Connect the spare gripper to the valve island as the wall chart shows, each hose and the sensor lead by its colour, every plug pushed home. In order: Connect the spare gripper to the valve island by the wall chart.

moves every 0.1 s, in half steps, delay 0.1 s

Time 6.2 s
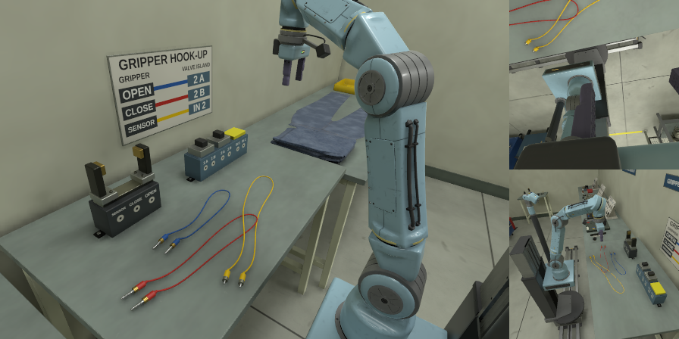C529 R525539436500600500553500585072e561521370

hold
B500495500
B500483500
B500467500
B500455500
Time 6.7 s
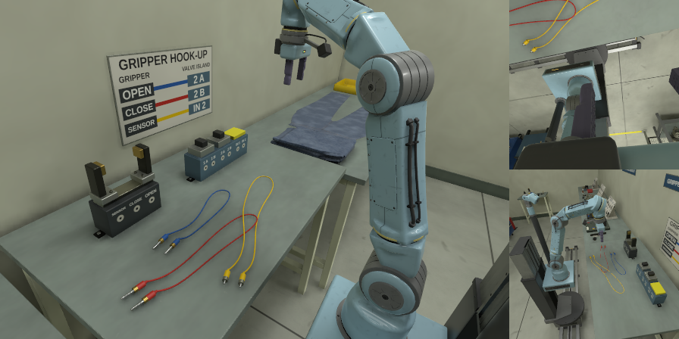C529 R528539439500600500553500585072e563521373

B499449500
B499452500
B500462500
B500477500
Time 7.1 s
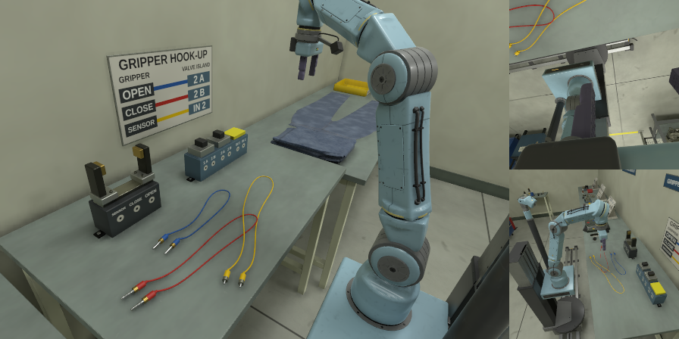C529 R540539458499600500553500585072e574521390

hold
hold
hold
hold
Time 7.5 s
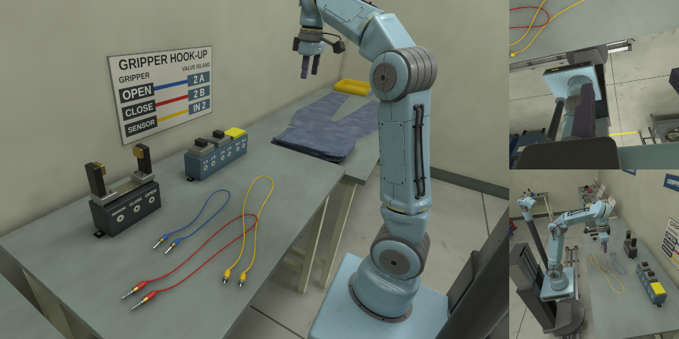C529 R541539460500600500553500585072e577521395

hold
hold
R484516490501492501500
R465536479501480504493
R444558463503470506500
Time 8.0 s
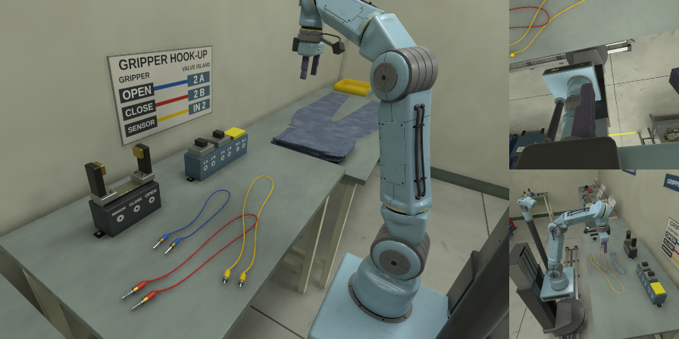C529 R540540460499600501551500586072e577520394

R428576453503462506491
R418584446503456508500
R417586447503454508495
R415586446501454510500
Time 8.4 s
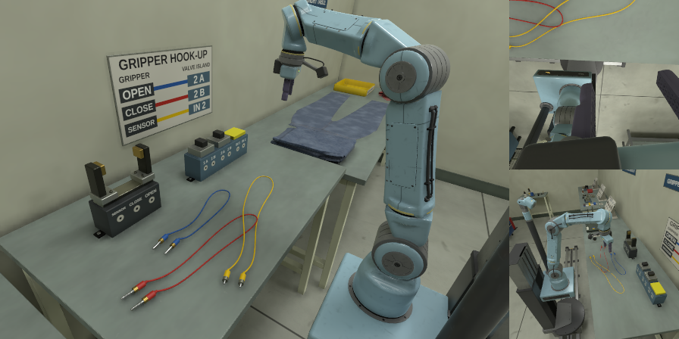C529 R525556451494600501525500597060e579519388

R415584446501456510495
R418586446500456508500
R417586445499454510495
R414590445499452510500
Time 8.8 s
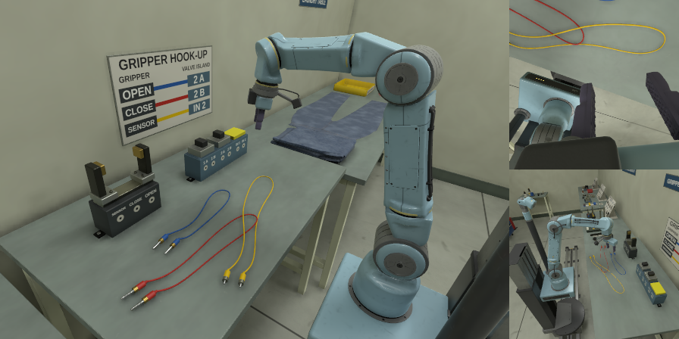C529 R507575439488599499491500600050e575520387

R415588443499454510495
R417588445497454508500
R418586446496454510495
R417588445494454508500
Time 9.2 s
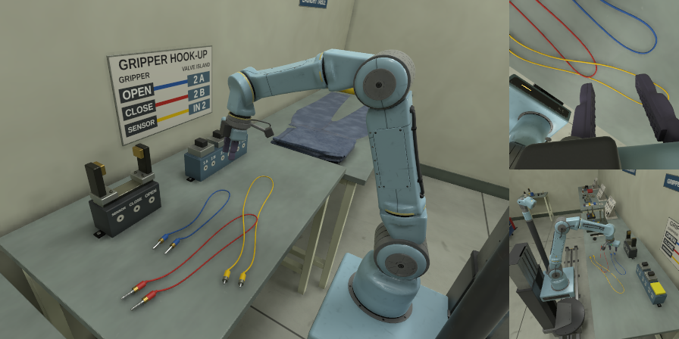C529 R489594426483598492457500590040e564523389

R418588443494456508495
R417590445494454508500
R418586446493454507496
R420586447494454506500e415562519
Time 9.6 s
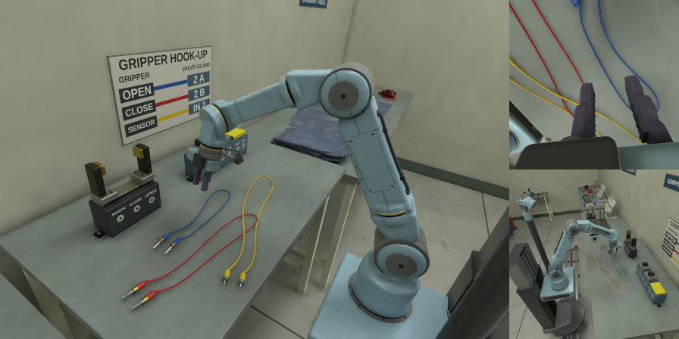C529 R471613414482597481429500570030e549531394

R425580450494458506500
R442562459494468506500
R462542476494478503500
R480522489
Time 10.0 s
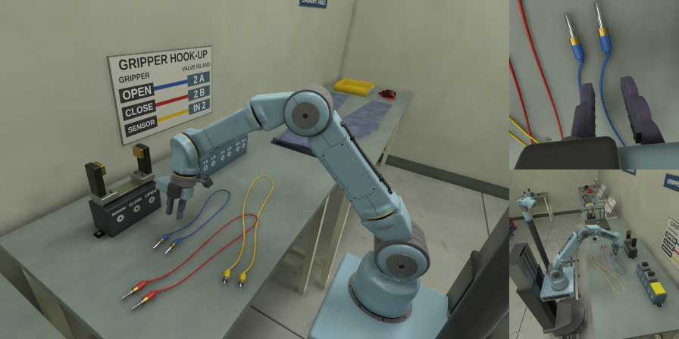C529 R456629403486595472411500546026e533544398

R494508497500498500497
hold
hold
hold
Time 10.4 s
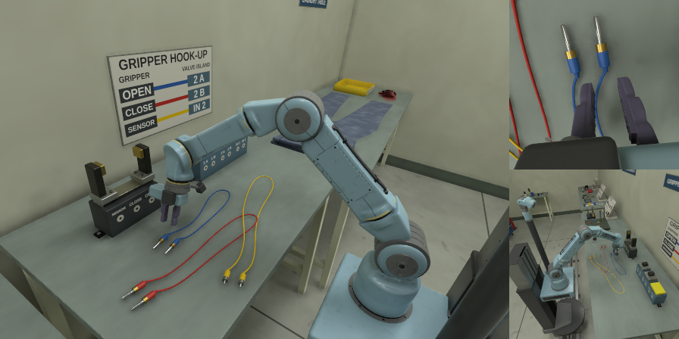C529 R453632401487595471409500542023e530547399

hold
R492508489
R485520479
R483534477
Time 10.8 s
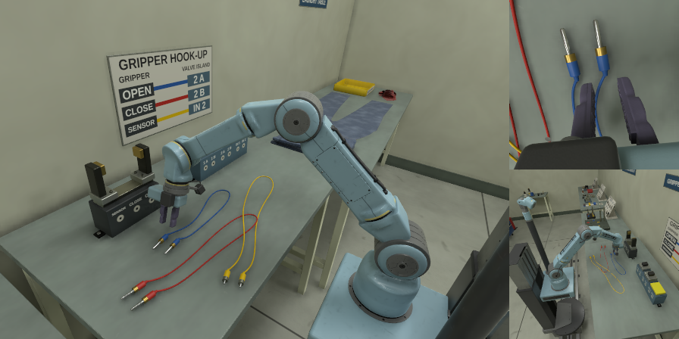C529 R452634400487595471409500542023e529548398

R487540482500500503500
R493538487
R499526496500500500477
R500514503
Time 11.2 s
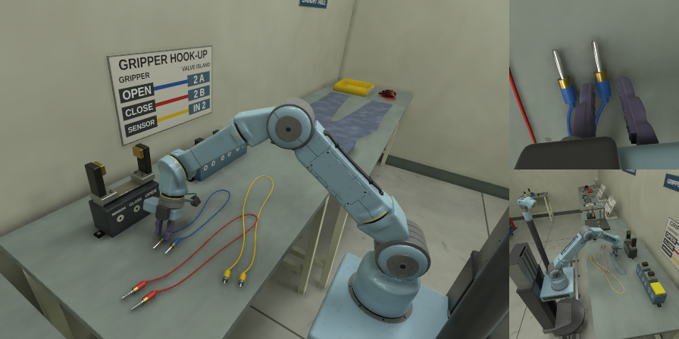C529 R450642396486595470409500541023e525551398

R500506503
R500502500
hold
hold
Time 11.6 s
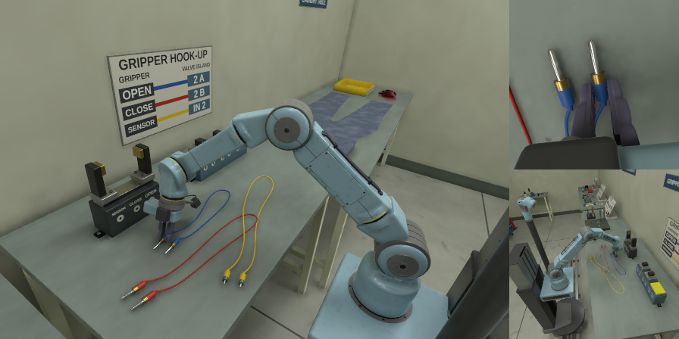C529 R450643396486595471409500541013e525552398

hold
hold
R500480500500504500500
R501458504500510500500
R510440521500526500500
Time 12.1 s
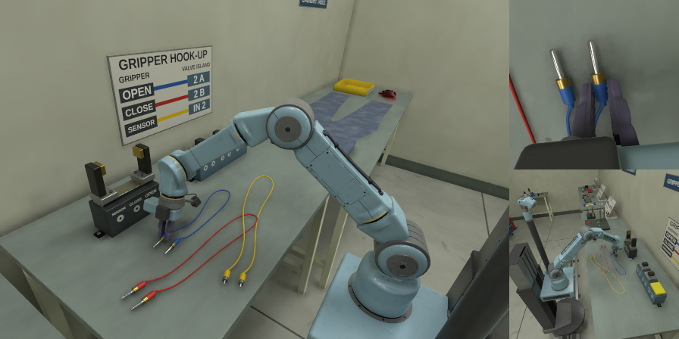C529 R450640396485595471410500544013e525551398

R520438545500544500500
R534458574500554500500
R543484598500554500500e537472509
R551494613499556499500
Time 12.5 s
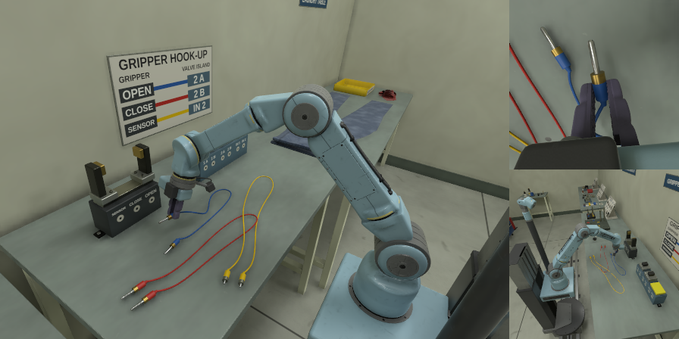C529 R455630409476594477430500571013e533543397

R553494610499556499500
R555496615501556499500
R553498613501554499500
R553496613500556500500
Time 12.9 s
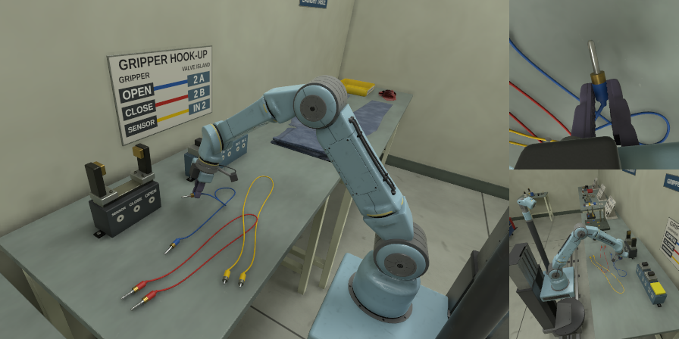C529 R466629434470595488465500594013e540539401

R555494615500556500500
R553496611501554499500
R553498610501556499500e499506516
R556496613500556500500e494510520
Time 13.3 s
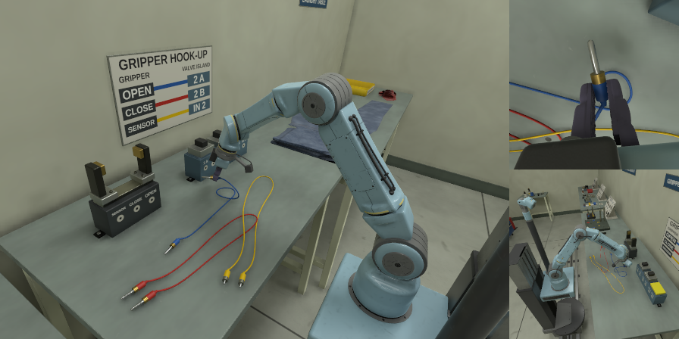C529 R478628459468595502507500600013e544539406

R553496611500554500500
R548504608501550499500
R538512601501542499500
R520522571500526500500
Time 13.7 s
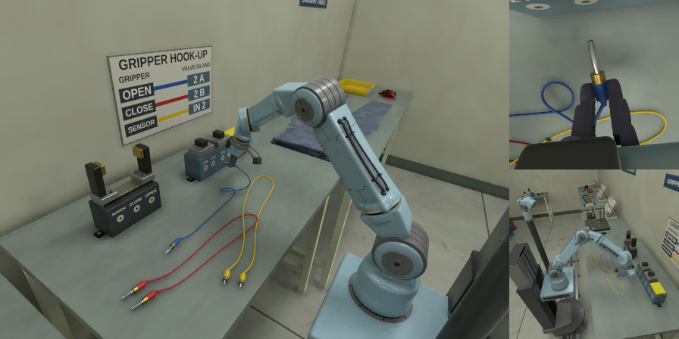C529 R489628483471595514545500589013e542542412

R504528544501512501500
R497520520
hold
hold
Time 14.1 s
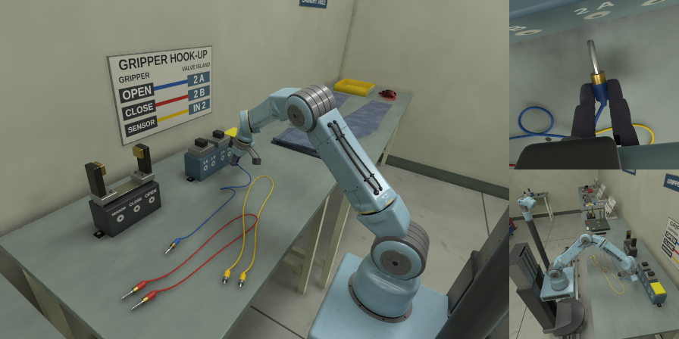C529 R490632492472595517553500585013e539548418

hold
hold
hold
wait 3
R497500508
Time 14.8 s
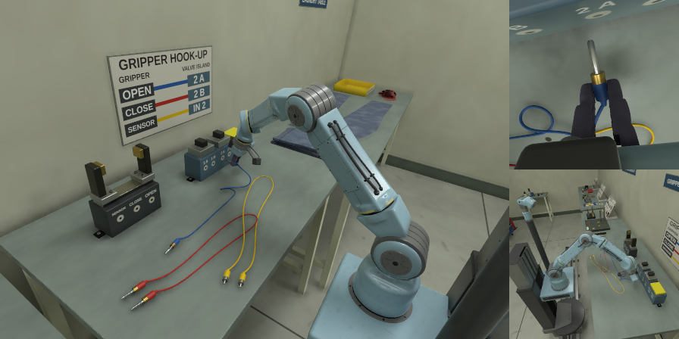C529 R490632491472595517553500585013e539548418

R494498517
R491500520499502499500
R489500517
R486500514
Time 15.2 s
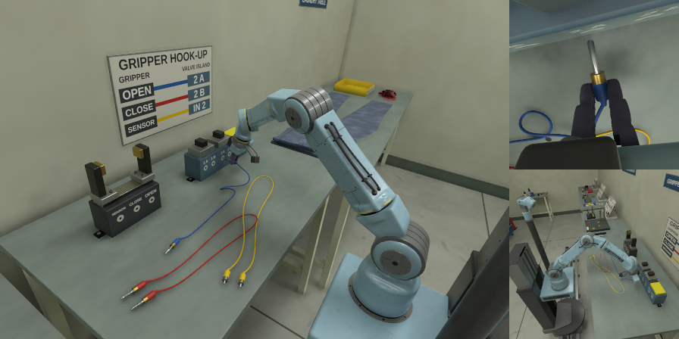C529 R489632495473595517553500585013e538550420

R484500513
R483500511
R480500511
R479500513
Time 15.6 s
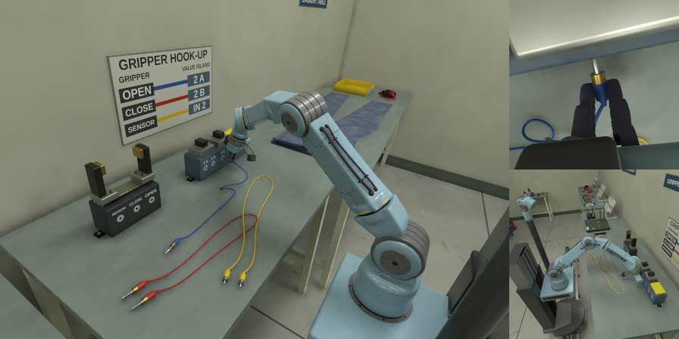C529 R486632497473595517554500584013e536554422

R474502514
R476502513
R472502517
R480500511
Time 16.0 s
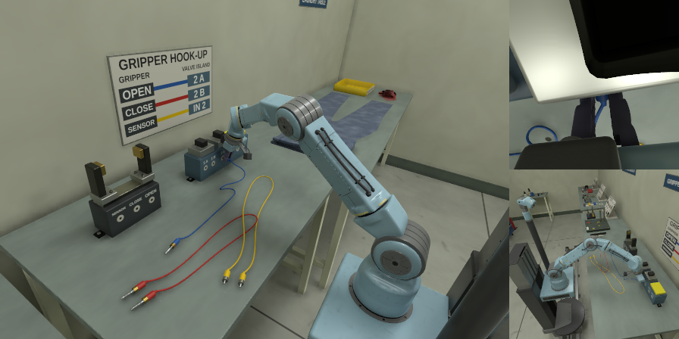C529 R482632500474595516554500584013e534557424

hold
hold
R496500501
R503500497
hold
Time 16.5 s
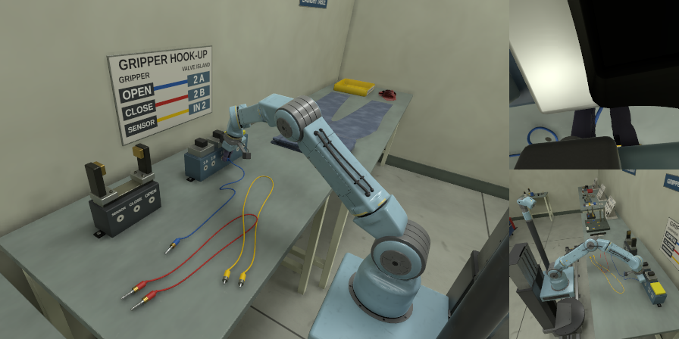C529 R482632500474595516554501584013e534558425

hold
hold
R501500496500500500511
R499500496
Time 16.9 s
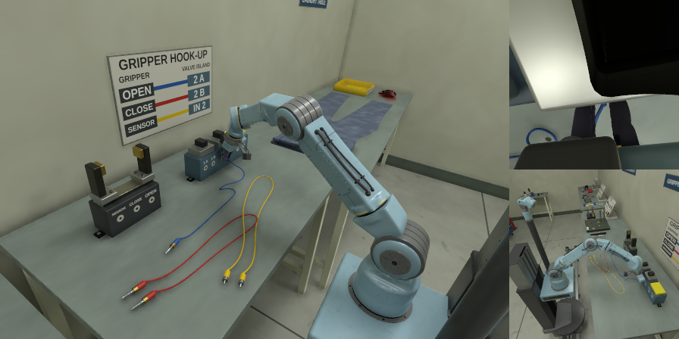C529 R482632500473595517554500584013e534557424

R497498497
hold
R500500500
hold
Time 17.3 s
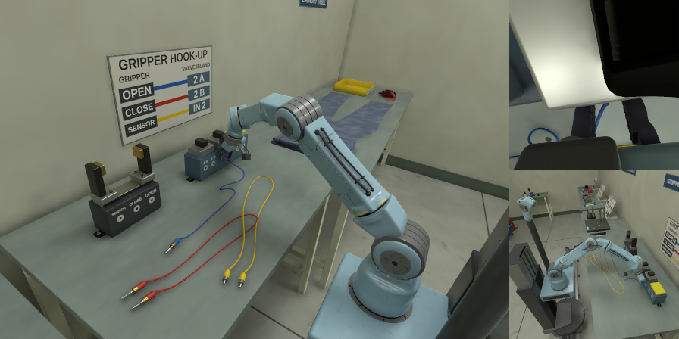C529 R481632499473595517554500584024e534557424

hold
hold
R503478497
R504456487500496500500
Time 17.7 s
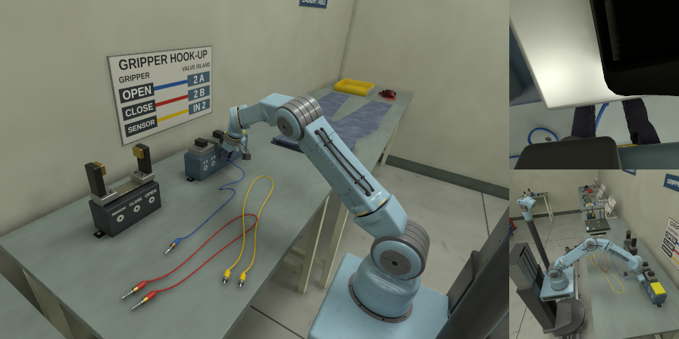C529 R482632499473595517554500584024e534557424

R499450456500480500500
R492458424500464500500e521452459
R485476402500452500500
R476492388500444500500
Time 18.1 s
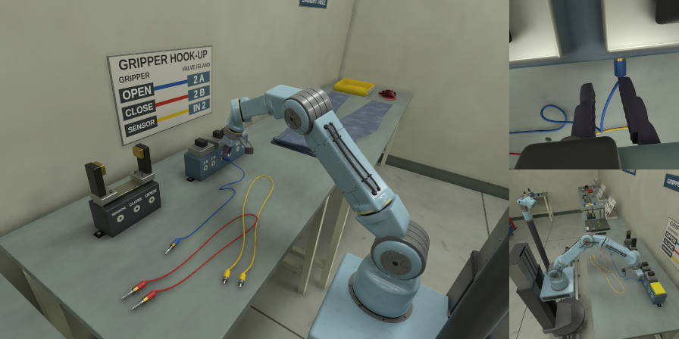C529 R481623490470595513541500591024e538549418

R476500388499444499500
R478500387499444499500
R476500388500446500500
R478502387500444500500
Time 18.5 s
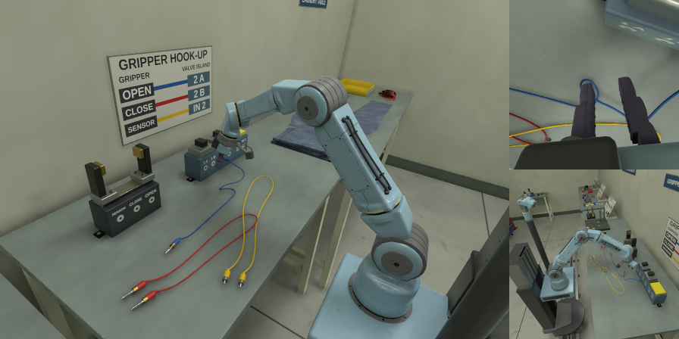C529 R477622466468595500500500600024e543541410

R478502390499444499500
R478502390497444500500
R478506390499444501500e496492473
R478508392500446500500
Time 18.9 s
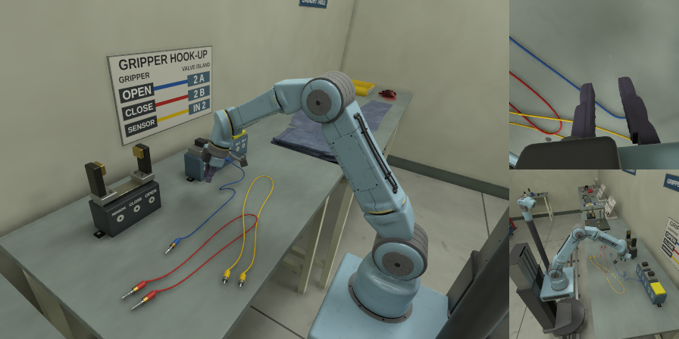C529 R472622440471595486458500591024e545537405

R475514392499446499500
R472520395499444499500
R472526398499446501500
R473526402499448501500
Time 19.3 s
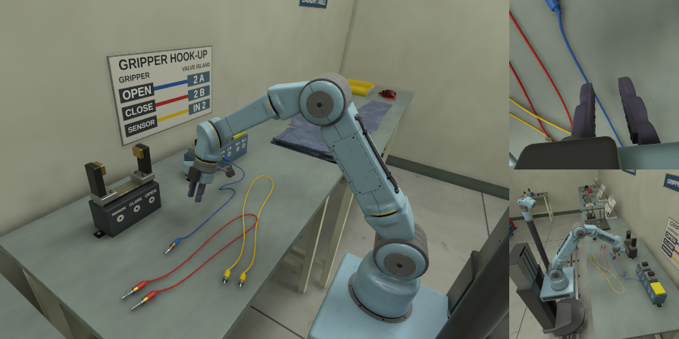C529 R466625417480595476424500565024e542538400

R480522424500460500500
R486514452500474500500
R493506476500486500500
hold
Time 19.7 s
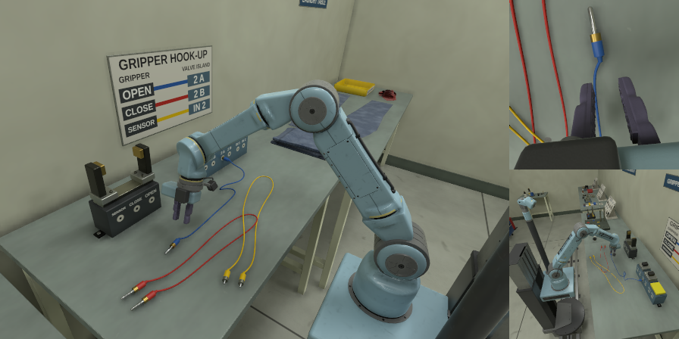C529 R462630400488595470408500538024e536541397

hold
hold
hold
hold
R494514486499502501500
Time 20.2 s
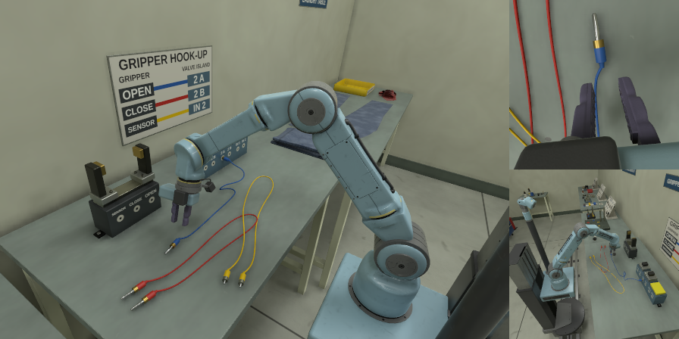C529 R462630399488595470407500537024e536541397

R489528475499506501500
R486542469
R490550473500504500500
R493544484
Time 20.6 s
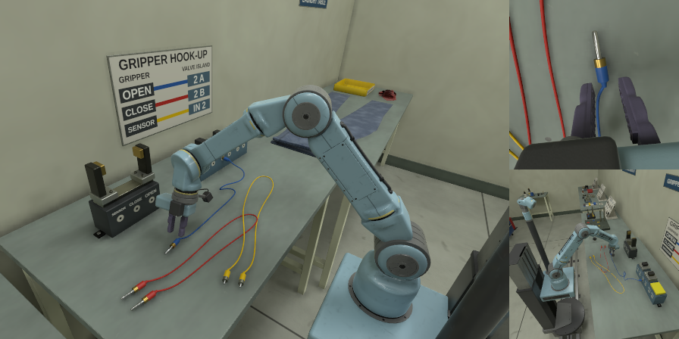C529 R459637394487594470408500539024e533543396

R497532494500502500476
R500518500
hold
hold
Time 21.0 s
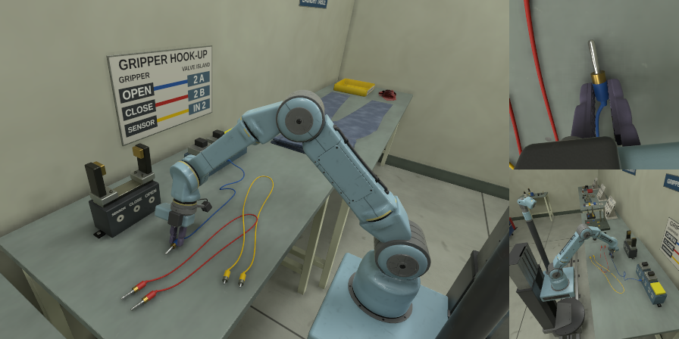C529 R459643392487594470409500541013e530546396

R500486500500506500500
R500468500500514500500
R497460503500532500500e518476470
R494466506500550500500e517474463
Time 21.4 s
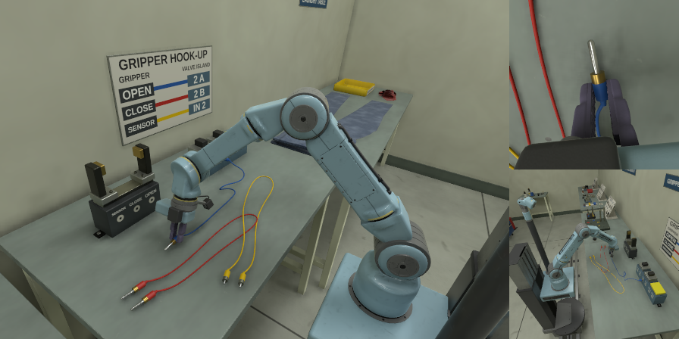C529 R459638393484594471412500548013e532544395

R490470507500560500500
R490472513500562500500
R487478516501558499500
R484480518501558499500
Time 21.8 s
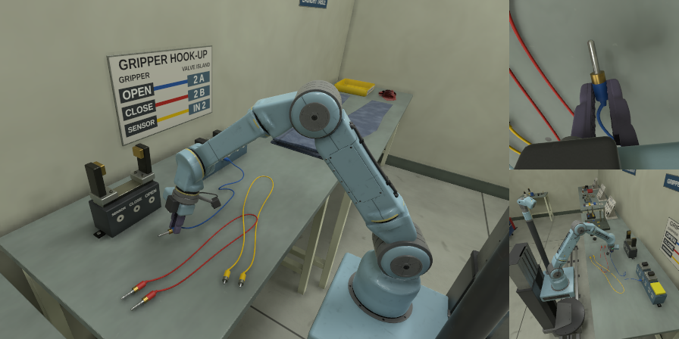C529 R457632395473594481442500581013e535539388

R482484521500558500500
R479488527500560500500
R477492528500560500500
R476492530501560499500
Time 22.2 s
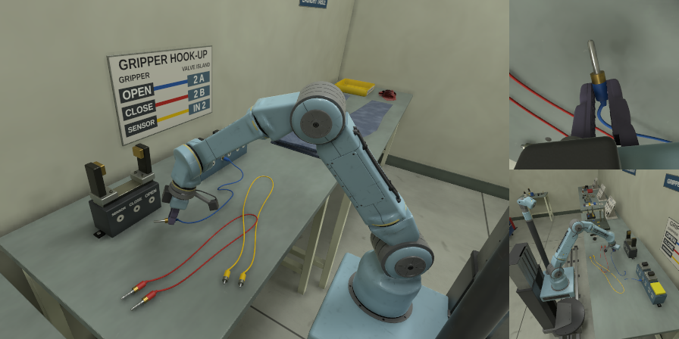C529 R452629400468595494483501599013e535539380

R477492531501560499500
R477496531501560501500
R476502535501558501500e466534460
R476508541500556500500e459542465
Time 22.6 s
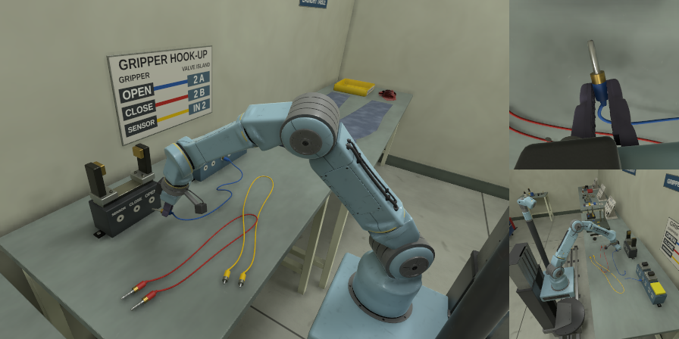C529 R447627407468594509529501596013e530543372

R477520540500542500500e462542484
R484526535500524500500
R493518521500510500500
R499506507
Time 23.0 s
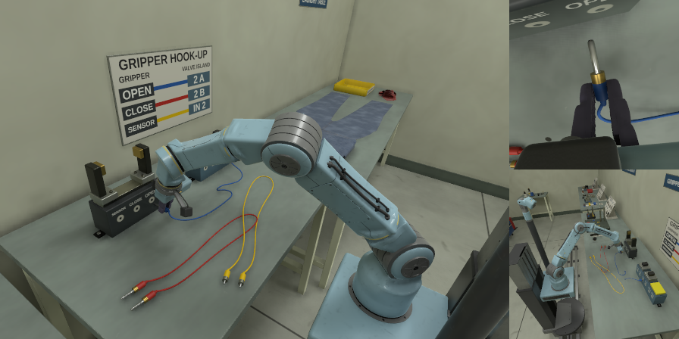C529 R443632415472595517553501585013e522551368

hold
hold
R497500508
R493500518501500499500
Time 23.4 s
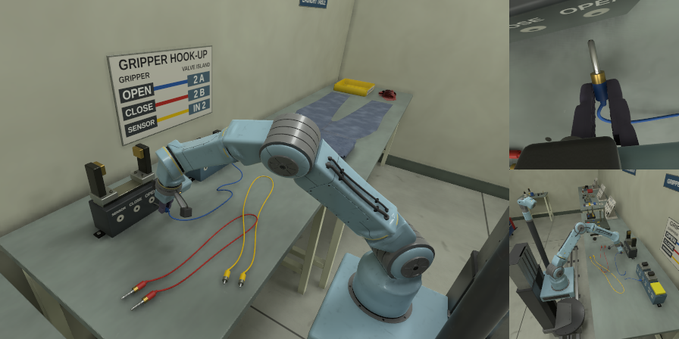C529 R443632415472595517553501585013e521552368

R490500521
R489500517
R486500514
R483500511
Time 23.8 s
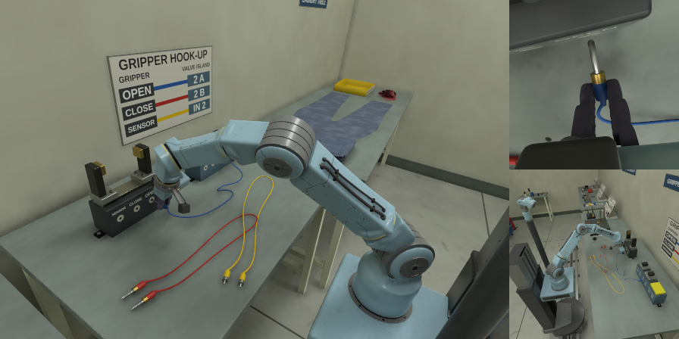C529 R441632420473595517553500585013e520554371

R482500510
R482500513
R480500514
R479502515
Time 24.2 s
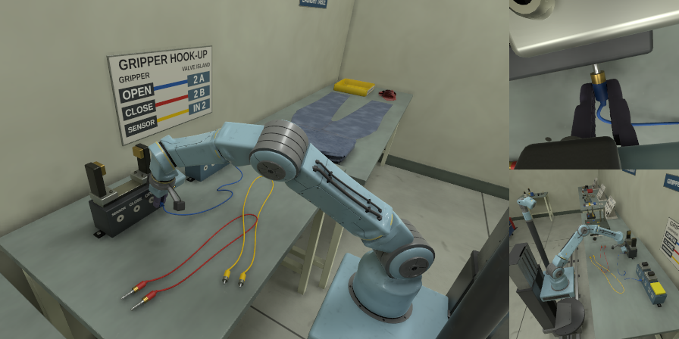C529 R437632422473595517553500584013e517557373

R477502517
R473502518
R480502514
hold
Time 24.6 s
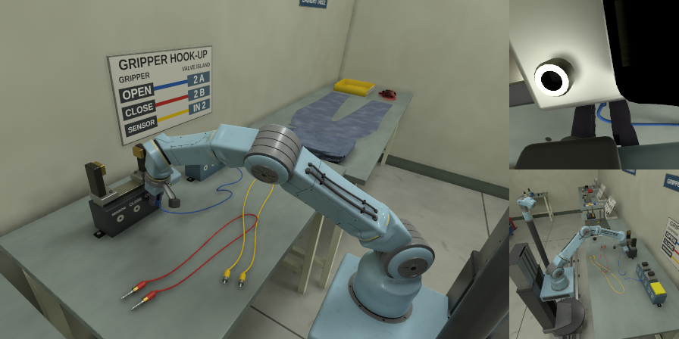C529 R434632424474595517554500584013e514561376

hold
R497500503
R503500500
R504500499
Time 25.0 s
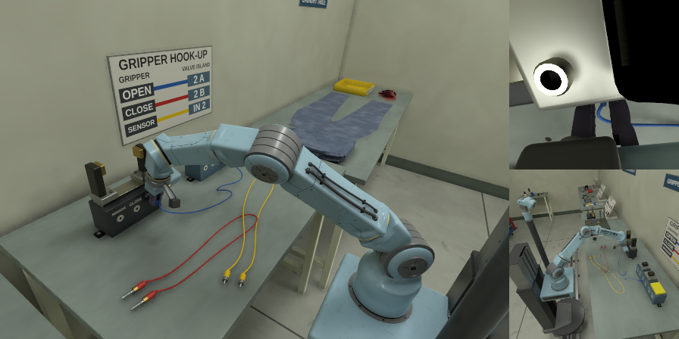C529 R434632424473595517553500585012e515560376

R504500499
hold
hold
R501500499499500499511
R499500499
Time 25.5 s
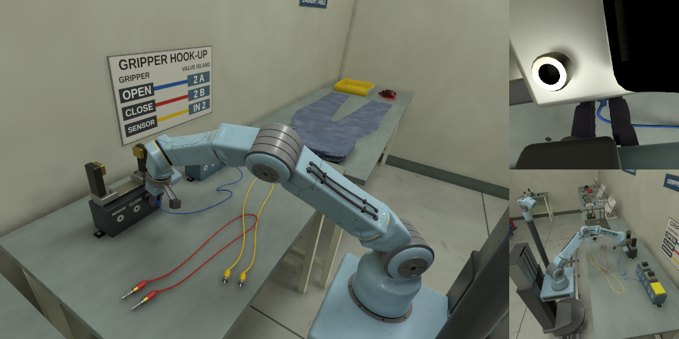C529 R434632424472595517553500585012e515560375

hold
hold
hold
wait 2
R504478496
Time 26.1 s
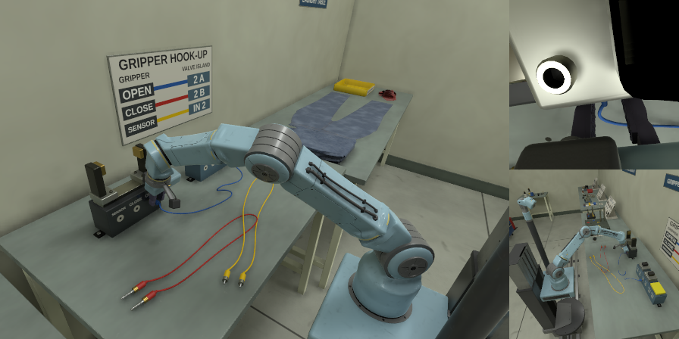C529 R434632423473595517553500585024e515560375

R511458492500498500500
R528450477500482500500
R545458463500462500500
R557472455500452500500
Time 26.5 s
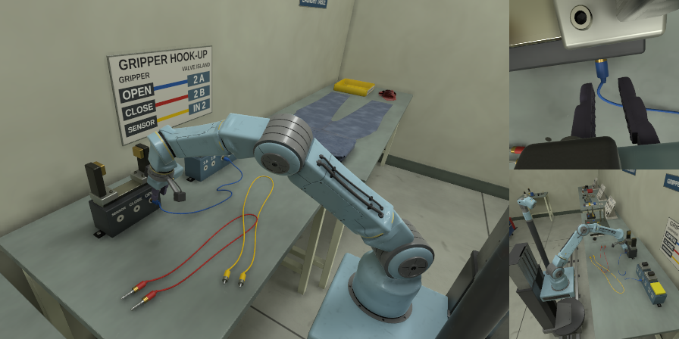C529 R438624420471595514544500590024e519554374

R558492454500448500500
R560502452500446500500
R561500451500446500500e554454511
R561500451500444500500
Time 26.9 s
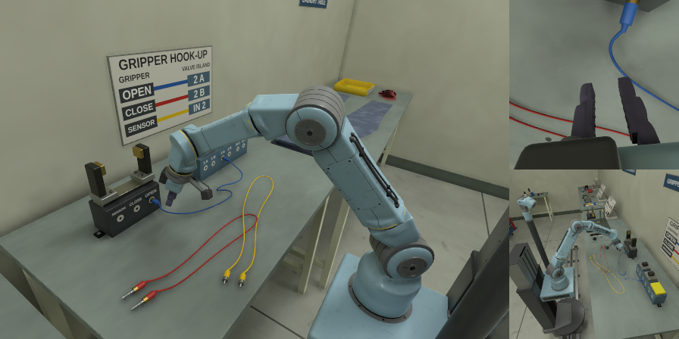C529 R451622409468595502506500600024e533540376

R560502452499446499500
R562500452499446499500
R562500449500444500500
R561502451500444500500
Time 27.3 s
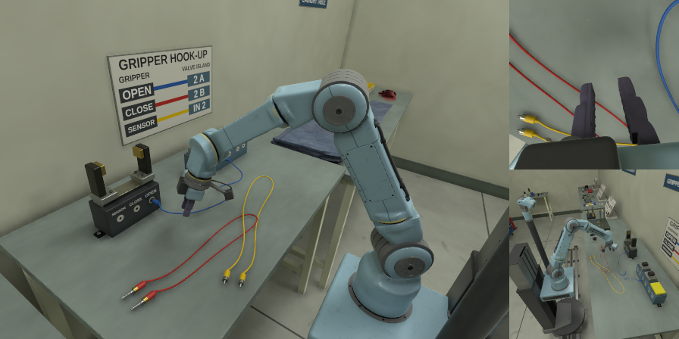C529 R465622398470595489464500593024e544532380

R561504454499446499500
R561508454499444499500
R561510454499444499500
R561514454499446499500
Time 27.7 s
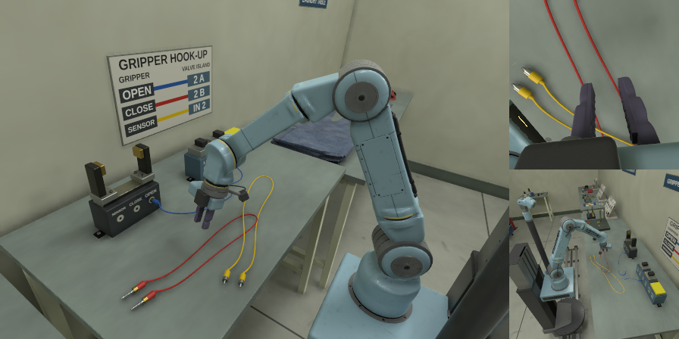C529 R479623388477595478429499570024e553527383

R561518454500446500500
R558522456500446500500e513494496
R555522459499448499500
R545520466499458499500
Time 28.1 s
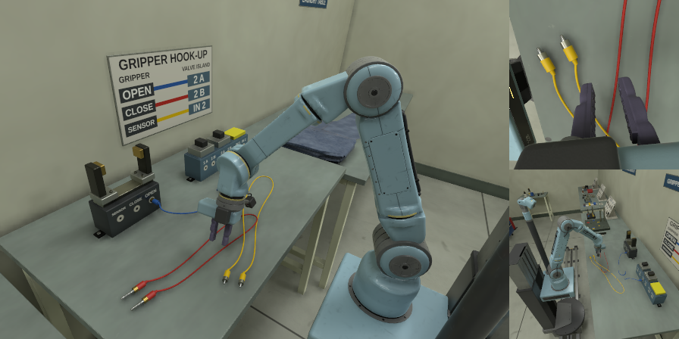C529 R492627378488595470407500536024e558525383

R533514476500472500500
R514508489500486500500
R504502496
hold
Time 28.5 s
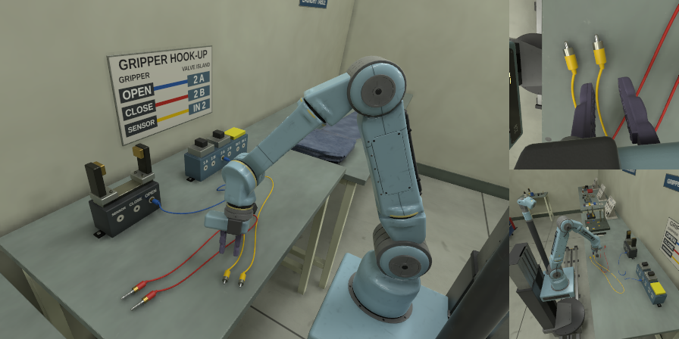C529 R498630374494595468402500518024e558525383

hold
R497514489
R494528475
R494542469
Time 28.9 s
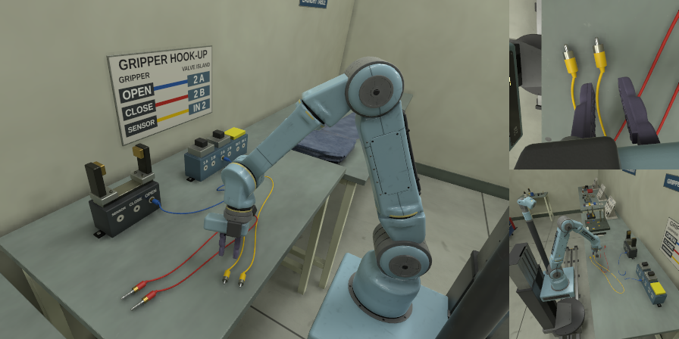C529 R497632372494595468402500518024e557525383

R496548473499502499500
R496546484
R499532496500500500476
R501516501
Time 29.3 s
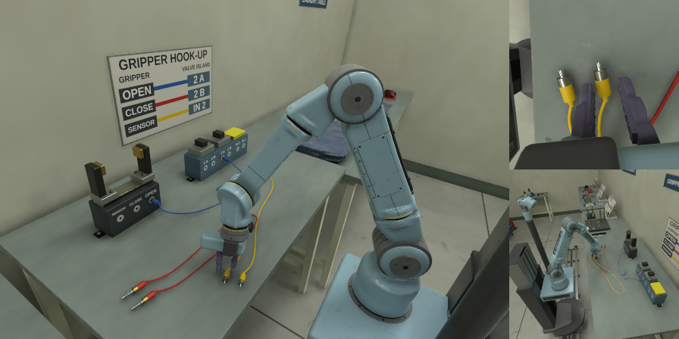C529 R496642367495595468402501519024e550529383

R500508500
hold
hold
hold
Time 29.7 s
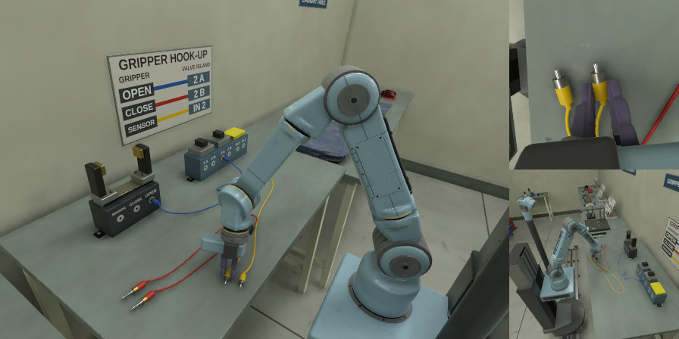C529 R496643368494595468402500519013e548530384

hold
hold
hold
R500502500500500500500
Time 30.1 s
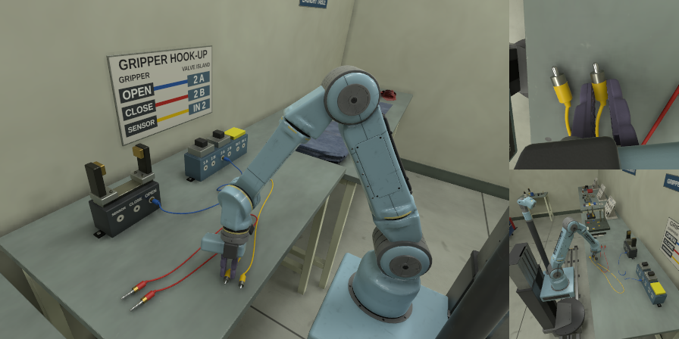C529 R496643368494595468402500519013e548530384

R500492500500502500500
R500472500500504500500
R501450513500514500500
R503436542500530500500
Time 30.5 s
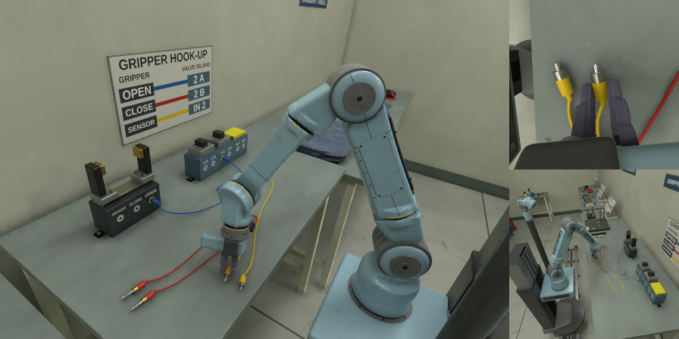C529 R496639368493595468402500521013e550529383

R504446575500542500500
R505472602500544500500
R507492617500542500500
R508498624500542500500e504502527
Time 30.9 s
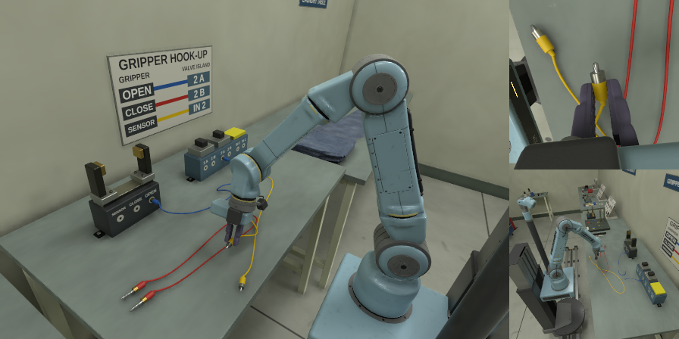C529 R497630386484594471413500550013e561524385

R509498623501542499500
R508498622501540499500
R509498623500542500500
R508498624500542500500
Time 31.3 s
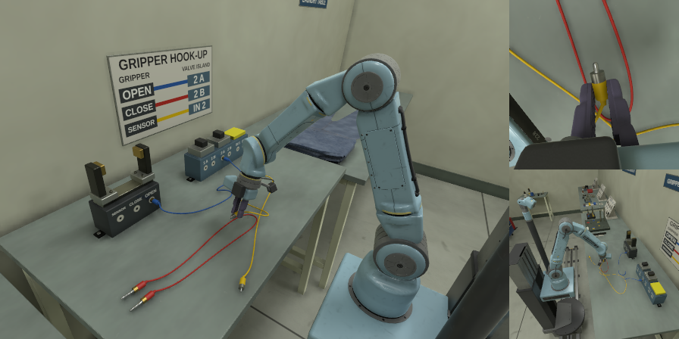C529 R499629413476595478433501575013e561525392

R508498624501542499500
R509498623501542499500
R509498620501540501500
R509498626501542501500
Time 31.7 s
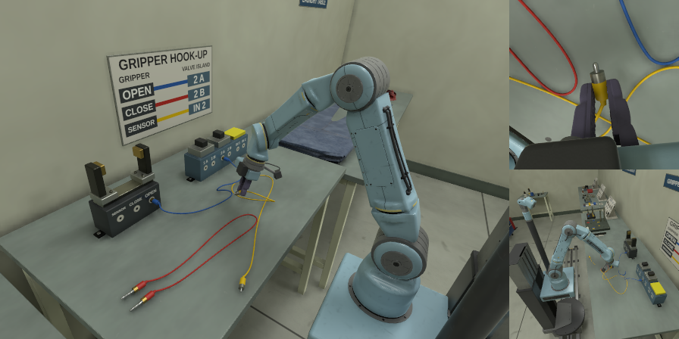C529 R501628441471595487461501592013e559528400

R509498623500542500500e476526541
R511498624501542499500
R509498623501542499500
R511498627501542501500
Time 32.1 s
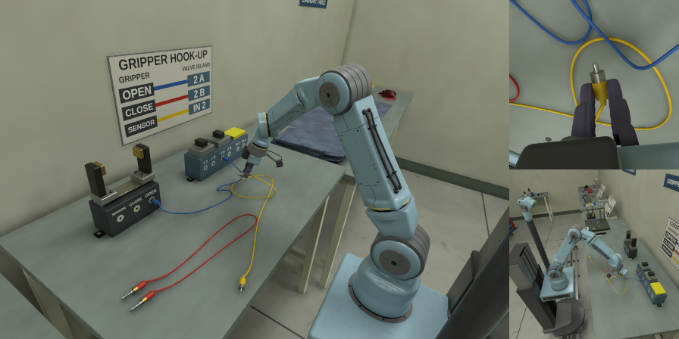C529 R503628468468595497492501600013e554534410

R509498623501542501500
R511498622501542499500
R511498622501540499500
R512500623501542501500e473562558
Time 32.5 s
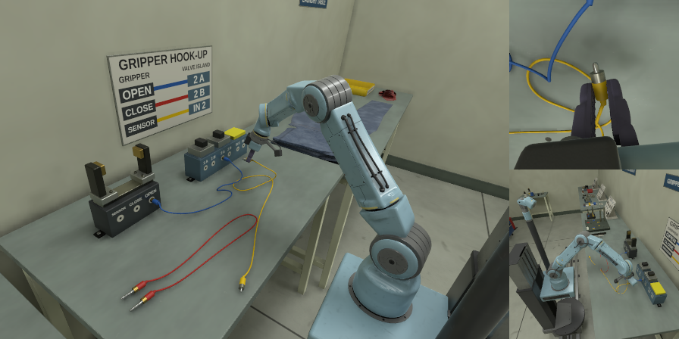C529 R505627496469595507524500597013e549543422

R511502619501540501500
R504510612500534500500
R503518596500528500500
R497528559501514501500
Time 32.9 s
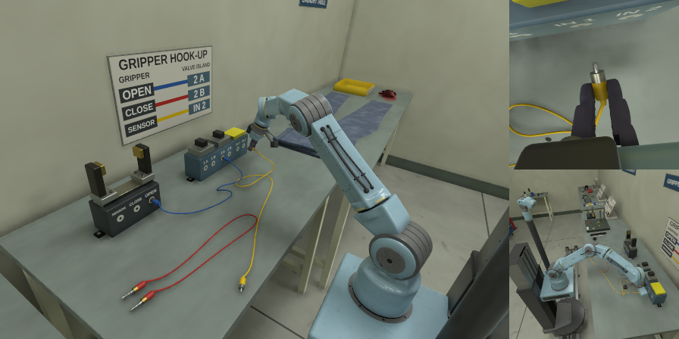C529 R507629521473595515550501587013e544559436

R494522531
R496512513
hold
hold
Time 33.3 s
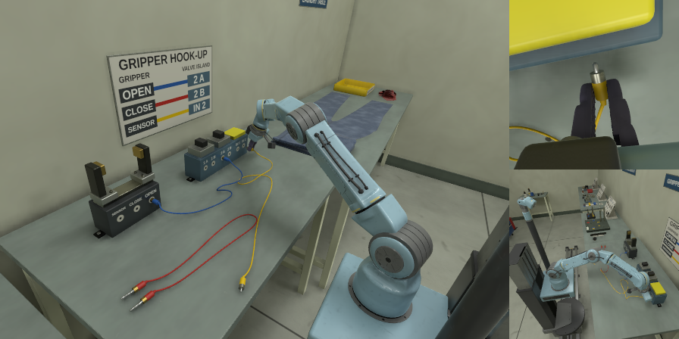C529 R506633528473595517553500585013e544567443

hold
R496498507
R494496514
R491498514
R489498511
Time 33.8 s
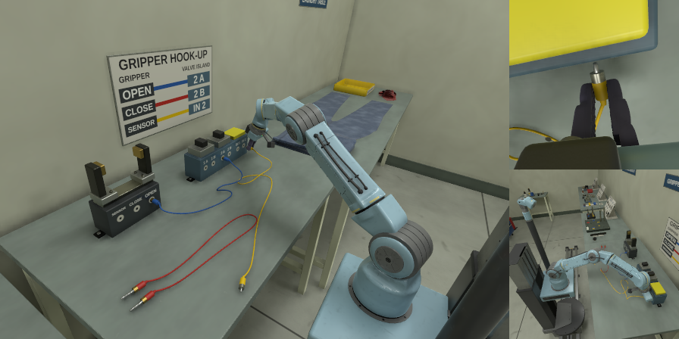C529 R505632529473595517553500585013e544569444

R487498510
R484500510
R480500511501500501500
R479500513
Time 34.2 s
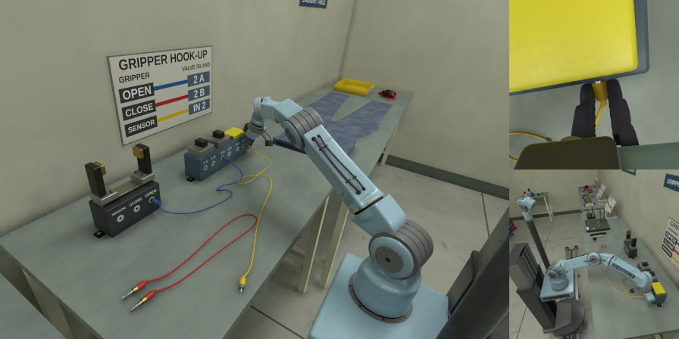C529 R503632531473595516553500585013e544573447

hold
R486500508
hold
hold
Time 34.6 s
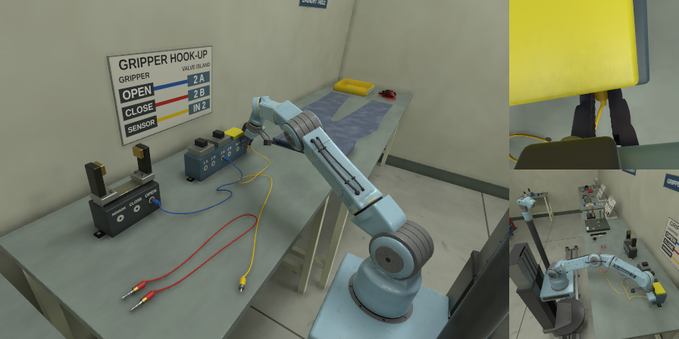C529 R502632532474595516554501584012e543575448

hold
R494500503
R503500497
R504500496
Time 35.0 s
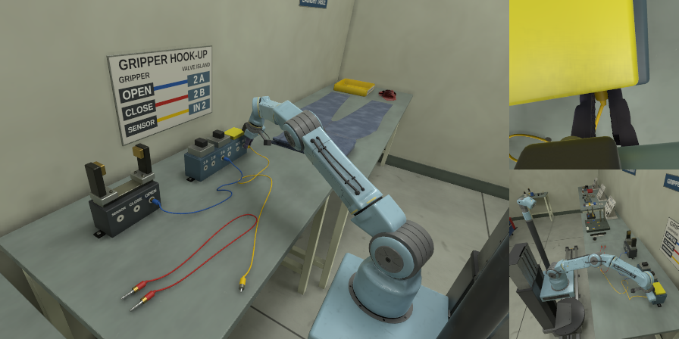C529 R502632532473595516554501584012e544575447

hold
hold
hold
R501498496499500499511
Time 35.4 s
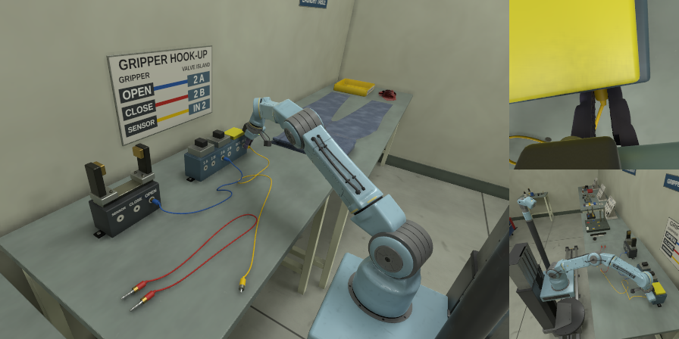C529 R502632532472594518553500585013e544573447

R499498496
R496498499
hold
hold
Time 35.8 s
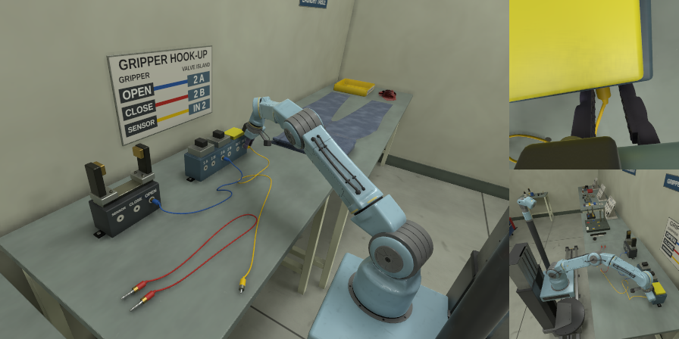C529 R502632531473595517553500585024e543573446

hold
hold
hold
hold
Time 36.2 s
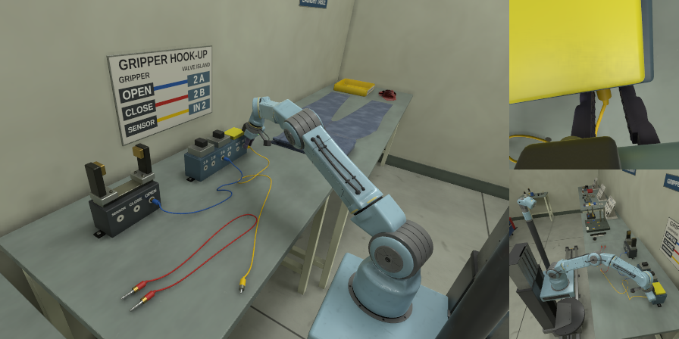C529 R502632531473595517553500585024e543573447

R504476496
R506454486500498500500
R495448449501490501500
R479462411500480500500
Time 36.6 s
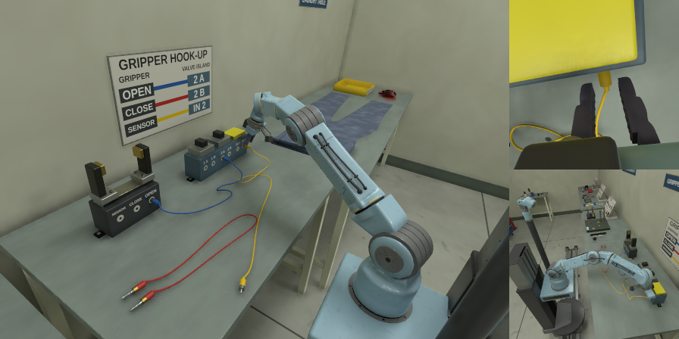C529 R503625529472595517552500585024e544570445

R466478387501472499500e485422417
R462494377501470499500
R461500373499470499500
R461500373499468499500
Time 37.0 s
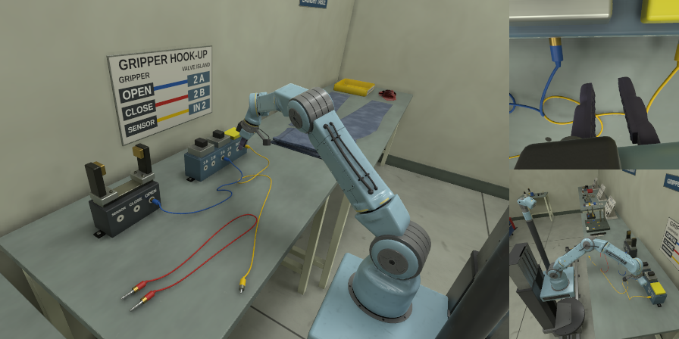C529 R495622503469594512533499594024e542553428

R459502374499468499500
R459500374499470499500
R461500373500470500500e503464435
R462500374500470500500e503470438
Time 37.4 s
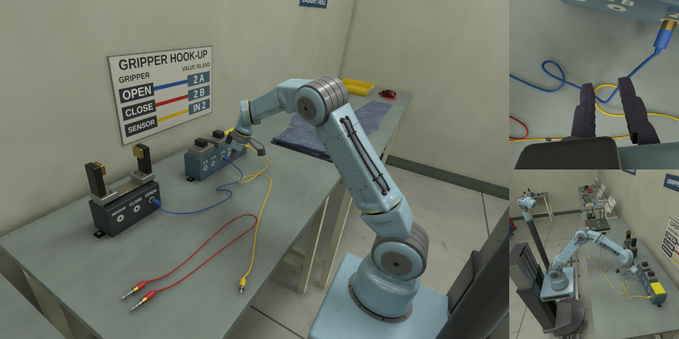C529 R487622475468595504510499599024e544542413

R461502373499468499500e504472442
R461500373499468499500e504476448
R459502374500468500500e506480449
R462502374500470500500e503486452
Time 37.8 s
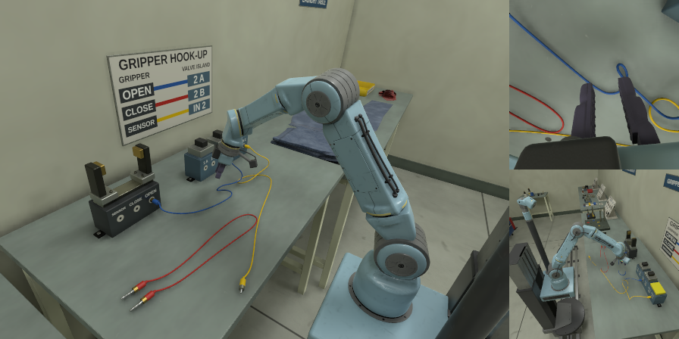C529 R478622447468595496486499599024e545535400

R461500373499470501500e502488453
R459502371497468500500
R459504377500470500500
R458508375500470500500
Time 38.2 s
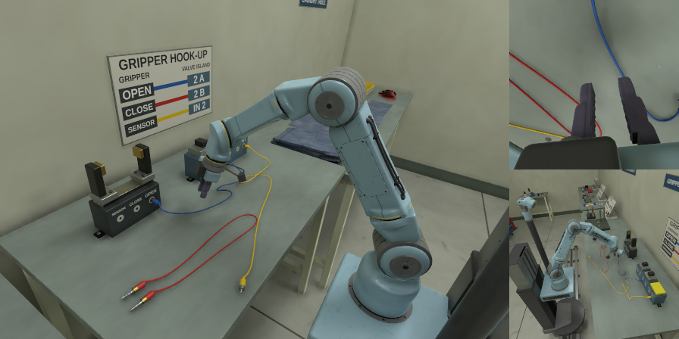C529 R470622419470595488463500593024e545533389

R459514377500470500500
R459518380500470500500
R455520375500468500500
R454520377500468500500e463524457
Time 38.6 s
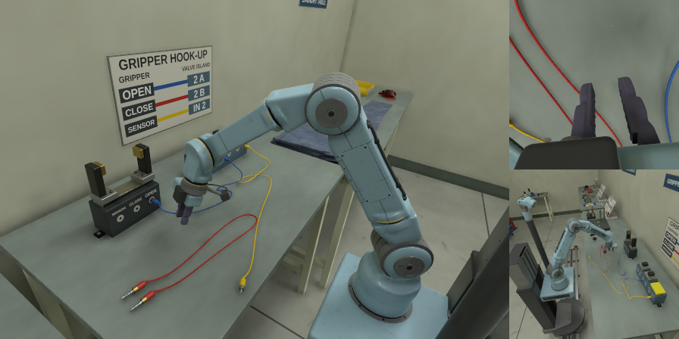C529 R461626392473595482443499582024e541534381

R458522381499470499500e462526456
R462520388500472500500e466528460
R469514415500478500500e473524470
R478510441499486501500
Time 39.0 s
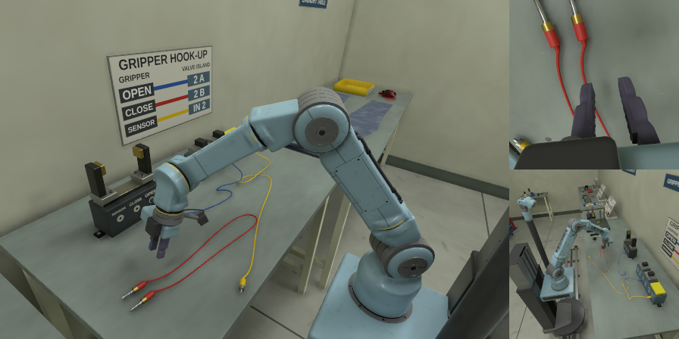C529 R452630367478595477426499567024e534539372

R489504472499494501500
R499500493500498500500
hold
hold
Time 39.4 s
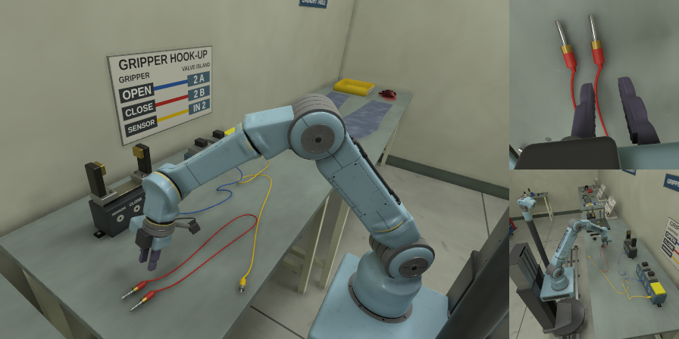C529 R450631362479595476423500564024e531542369

hold
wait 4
R490512490
R482524479
R479540473499502499500
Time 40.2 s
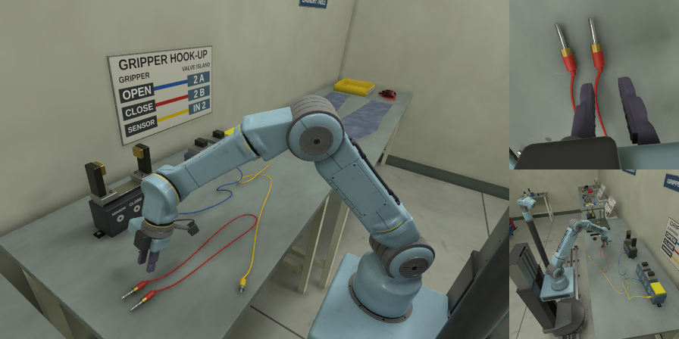C529 R449632360479595476423500564024e530543369

R483546477
R492542486499500501500
R497530494499500501476
R501516501
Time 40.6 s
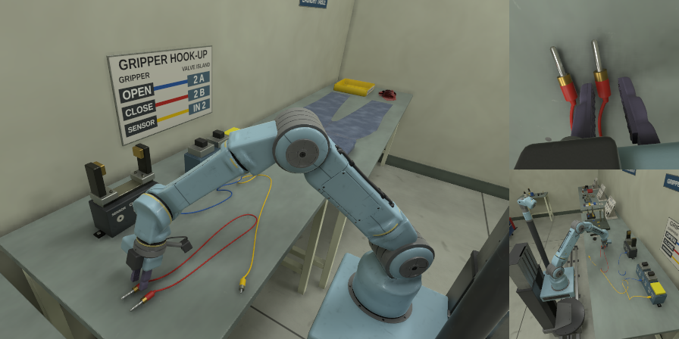C529 R446641356479595475424500564024e525548367

R500508500
hold
hold
hold
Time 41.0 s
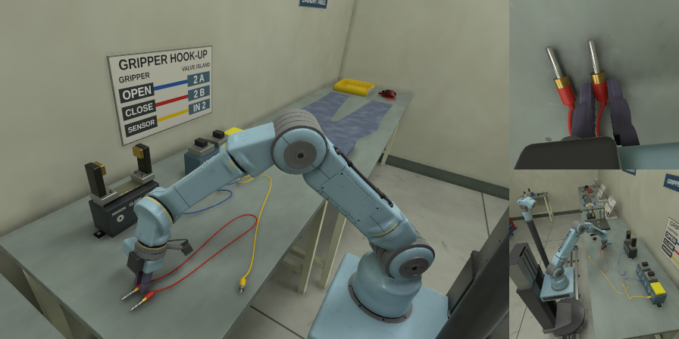C529 R446643356479594475424500565013e524549368

hold
hold
R500478500500502500500
R501454507500506500500
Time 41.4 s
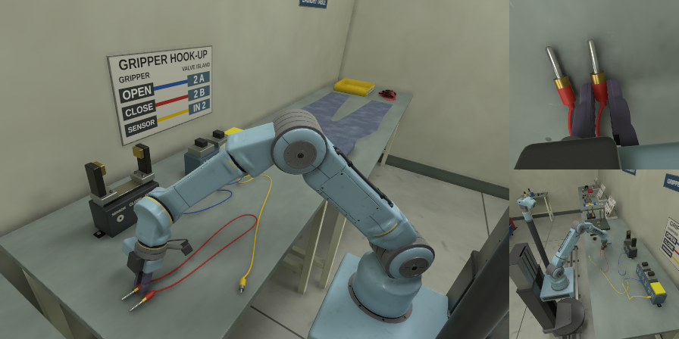C529 R446643356479595475424501565013e524549368

R513438535500520500500
R524440569500532500500
R535460598500536500500e541462519
R541484615501534499500
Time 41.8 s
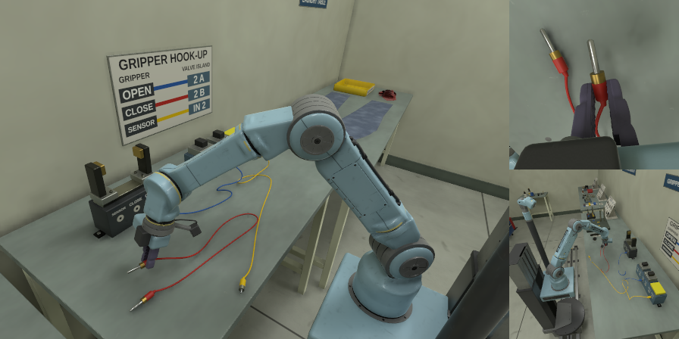C529 R449630366475594479436500577013e531542369

R543498620501532499500
R543498623500534500500
R543498623500534500500
R543496620500532500500
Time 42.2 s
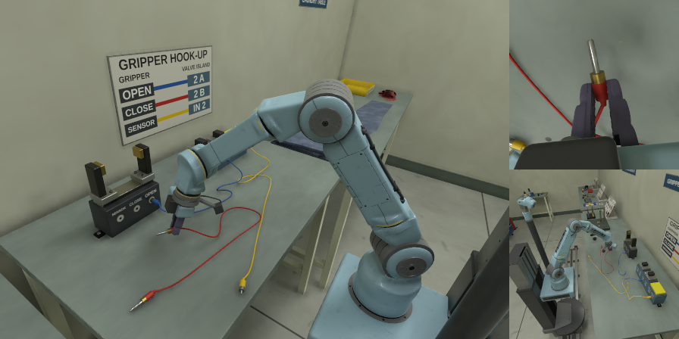C529 R459629393470594486458500591013e537537377

R545496625500534500500e515492535
R545496622500534500500
R543498620501532499500
R546498623501532499500
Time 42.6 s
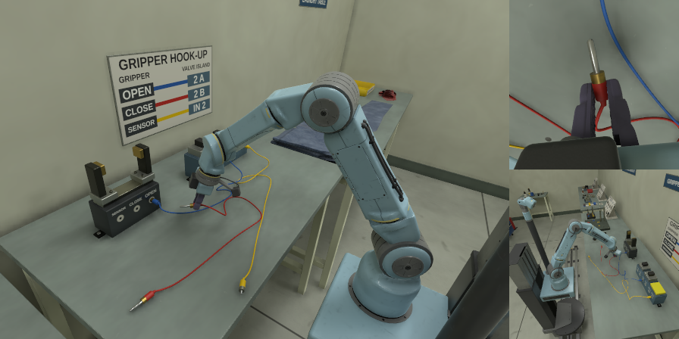C529 R468628420468594494482501598013e541535385

R543498620500532500500
R543496620500534500500
R546498623500534500500e496514541
R546498620501532499500
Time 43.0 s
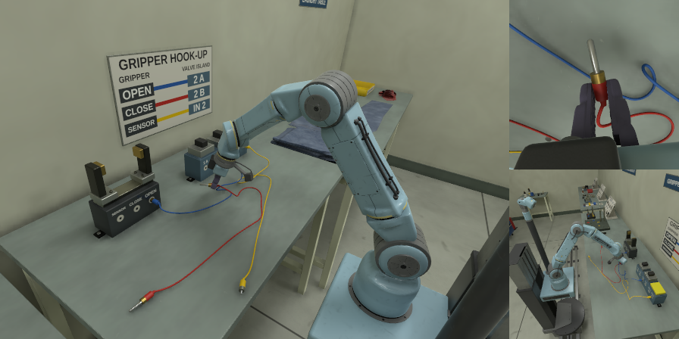C529 R478628447468595502508501600013e542536395

R545498622503534500500
R545498622501534501500
R545498619500532500500
R545498622500532500500
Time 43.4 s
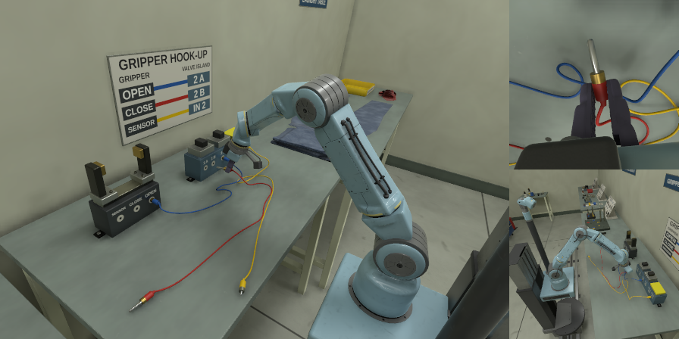C529 R488627474469595510533500595012e541540406

R539504616500530500500e487542558
R535512609500528500500e484548558
R517524579501518501500
R503528545
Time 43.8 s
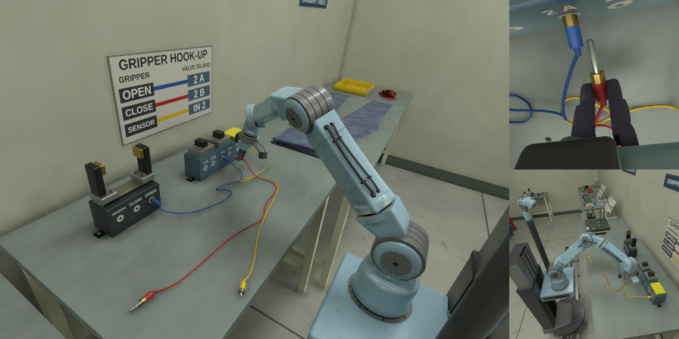C529 R496629498472595516552501585012e539549419

R497518520
hold
hold
hold
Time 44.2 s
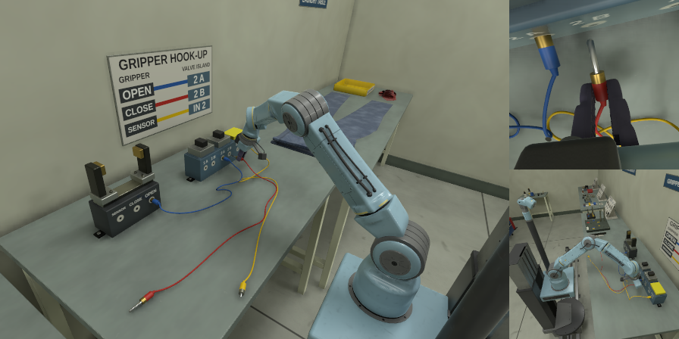C529 R496632503472594517553500585012e538554424

hold
hold
R499500499
hold
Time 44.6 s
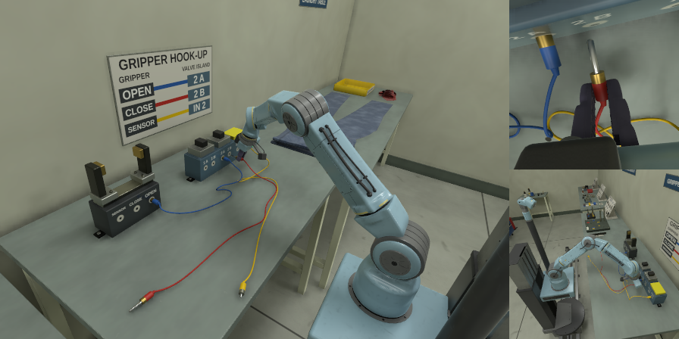C529 R496632502472594517553500585012e538553424

hold
hold
hold
hold
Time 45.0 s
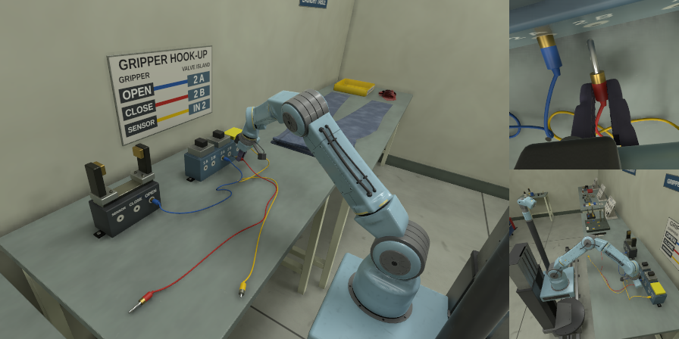C529 R496632502472594517553500585012e538553423

hold
hold
hold
hold
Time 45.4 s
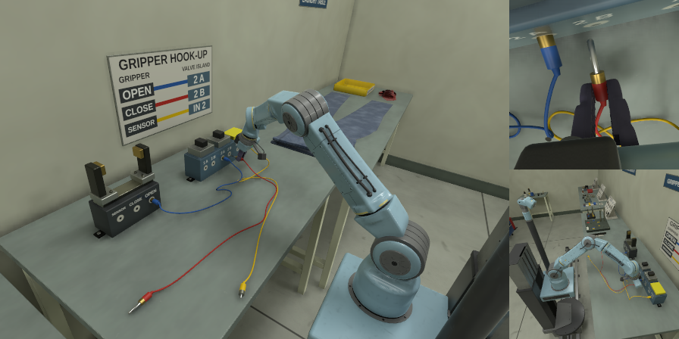C529 R496632502472594517553500585012e538553423

hold
R497500508499502499500
R494500517
R490500518
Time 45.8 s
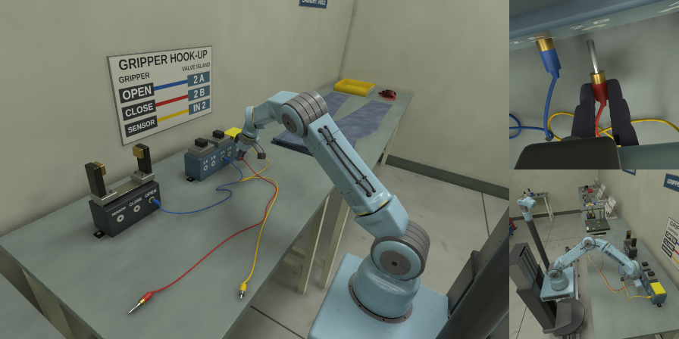C529 R495632504473595517554500584012e537554424

R487498513
R483500511
R479502513
R477502514
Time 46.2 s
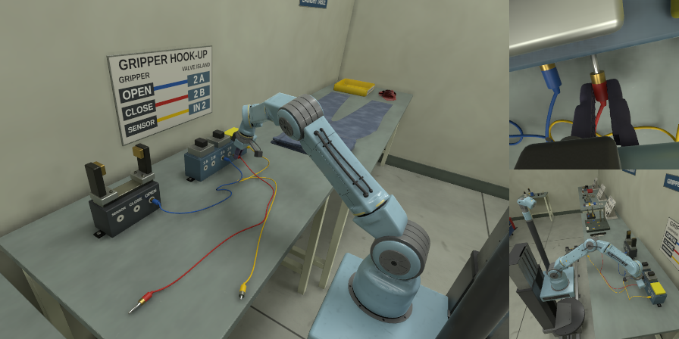C529 R492632507473595517554501584012e536558426

R476502515
R477502514
R472502517
R476502515504500501500
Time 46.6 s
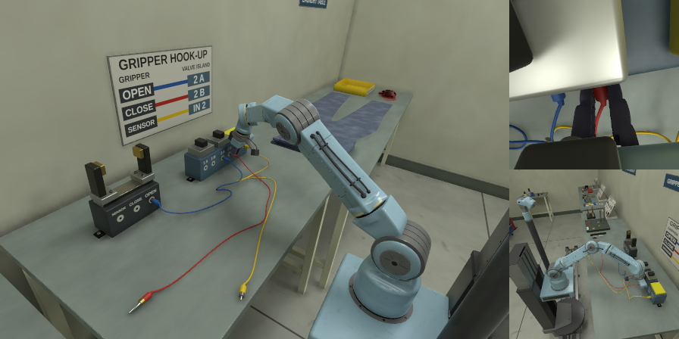C529 R489632509473595516554501584013e534562429

hold
hold
hold
R494502503
R501500499
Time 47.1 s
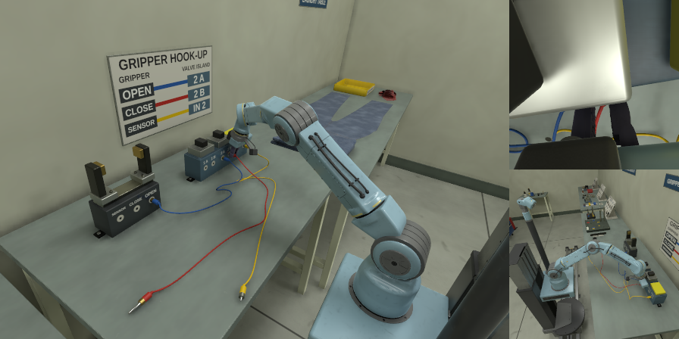C529 R488632509474595516554500584012e533563429

R503500497
hold
R503500497
hold
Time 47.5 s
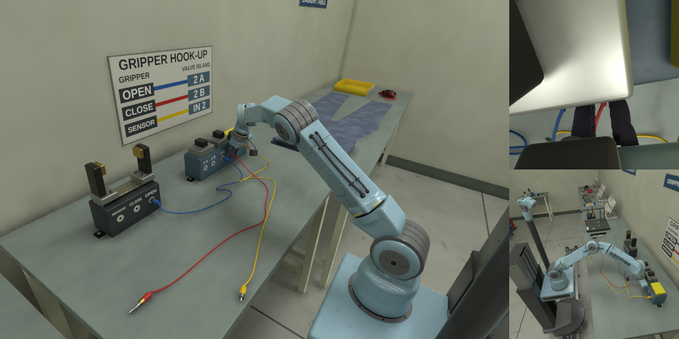C529 R488632509473595518554499584012e534562428

hold
R501500496500500500511
R499500496
hold
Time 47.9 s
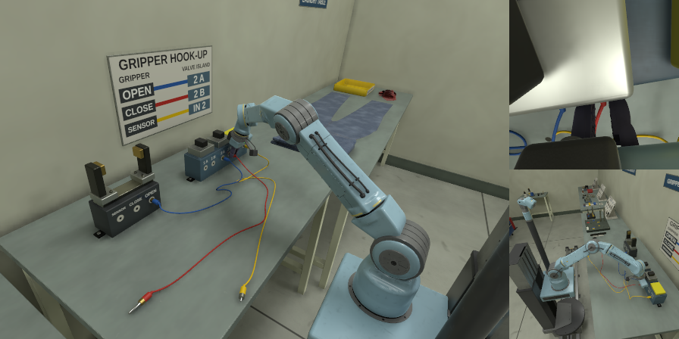C529 R488632509473595518554499584013e534562428

hold
hold
hold
hold
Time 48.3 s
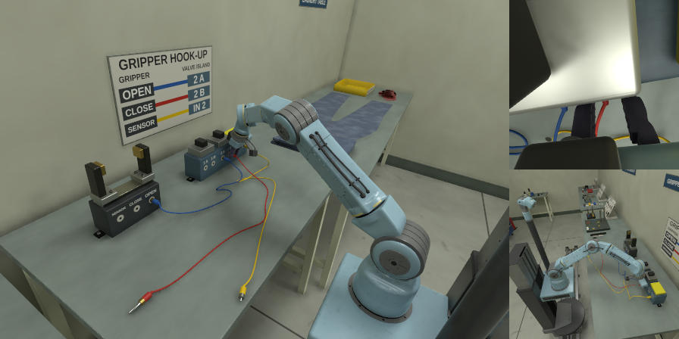C529 R488632509473595518554499584024e534561428

hold
R503476497
R506454489500496500500
R499448453500486500500
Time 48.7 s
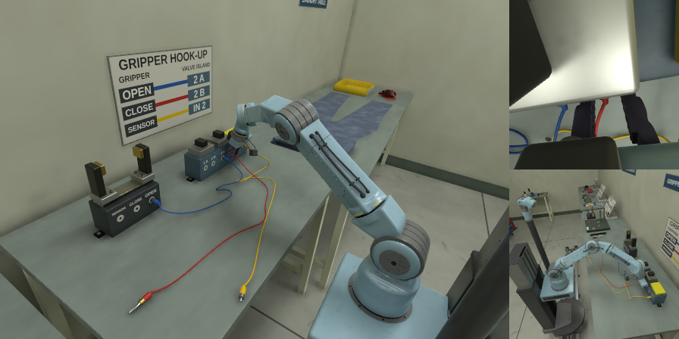C529 R488631508473595518554499584024e534561428

R488460417499476499500
R479476388497468500500e512440432
R476492377499464501500e512444429
R472500373500462500500
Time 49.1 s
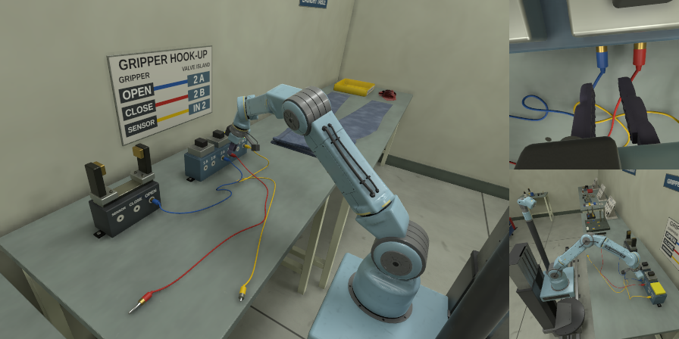C529 R486622492470595513539500592024e537549417

R472500375500462500500
R474500374499462499500
R472500373499462499500
R472498373500462500500
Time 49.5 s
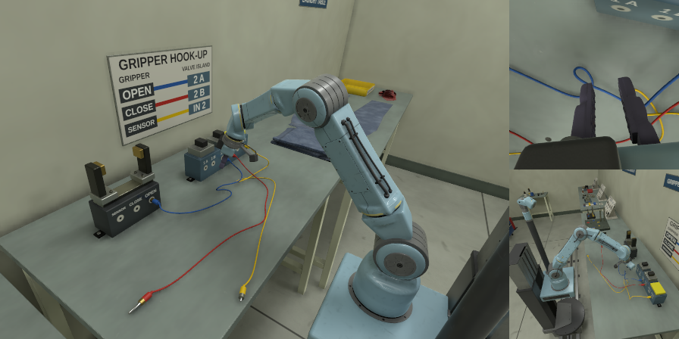C529 R480622464468595504511500599024e541539404

R475500375500462500500
R474500377500462500500e510482453
R472500375497462500500e506486455
R475500375497462500500
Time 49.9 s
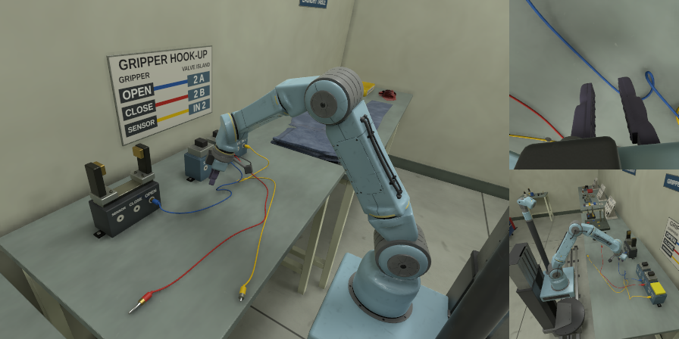C529 R475622436468595495482500598024e545534393

R475498375500464500500
R474502377500464500500
R472506378500462500500
R471510377499462499500
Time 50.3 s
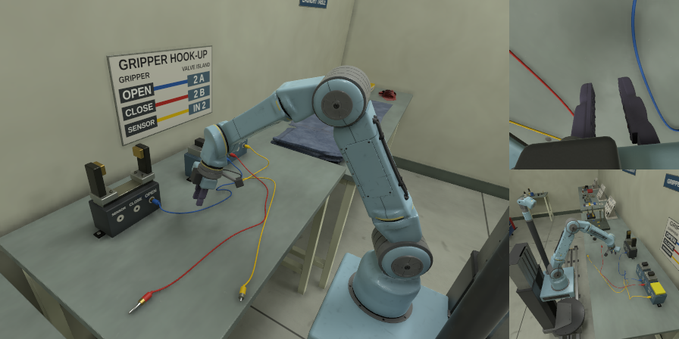C529 R469622409471595485455500589024e546531385

R469512375499462499500
R469516375499462501500e475514463
R471520380499464501500
R469522381500464500500
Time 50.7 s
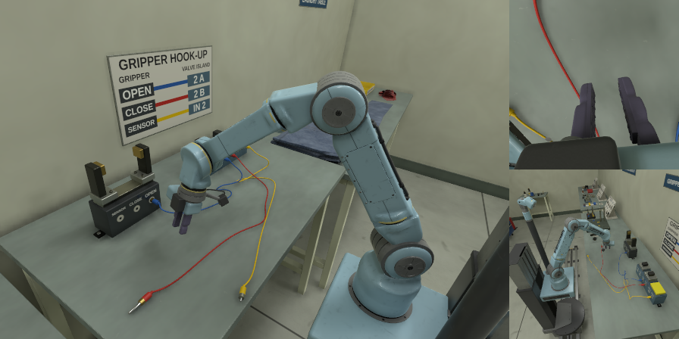C529 R463624382477595477431500573024e542533378

R472520392500466500500
R479514416499474501500
R486508446500484500500
R493504473500492500500
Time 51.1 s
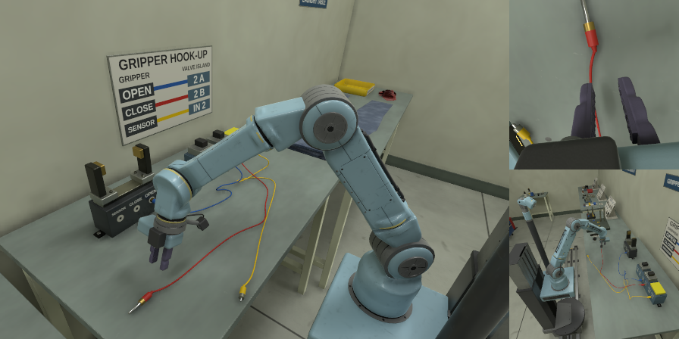C529 R457629358483595472416500554024e535538371

hold
hold
hold
hold
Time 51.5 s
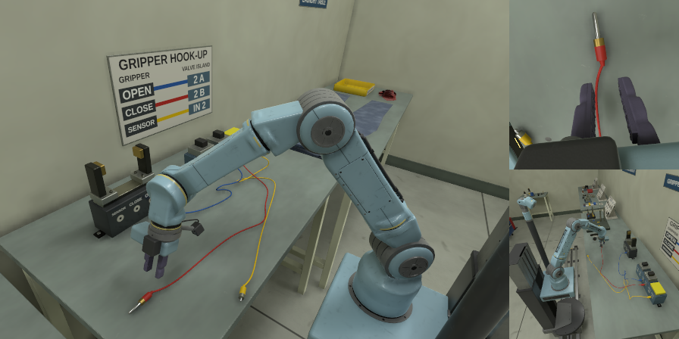C529 R456629355484595472414500550024e534539370

R492514489
R483530474500502500500
R480546469
R483550474500502500500
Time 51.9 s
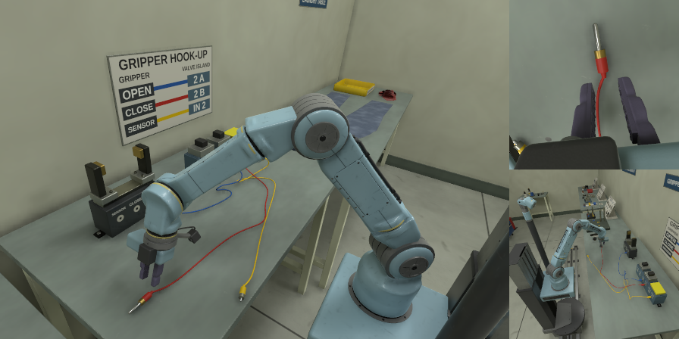C529 R454634351484595472414500551024e532541368

R489546486
R496534496500502500476
R501518501
hold
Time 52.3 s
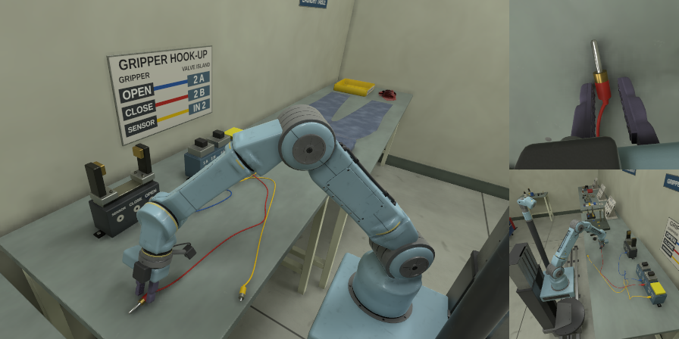C529 R452642349484595472415501552020e526546367

R500502500
Re500500492
hold
hold
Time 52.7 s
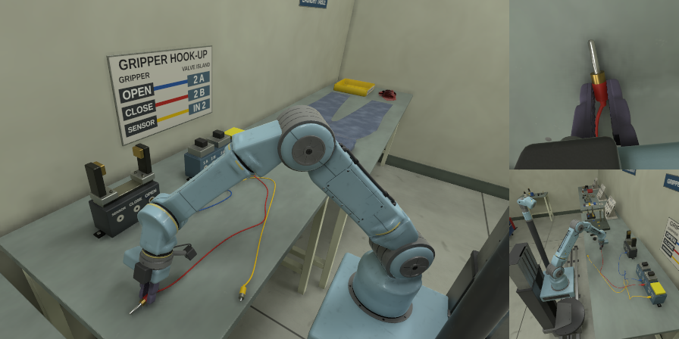C529 R452643349483595472415500552012e526547366

hold
hold
R499480501500504500500
R497460503500514500500
R496448510500532500500
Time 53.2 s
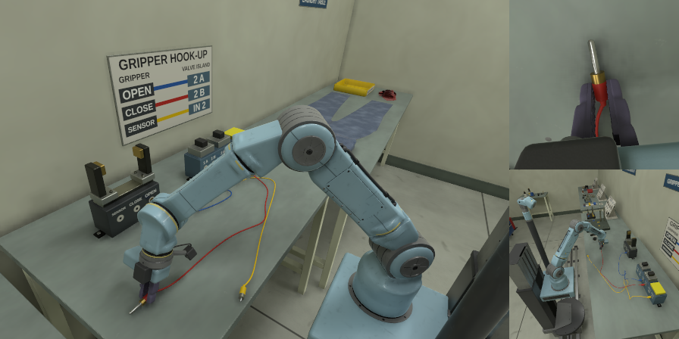C529 R452641349483595472415501553012e527546366

R491448523500548500500
R486458540500556500500
R480474554501556499500
R477486565501556499500
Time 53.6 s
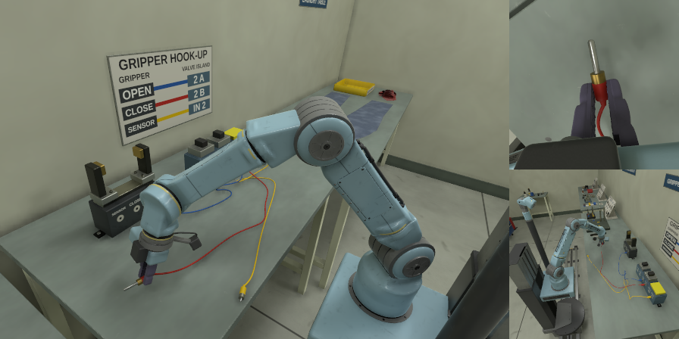C529 R450631354475594479437501578012e533541362

R477492573501556501500
R476494578501556501500
R476496575501556499500
R476496575501556499500e479524482
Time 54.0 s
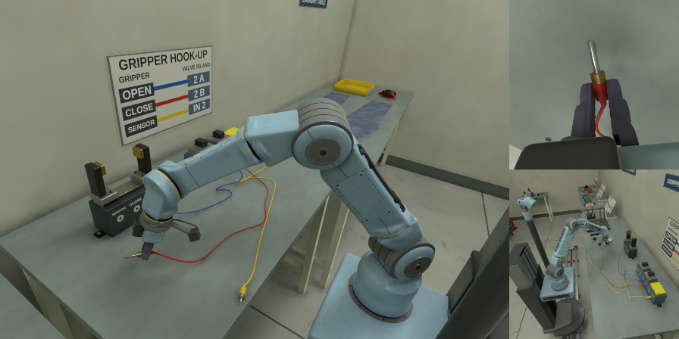C529 R445628370469595492475501597012e531542360

R476496575501556501500e476528482
R477496576500558500500
R477496579500558500500
R476502581500556500500
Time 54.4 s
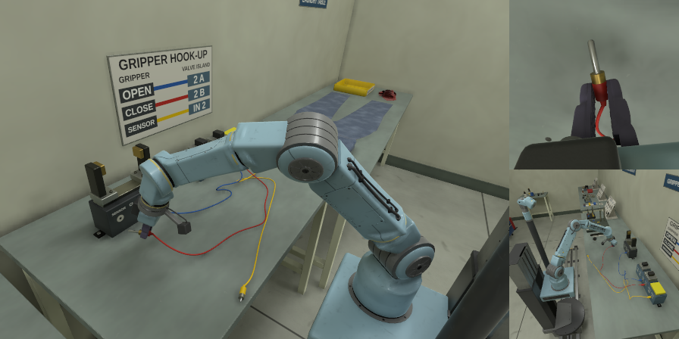C529 R440627386468595505519501598012e526548357

R479512578500550500500
R483522562500532500500
R489526542501514501500
R493518521
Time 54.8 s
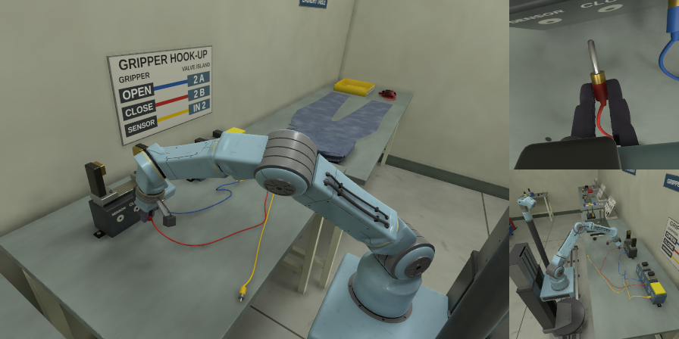C529 R435630402473595516552501586012e518557359

hold
hold
hold
R500498508500500497500
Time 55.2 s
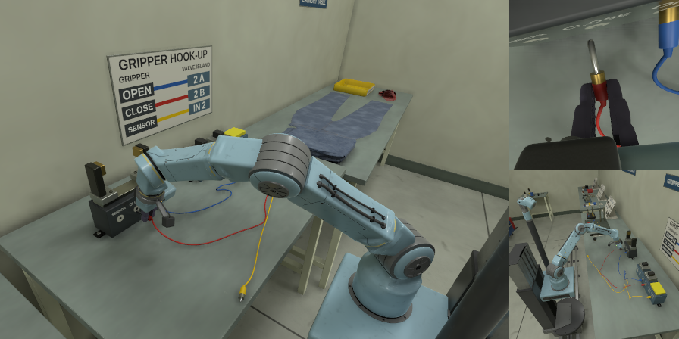C529 R434632405472595517553500585012e517559360

R499498518
R493500518
R486500511
R483502511
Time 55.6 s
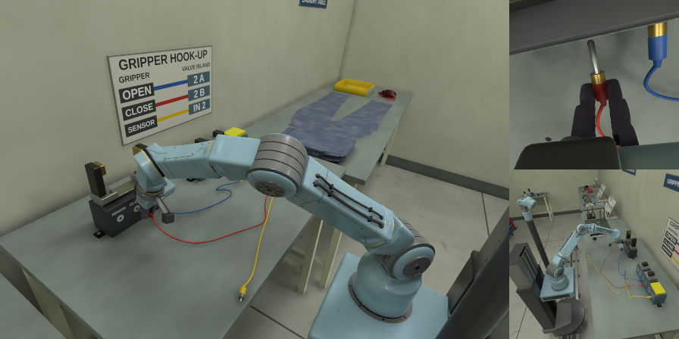C529 R433632408473595517553500585012e516560363

R479502513
R479500513
R476500515501500501500
R477500514
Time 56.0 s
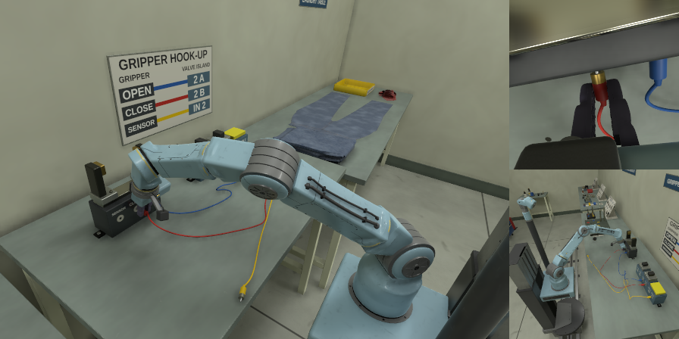C529 R429632410474595517553500585013e513564365

R473502518
R476500515
hold
hold
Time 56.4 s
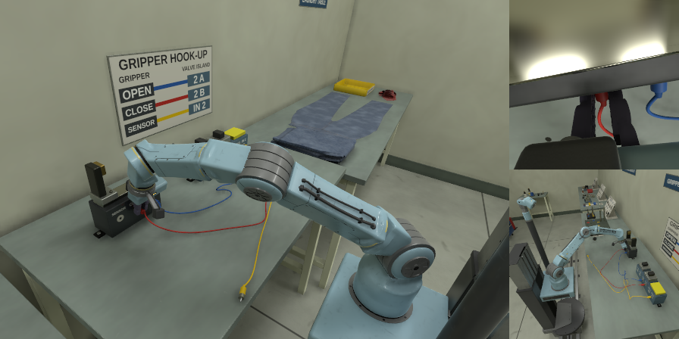C529 R427632412474595517554500584013e511567368

R497500503
R503500497
R504500499
hold
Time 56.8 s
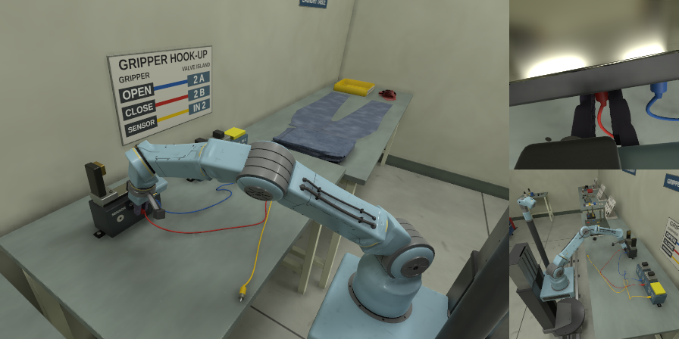C529 R427632412473595517553500585013e511566367

hold
R500498497499502499511
hold
R499500499500500500500
hold
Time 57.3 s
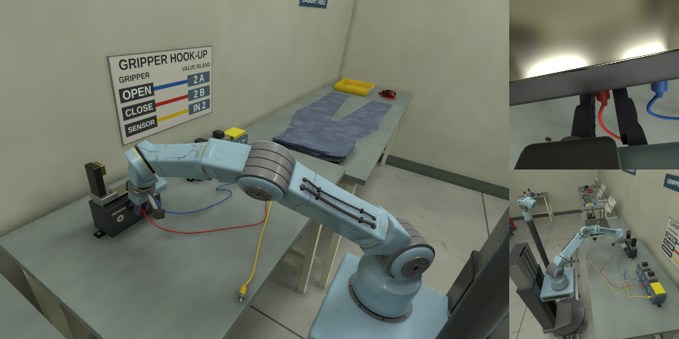C529 R427632412473595517554500584023e511566367

hold
hold
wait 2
R503478497
R511456492500496500500
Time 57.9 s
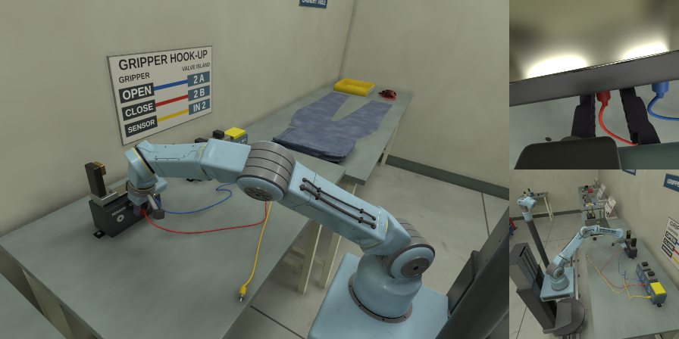C529 R426632412473595517553500585024e511566367

R534450477500480500500e535448482
R555458465500464500500
R571474455500452500500
R578492454500448500500
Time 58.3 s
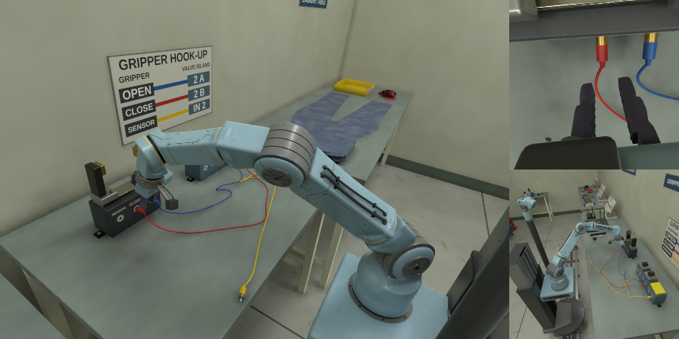C529 R435622406470595512536500593024e519555365

R578500451500446500500
R578498451500444500500
R577500452499444499500
R578502451499444499500
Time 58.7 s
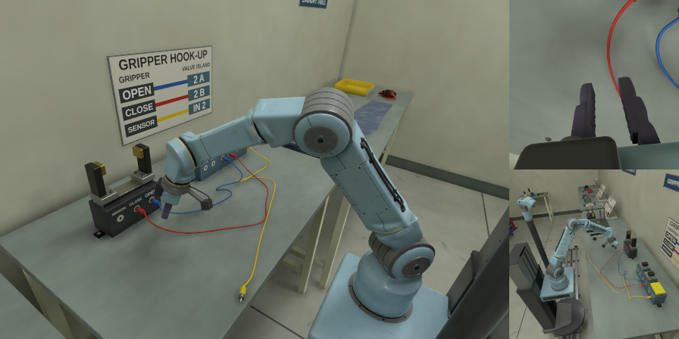C529 R452622395468595499495500600024e535539367

R581500451500444500500
R579500452500446500500
R579502452499446499500e551470511
R578502454499446499500
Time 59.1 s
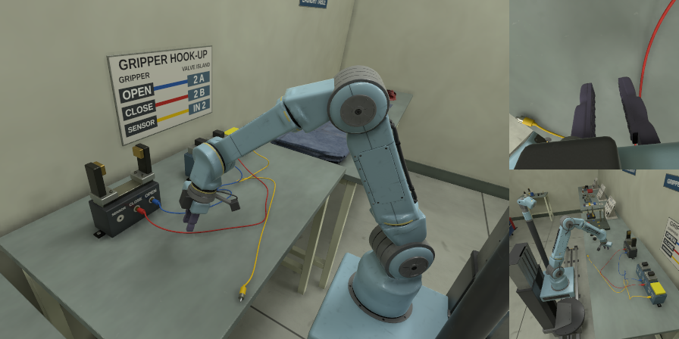C529 R470622384471595486454499589024e548529373

R577506452499444499500
R577510455500444500500
R578516454500444500500
R579518455499444499500
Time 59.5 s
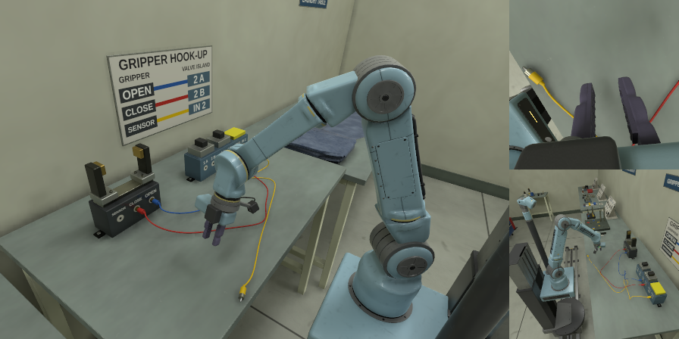C529 R487624374479595475422499562024e558524375

R578522456499446499500
R572524459499448499500
R558520468500458500500
R540514478500470500500
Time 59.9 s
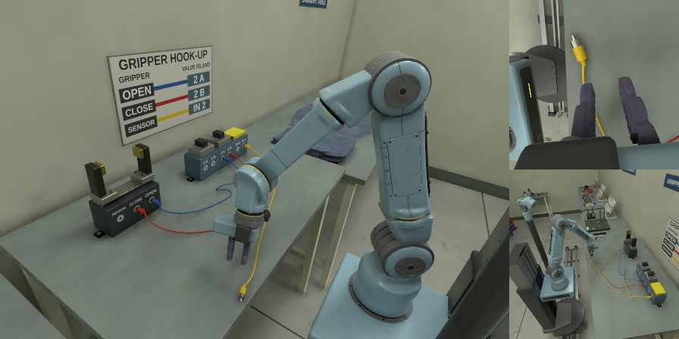C529 R504629365491595469404500526024e564522376

R521506487
R507502496499496499500
R500500500
hold
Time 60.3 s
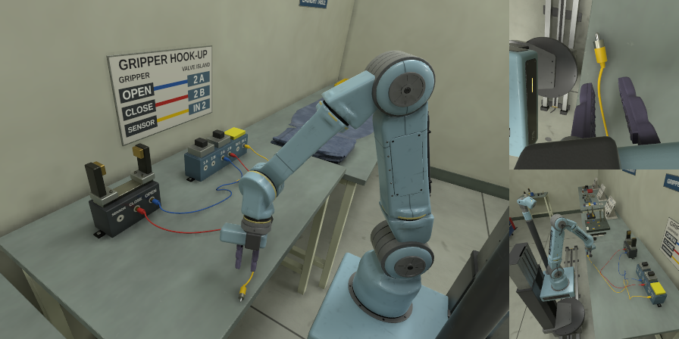C529 R508630363495595468401500516024e565521376

hold
hold
R497514486
R494530472
R492544469503500500500
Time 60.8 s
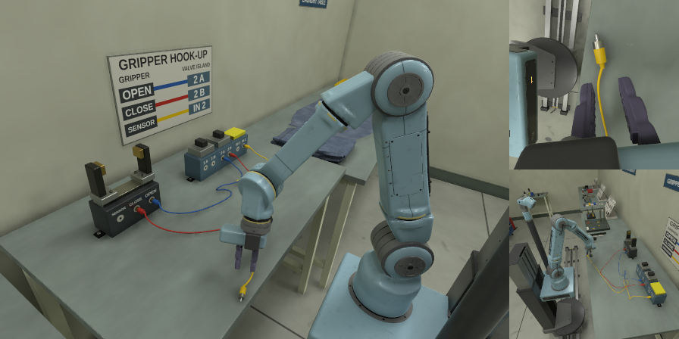C529 R508631362495594468401500517024e564522376

R494550475e458520486
R497544483500502500500
R500530494500502500476
R501516501500500500500
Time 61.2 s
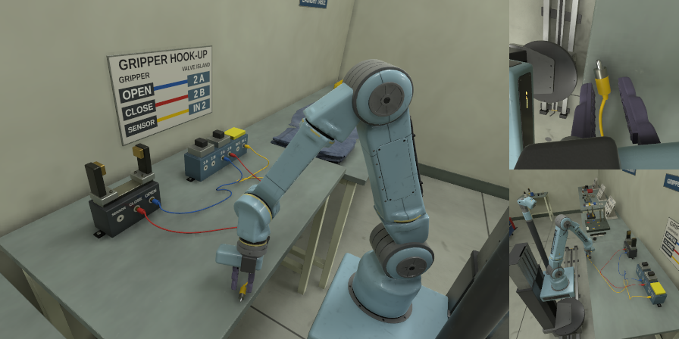C529 R507641356495595469401500517024e555526374

R500508500
hold
hold
R500480500500504500500
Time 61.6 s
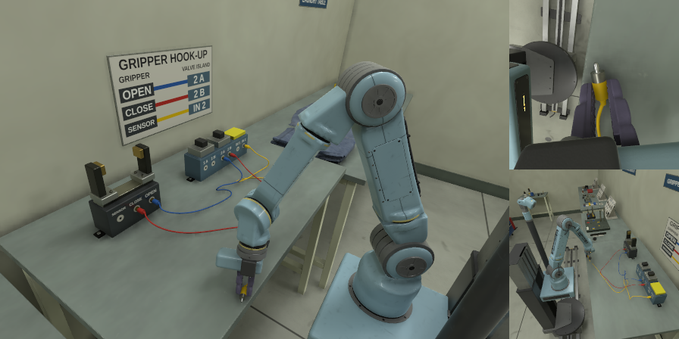C529 R507643356495595469401500517013e554526374

R496458501500512500500
R484444507500530500500
R467446515500546500500
R446460525500554500500
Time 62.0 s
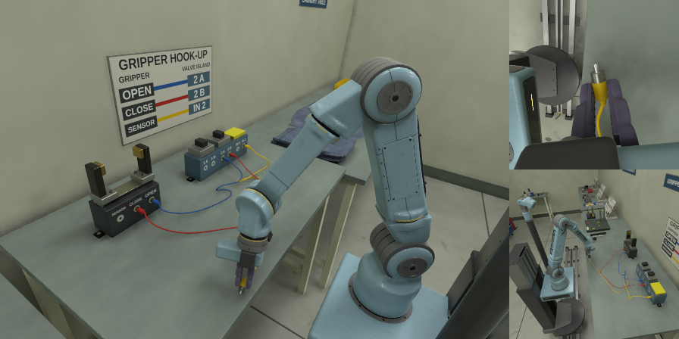C529 R505635357491595469404500528013e560524373

R428478535501556501500
R415490542501558499500
R412494545500556500500
R411498546501556501500
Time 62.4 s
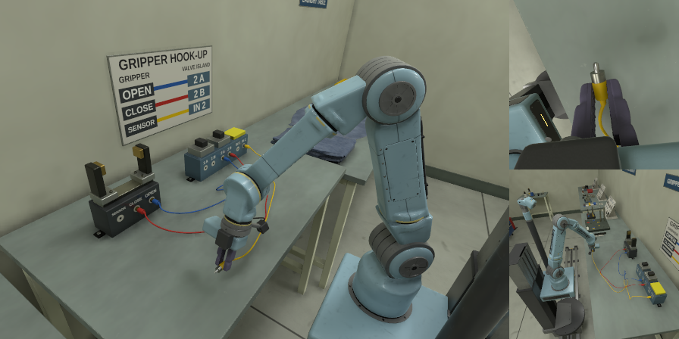C529 R491629364480595476424500565013e559524371

R411496546501558501500e449526472
R412496545501558501500
R412496545501556501500
R414496546501556501500
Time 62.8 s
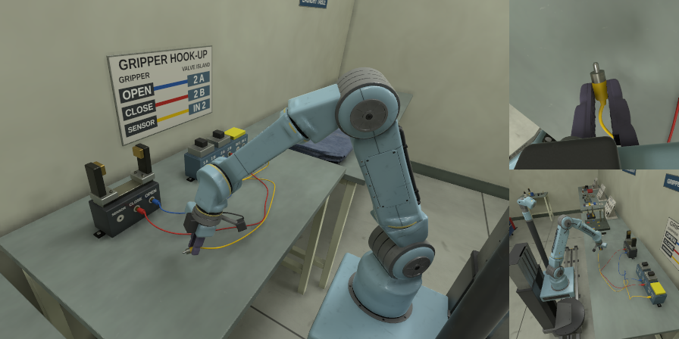C529 R471628374471595487459500591013e548530366

R412496545500556500500
R412496545500556500500
R414498546503556500500
R416496546501556501500
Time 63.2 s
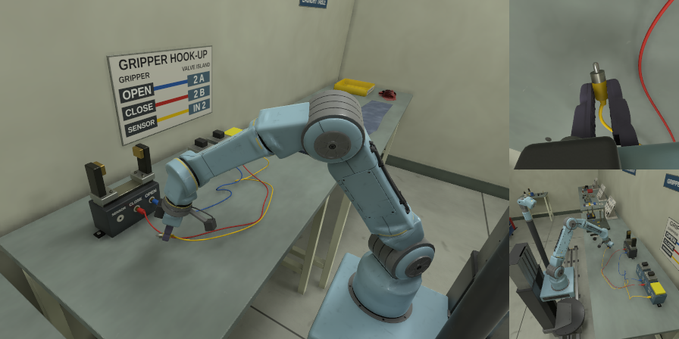C529 R452627384469595500500500600013e535540360

R415498545500556500500e429578477
R415504542500552500500e427590488
R418514534501544501500
R436524521501530501500
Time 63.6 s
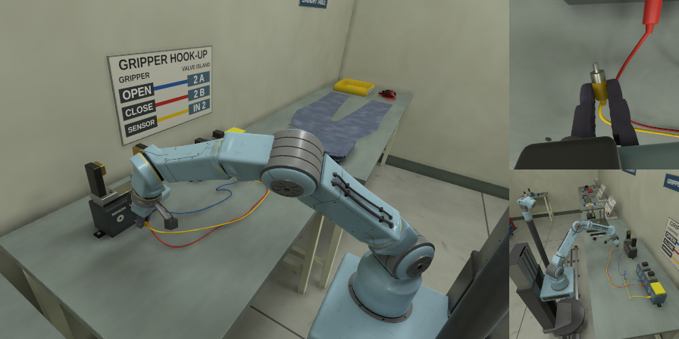C529 R433627393472595513541499591013e519557355

R459528507499512501500
R480516500
R496506501
R501500499500500500500
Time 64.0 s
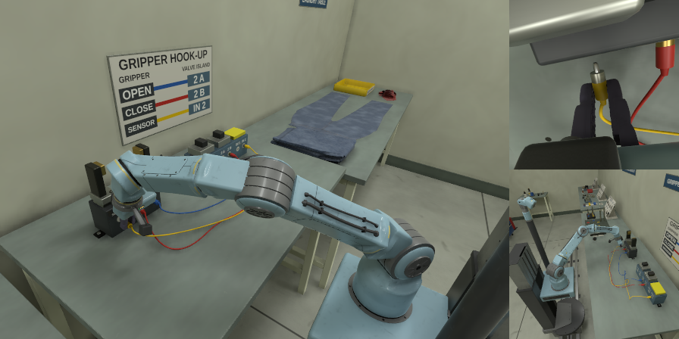C529 R423632396474595517553500585013e511569358

hold
hold
R497498508
R496500516
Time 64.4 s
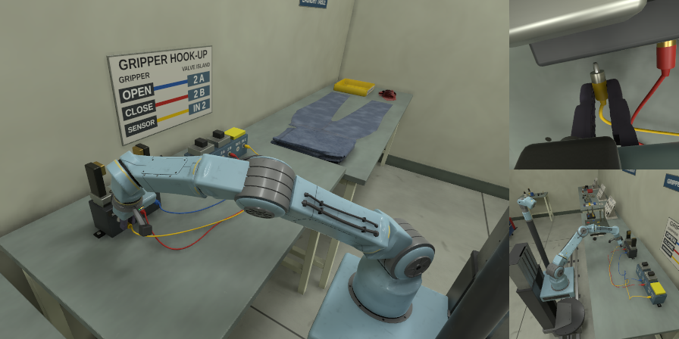C529 R423632396474595517553500585012e511569358

R493502516
R490500510
R486500508
R484500510500500503500
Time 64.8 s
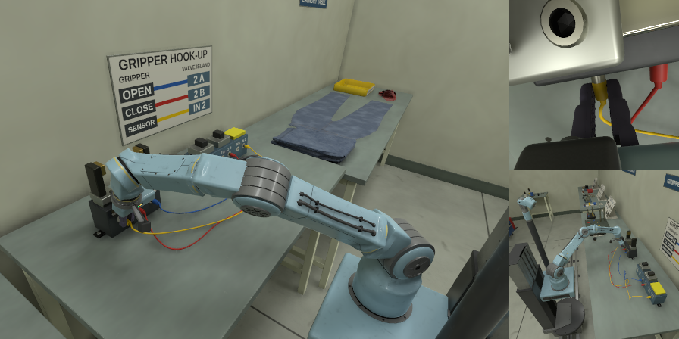C529 R421632399474595517553500585013e509571360

R482500513
R479500513501500501500
hold
R486500508
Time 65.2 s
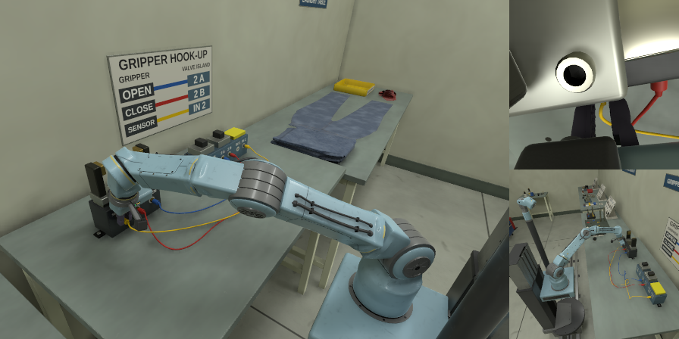C529 R419632400475595516554500584013e508574363

hold
hold
R494500503
R503500497
R504500496
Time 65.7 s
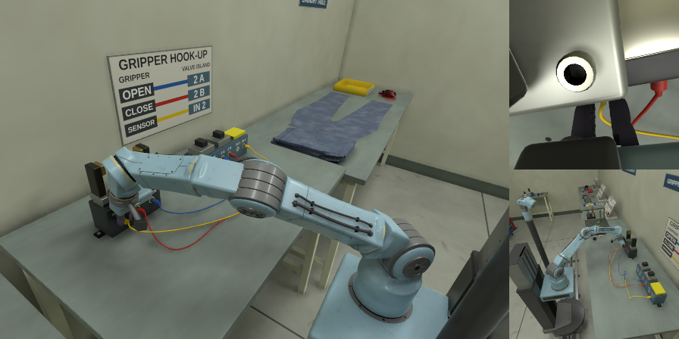C529 R419632400474595517554500584013e508573363

hold
hold
R513498493
R520498486
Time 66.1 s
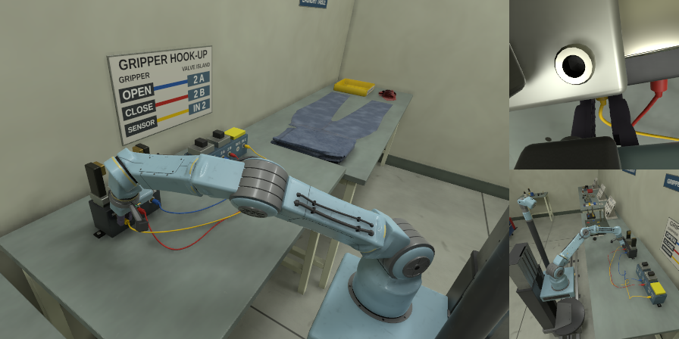C529 R420632400473595517553500585012e508572362

R518498479
R510498479
R503500489
hold
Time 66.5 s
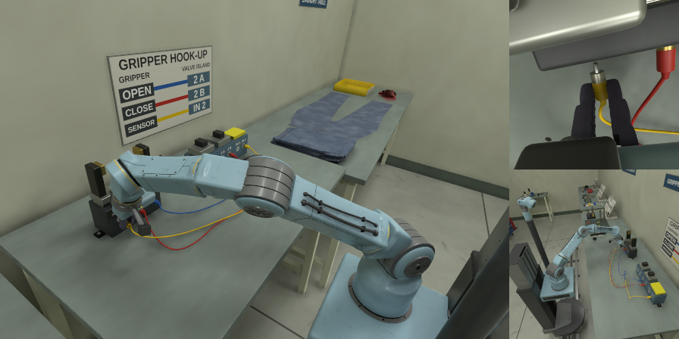C529 R423632396474595517554500584012e511569358

R500500500
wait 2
R500502503499500499500
R500502508
R499502510497500497500
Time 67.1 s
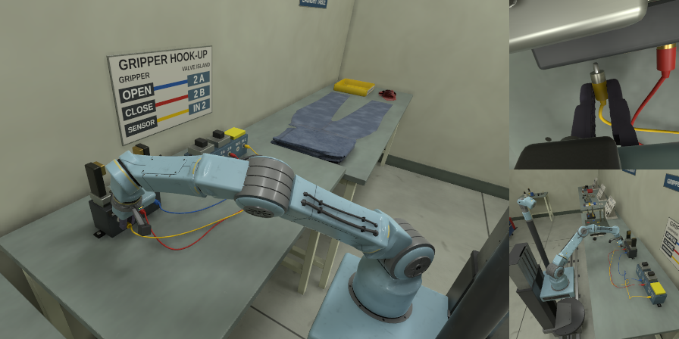C529 R423632397474595517554500584012e511569358

R497500508
R496500507
R494500506
R491500506
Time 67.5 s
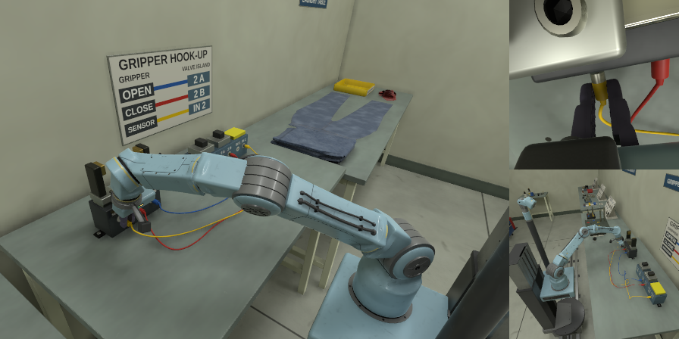C529 R422632398475596516554500584012e510570361

R490500507
R490502507
R490502507
R487502507
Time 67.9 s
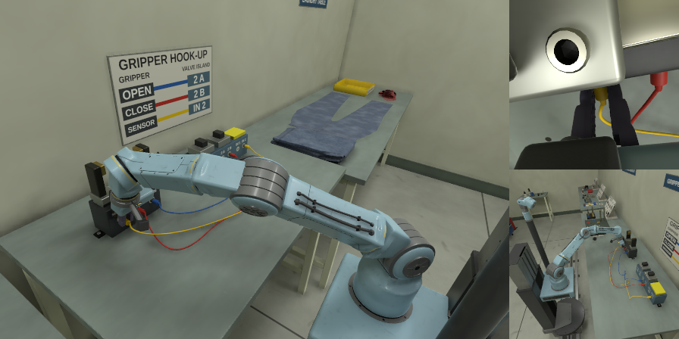C529 R421632399476596515554500584013e508572363

R486502508
R484502510
R486502508
hold
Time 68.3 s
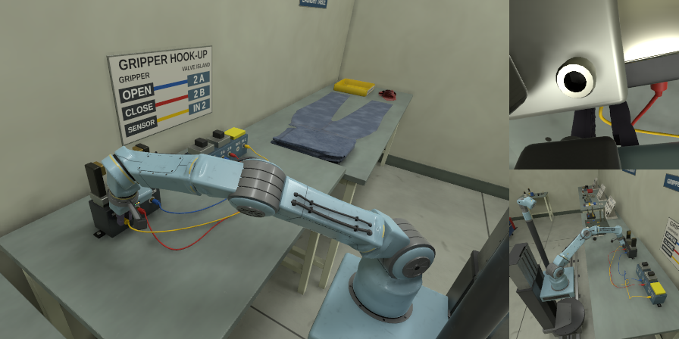C529 R419632400476596515554500584013e507574364

hold
R494502503
R501502499
R503502497
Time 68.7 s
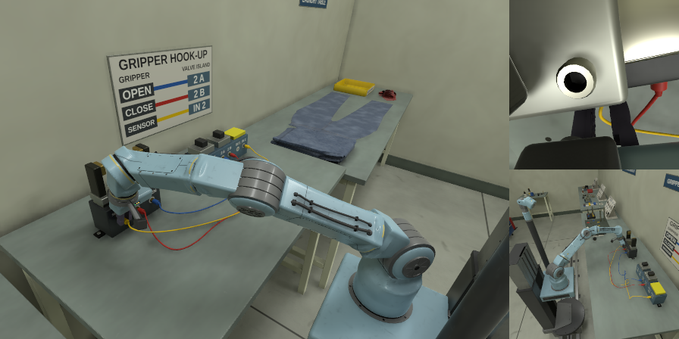C529 R419632400476596515554500584013e507574364

hold
hold
R501502496499500499511
hold
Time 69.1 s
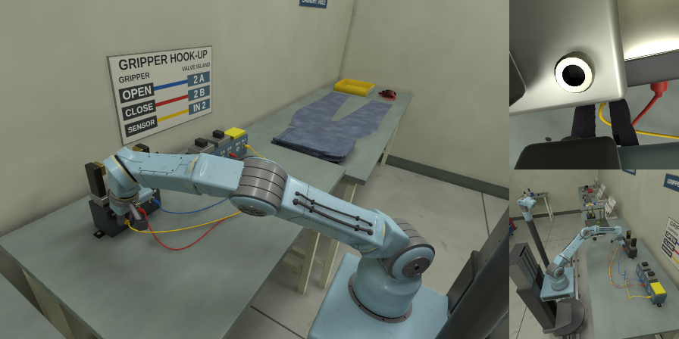C529 R420632400475595516553500584013e508573363

R499500499
hold
hold
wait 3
R503482497500500500504
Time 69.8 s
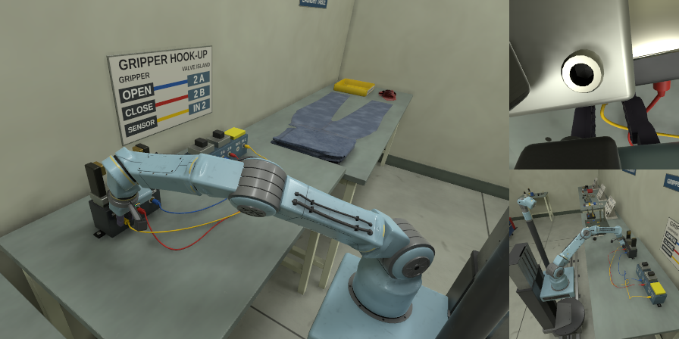C529 R419632400475596515553500585024e508573363

R507460496500500500514
R521438487
R535428476500500500511e534448469
R550426465
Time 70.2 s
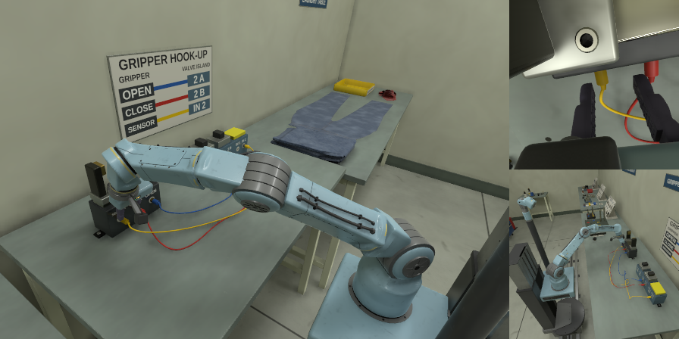C529 R422625398475596515553500585038e510568362

R555438462500500500505
R544458473
R531472480
R516488490
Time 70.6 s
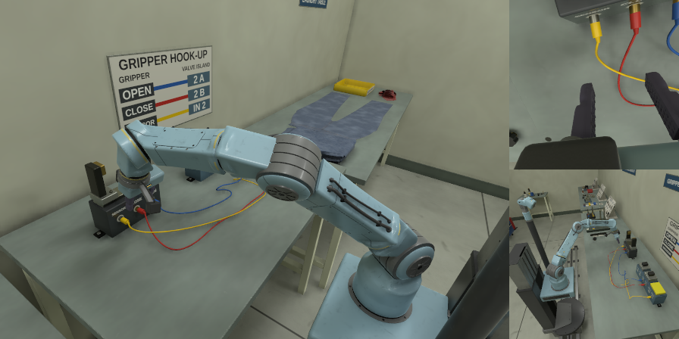C529 R432611391474595515554501584049e521555354

hold
hold
hold
hold
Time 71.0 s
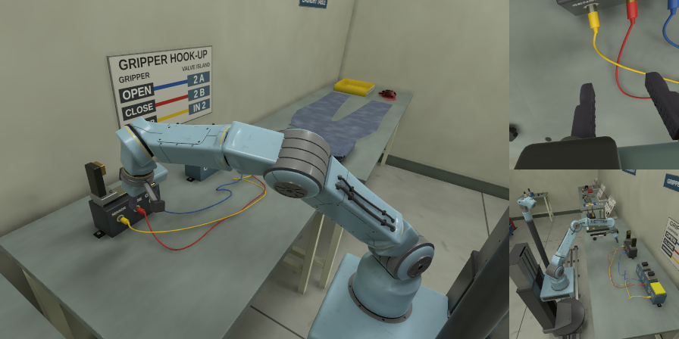C529 R434610390475596515553501584049e523553353

hold
hold
hold
hold
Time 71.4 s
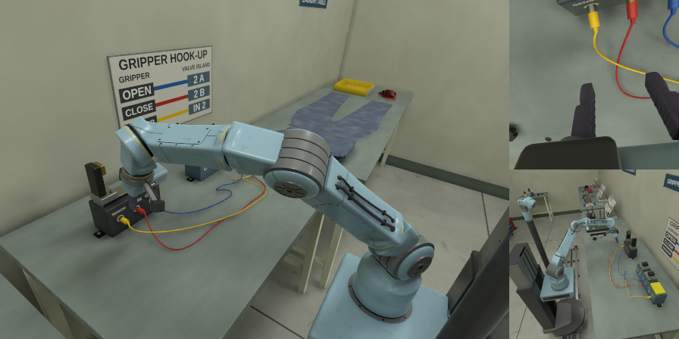C529 R434610390475596515553501585049e523553353

hold
hold
hold
hold
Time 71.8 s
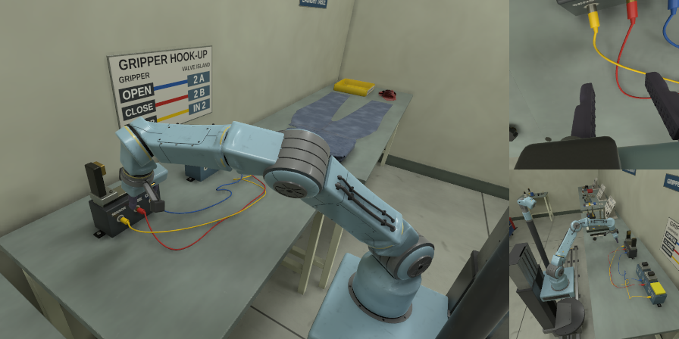C529 R434610390475596515553501585049e523553353

done
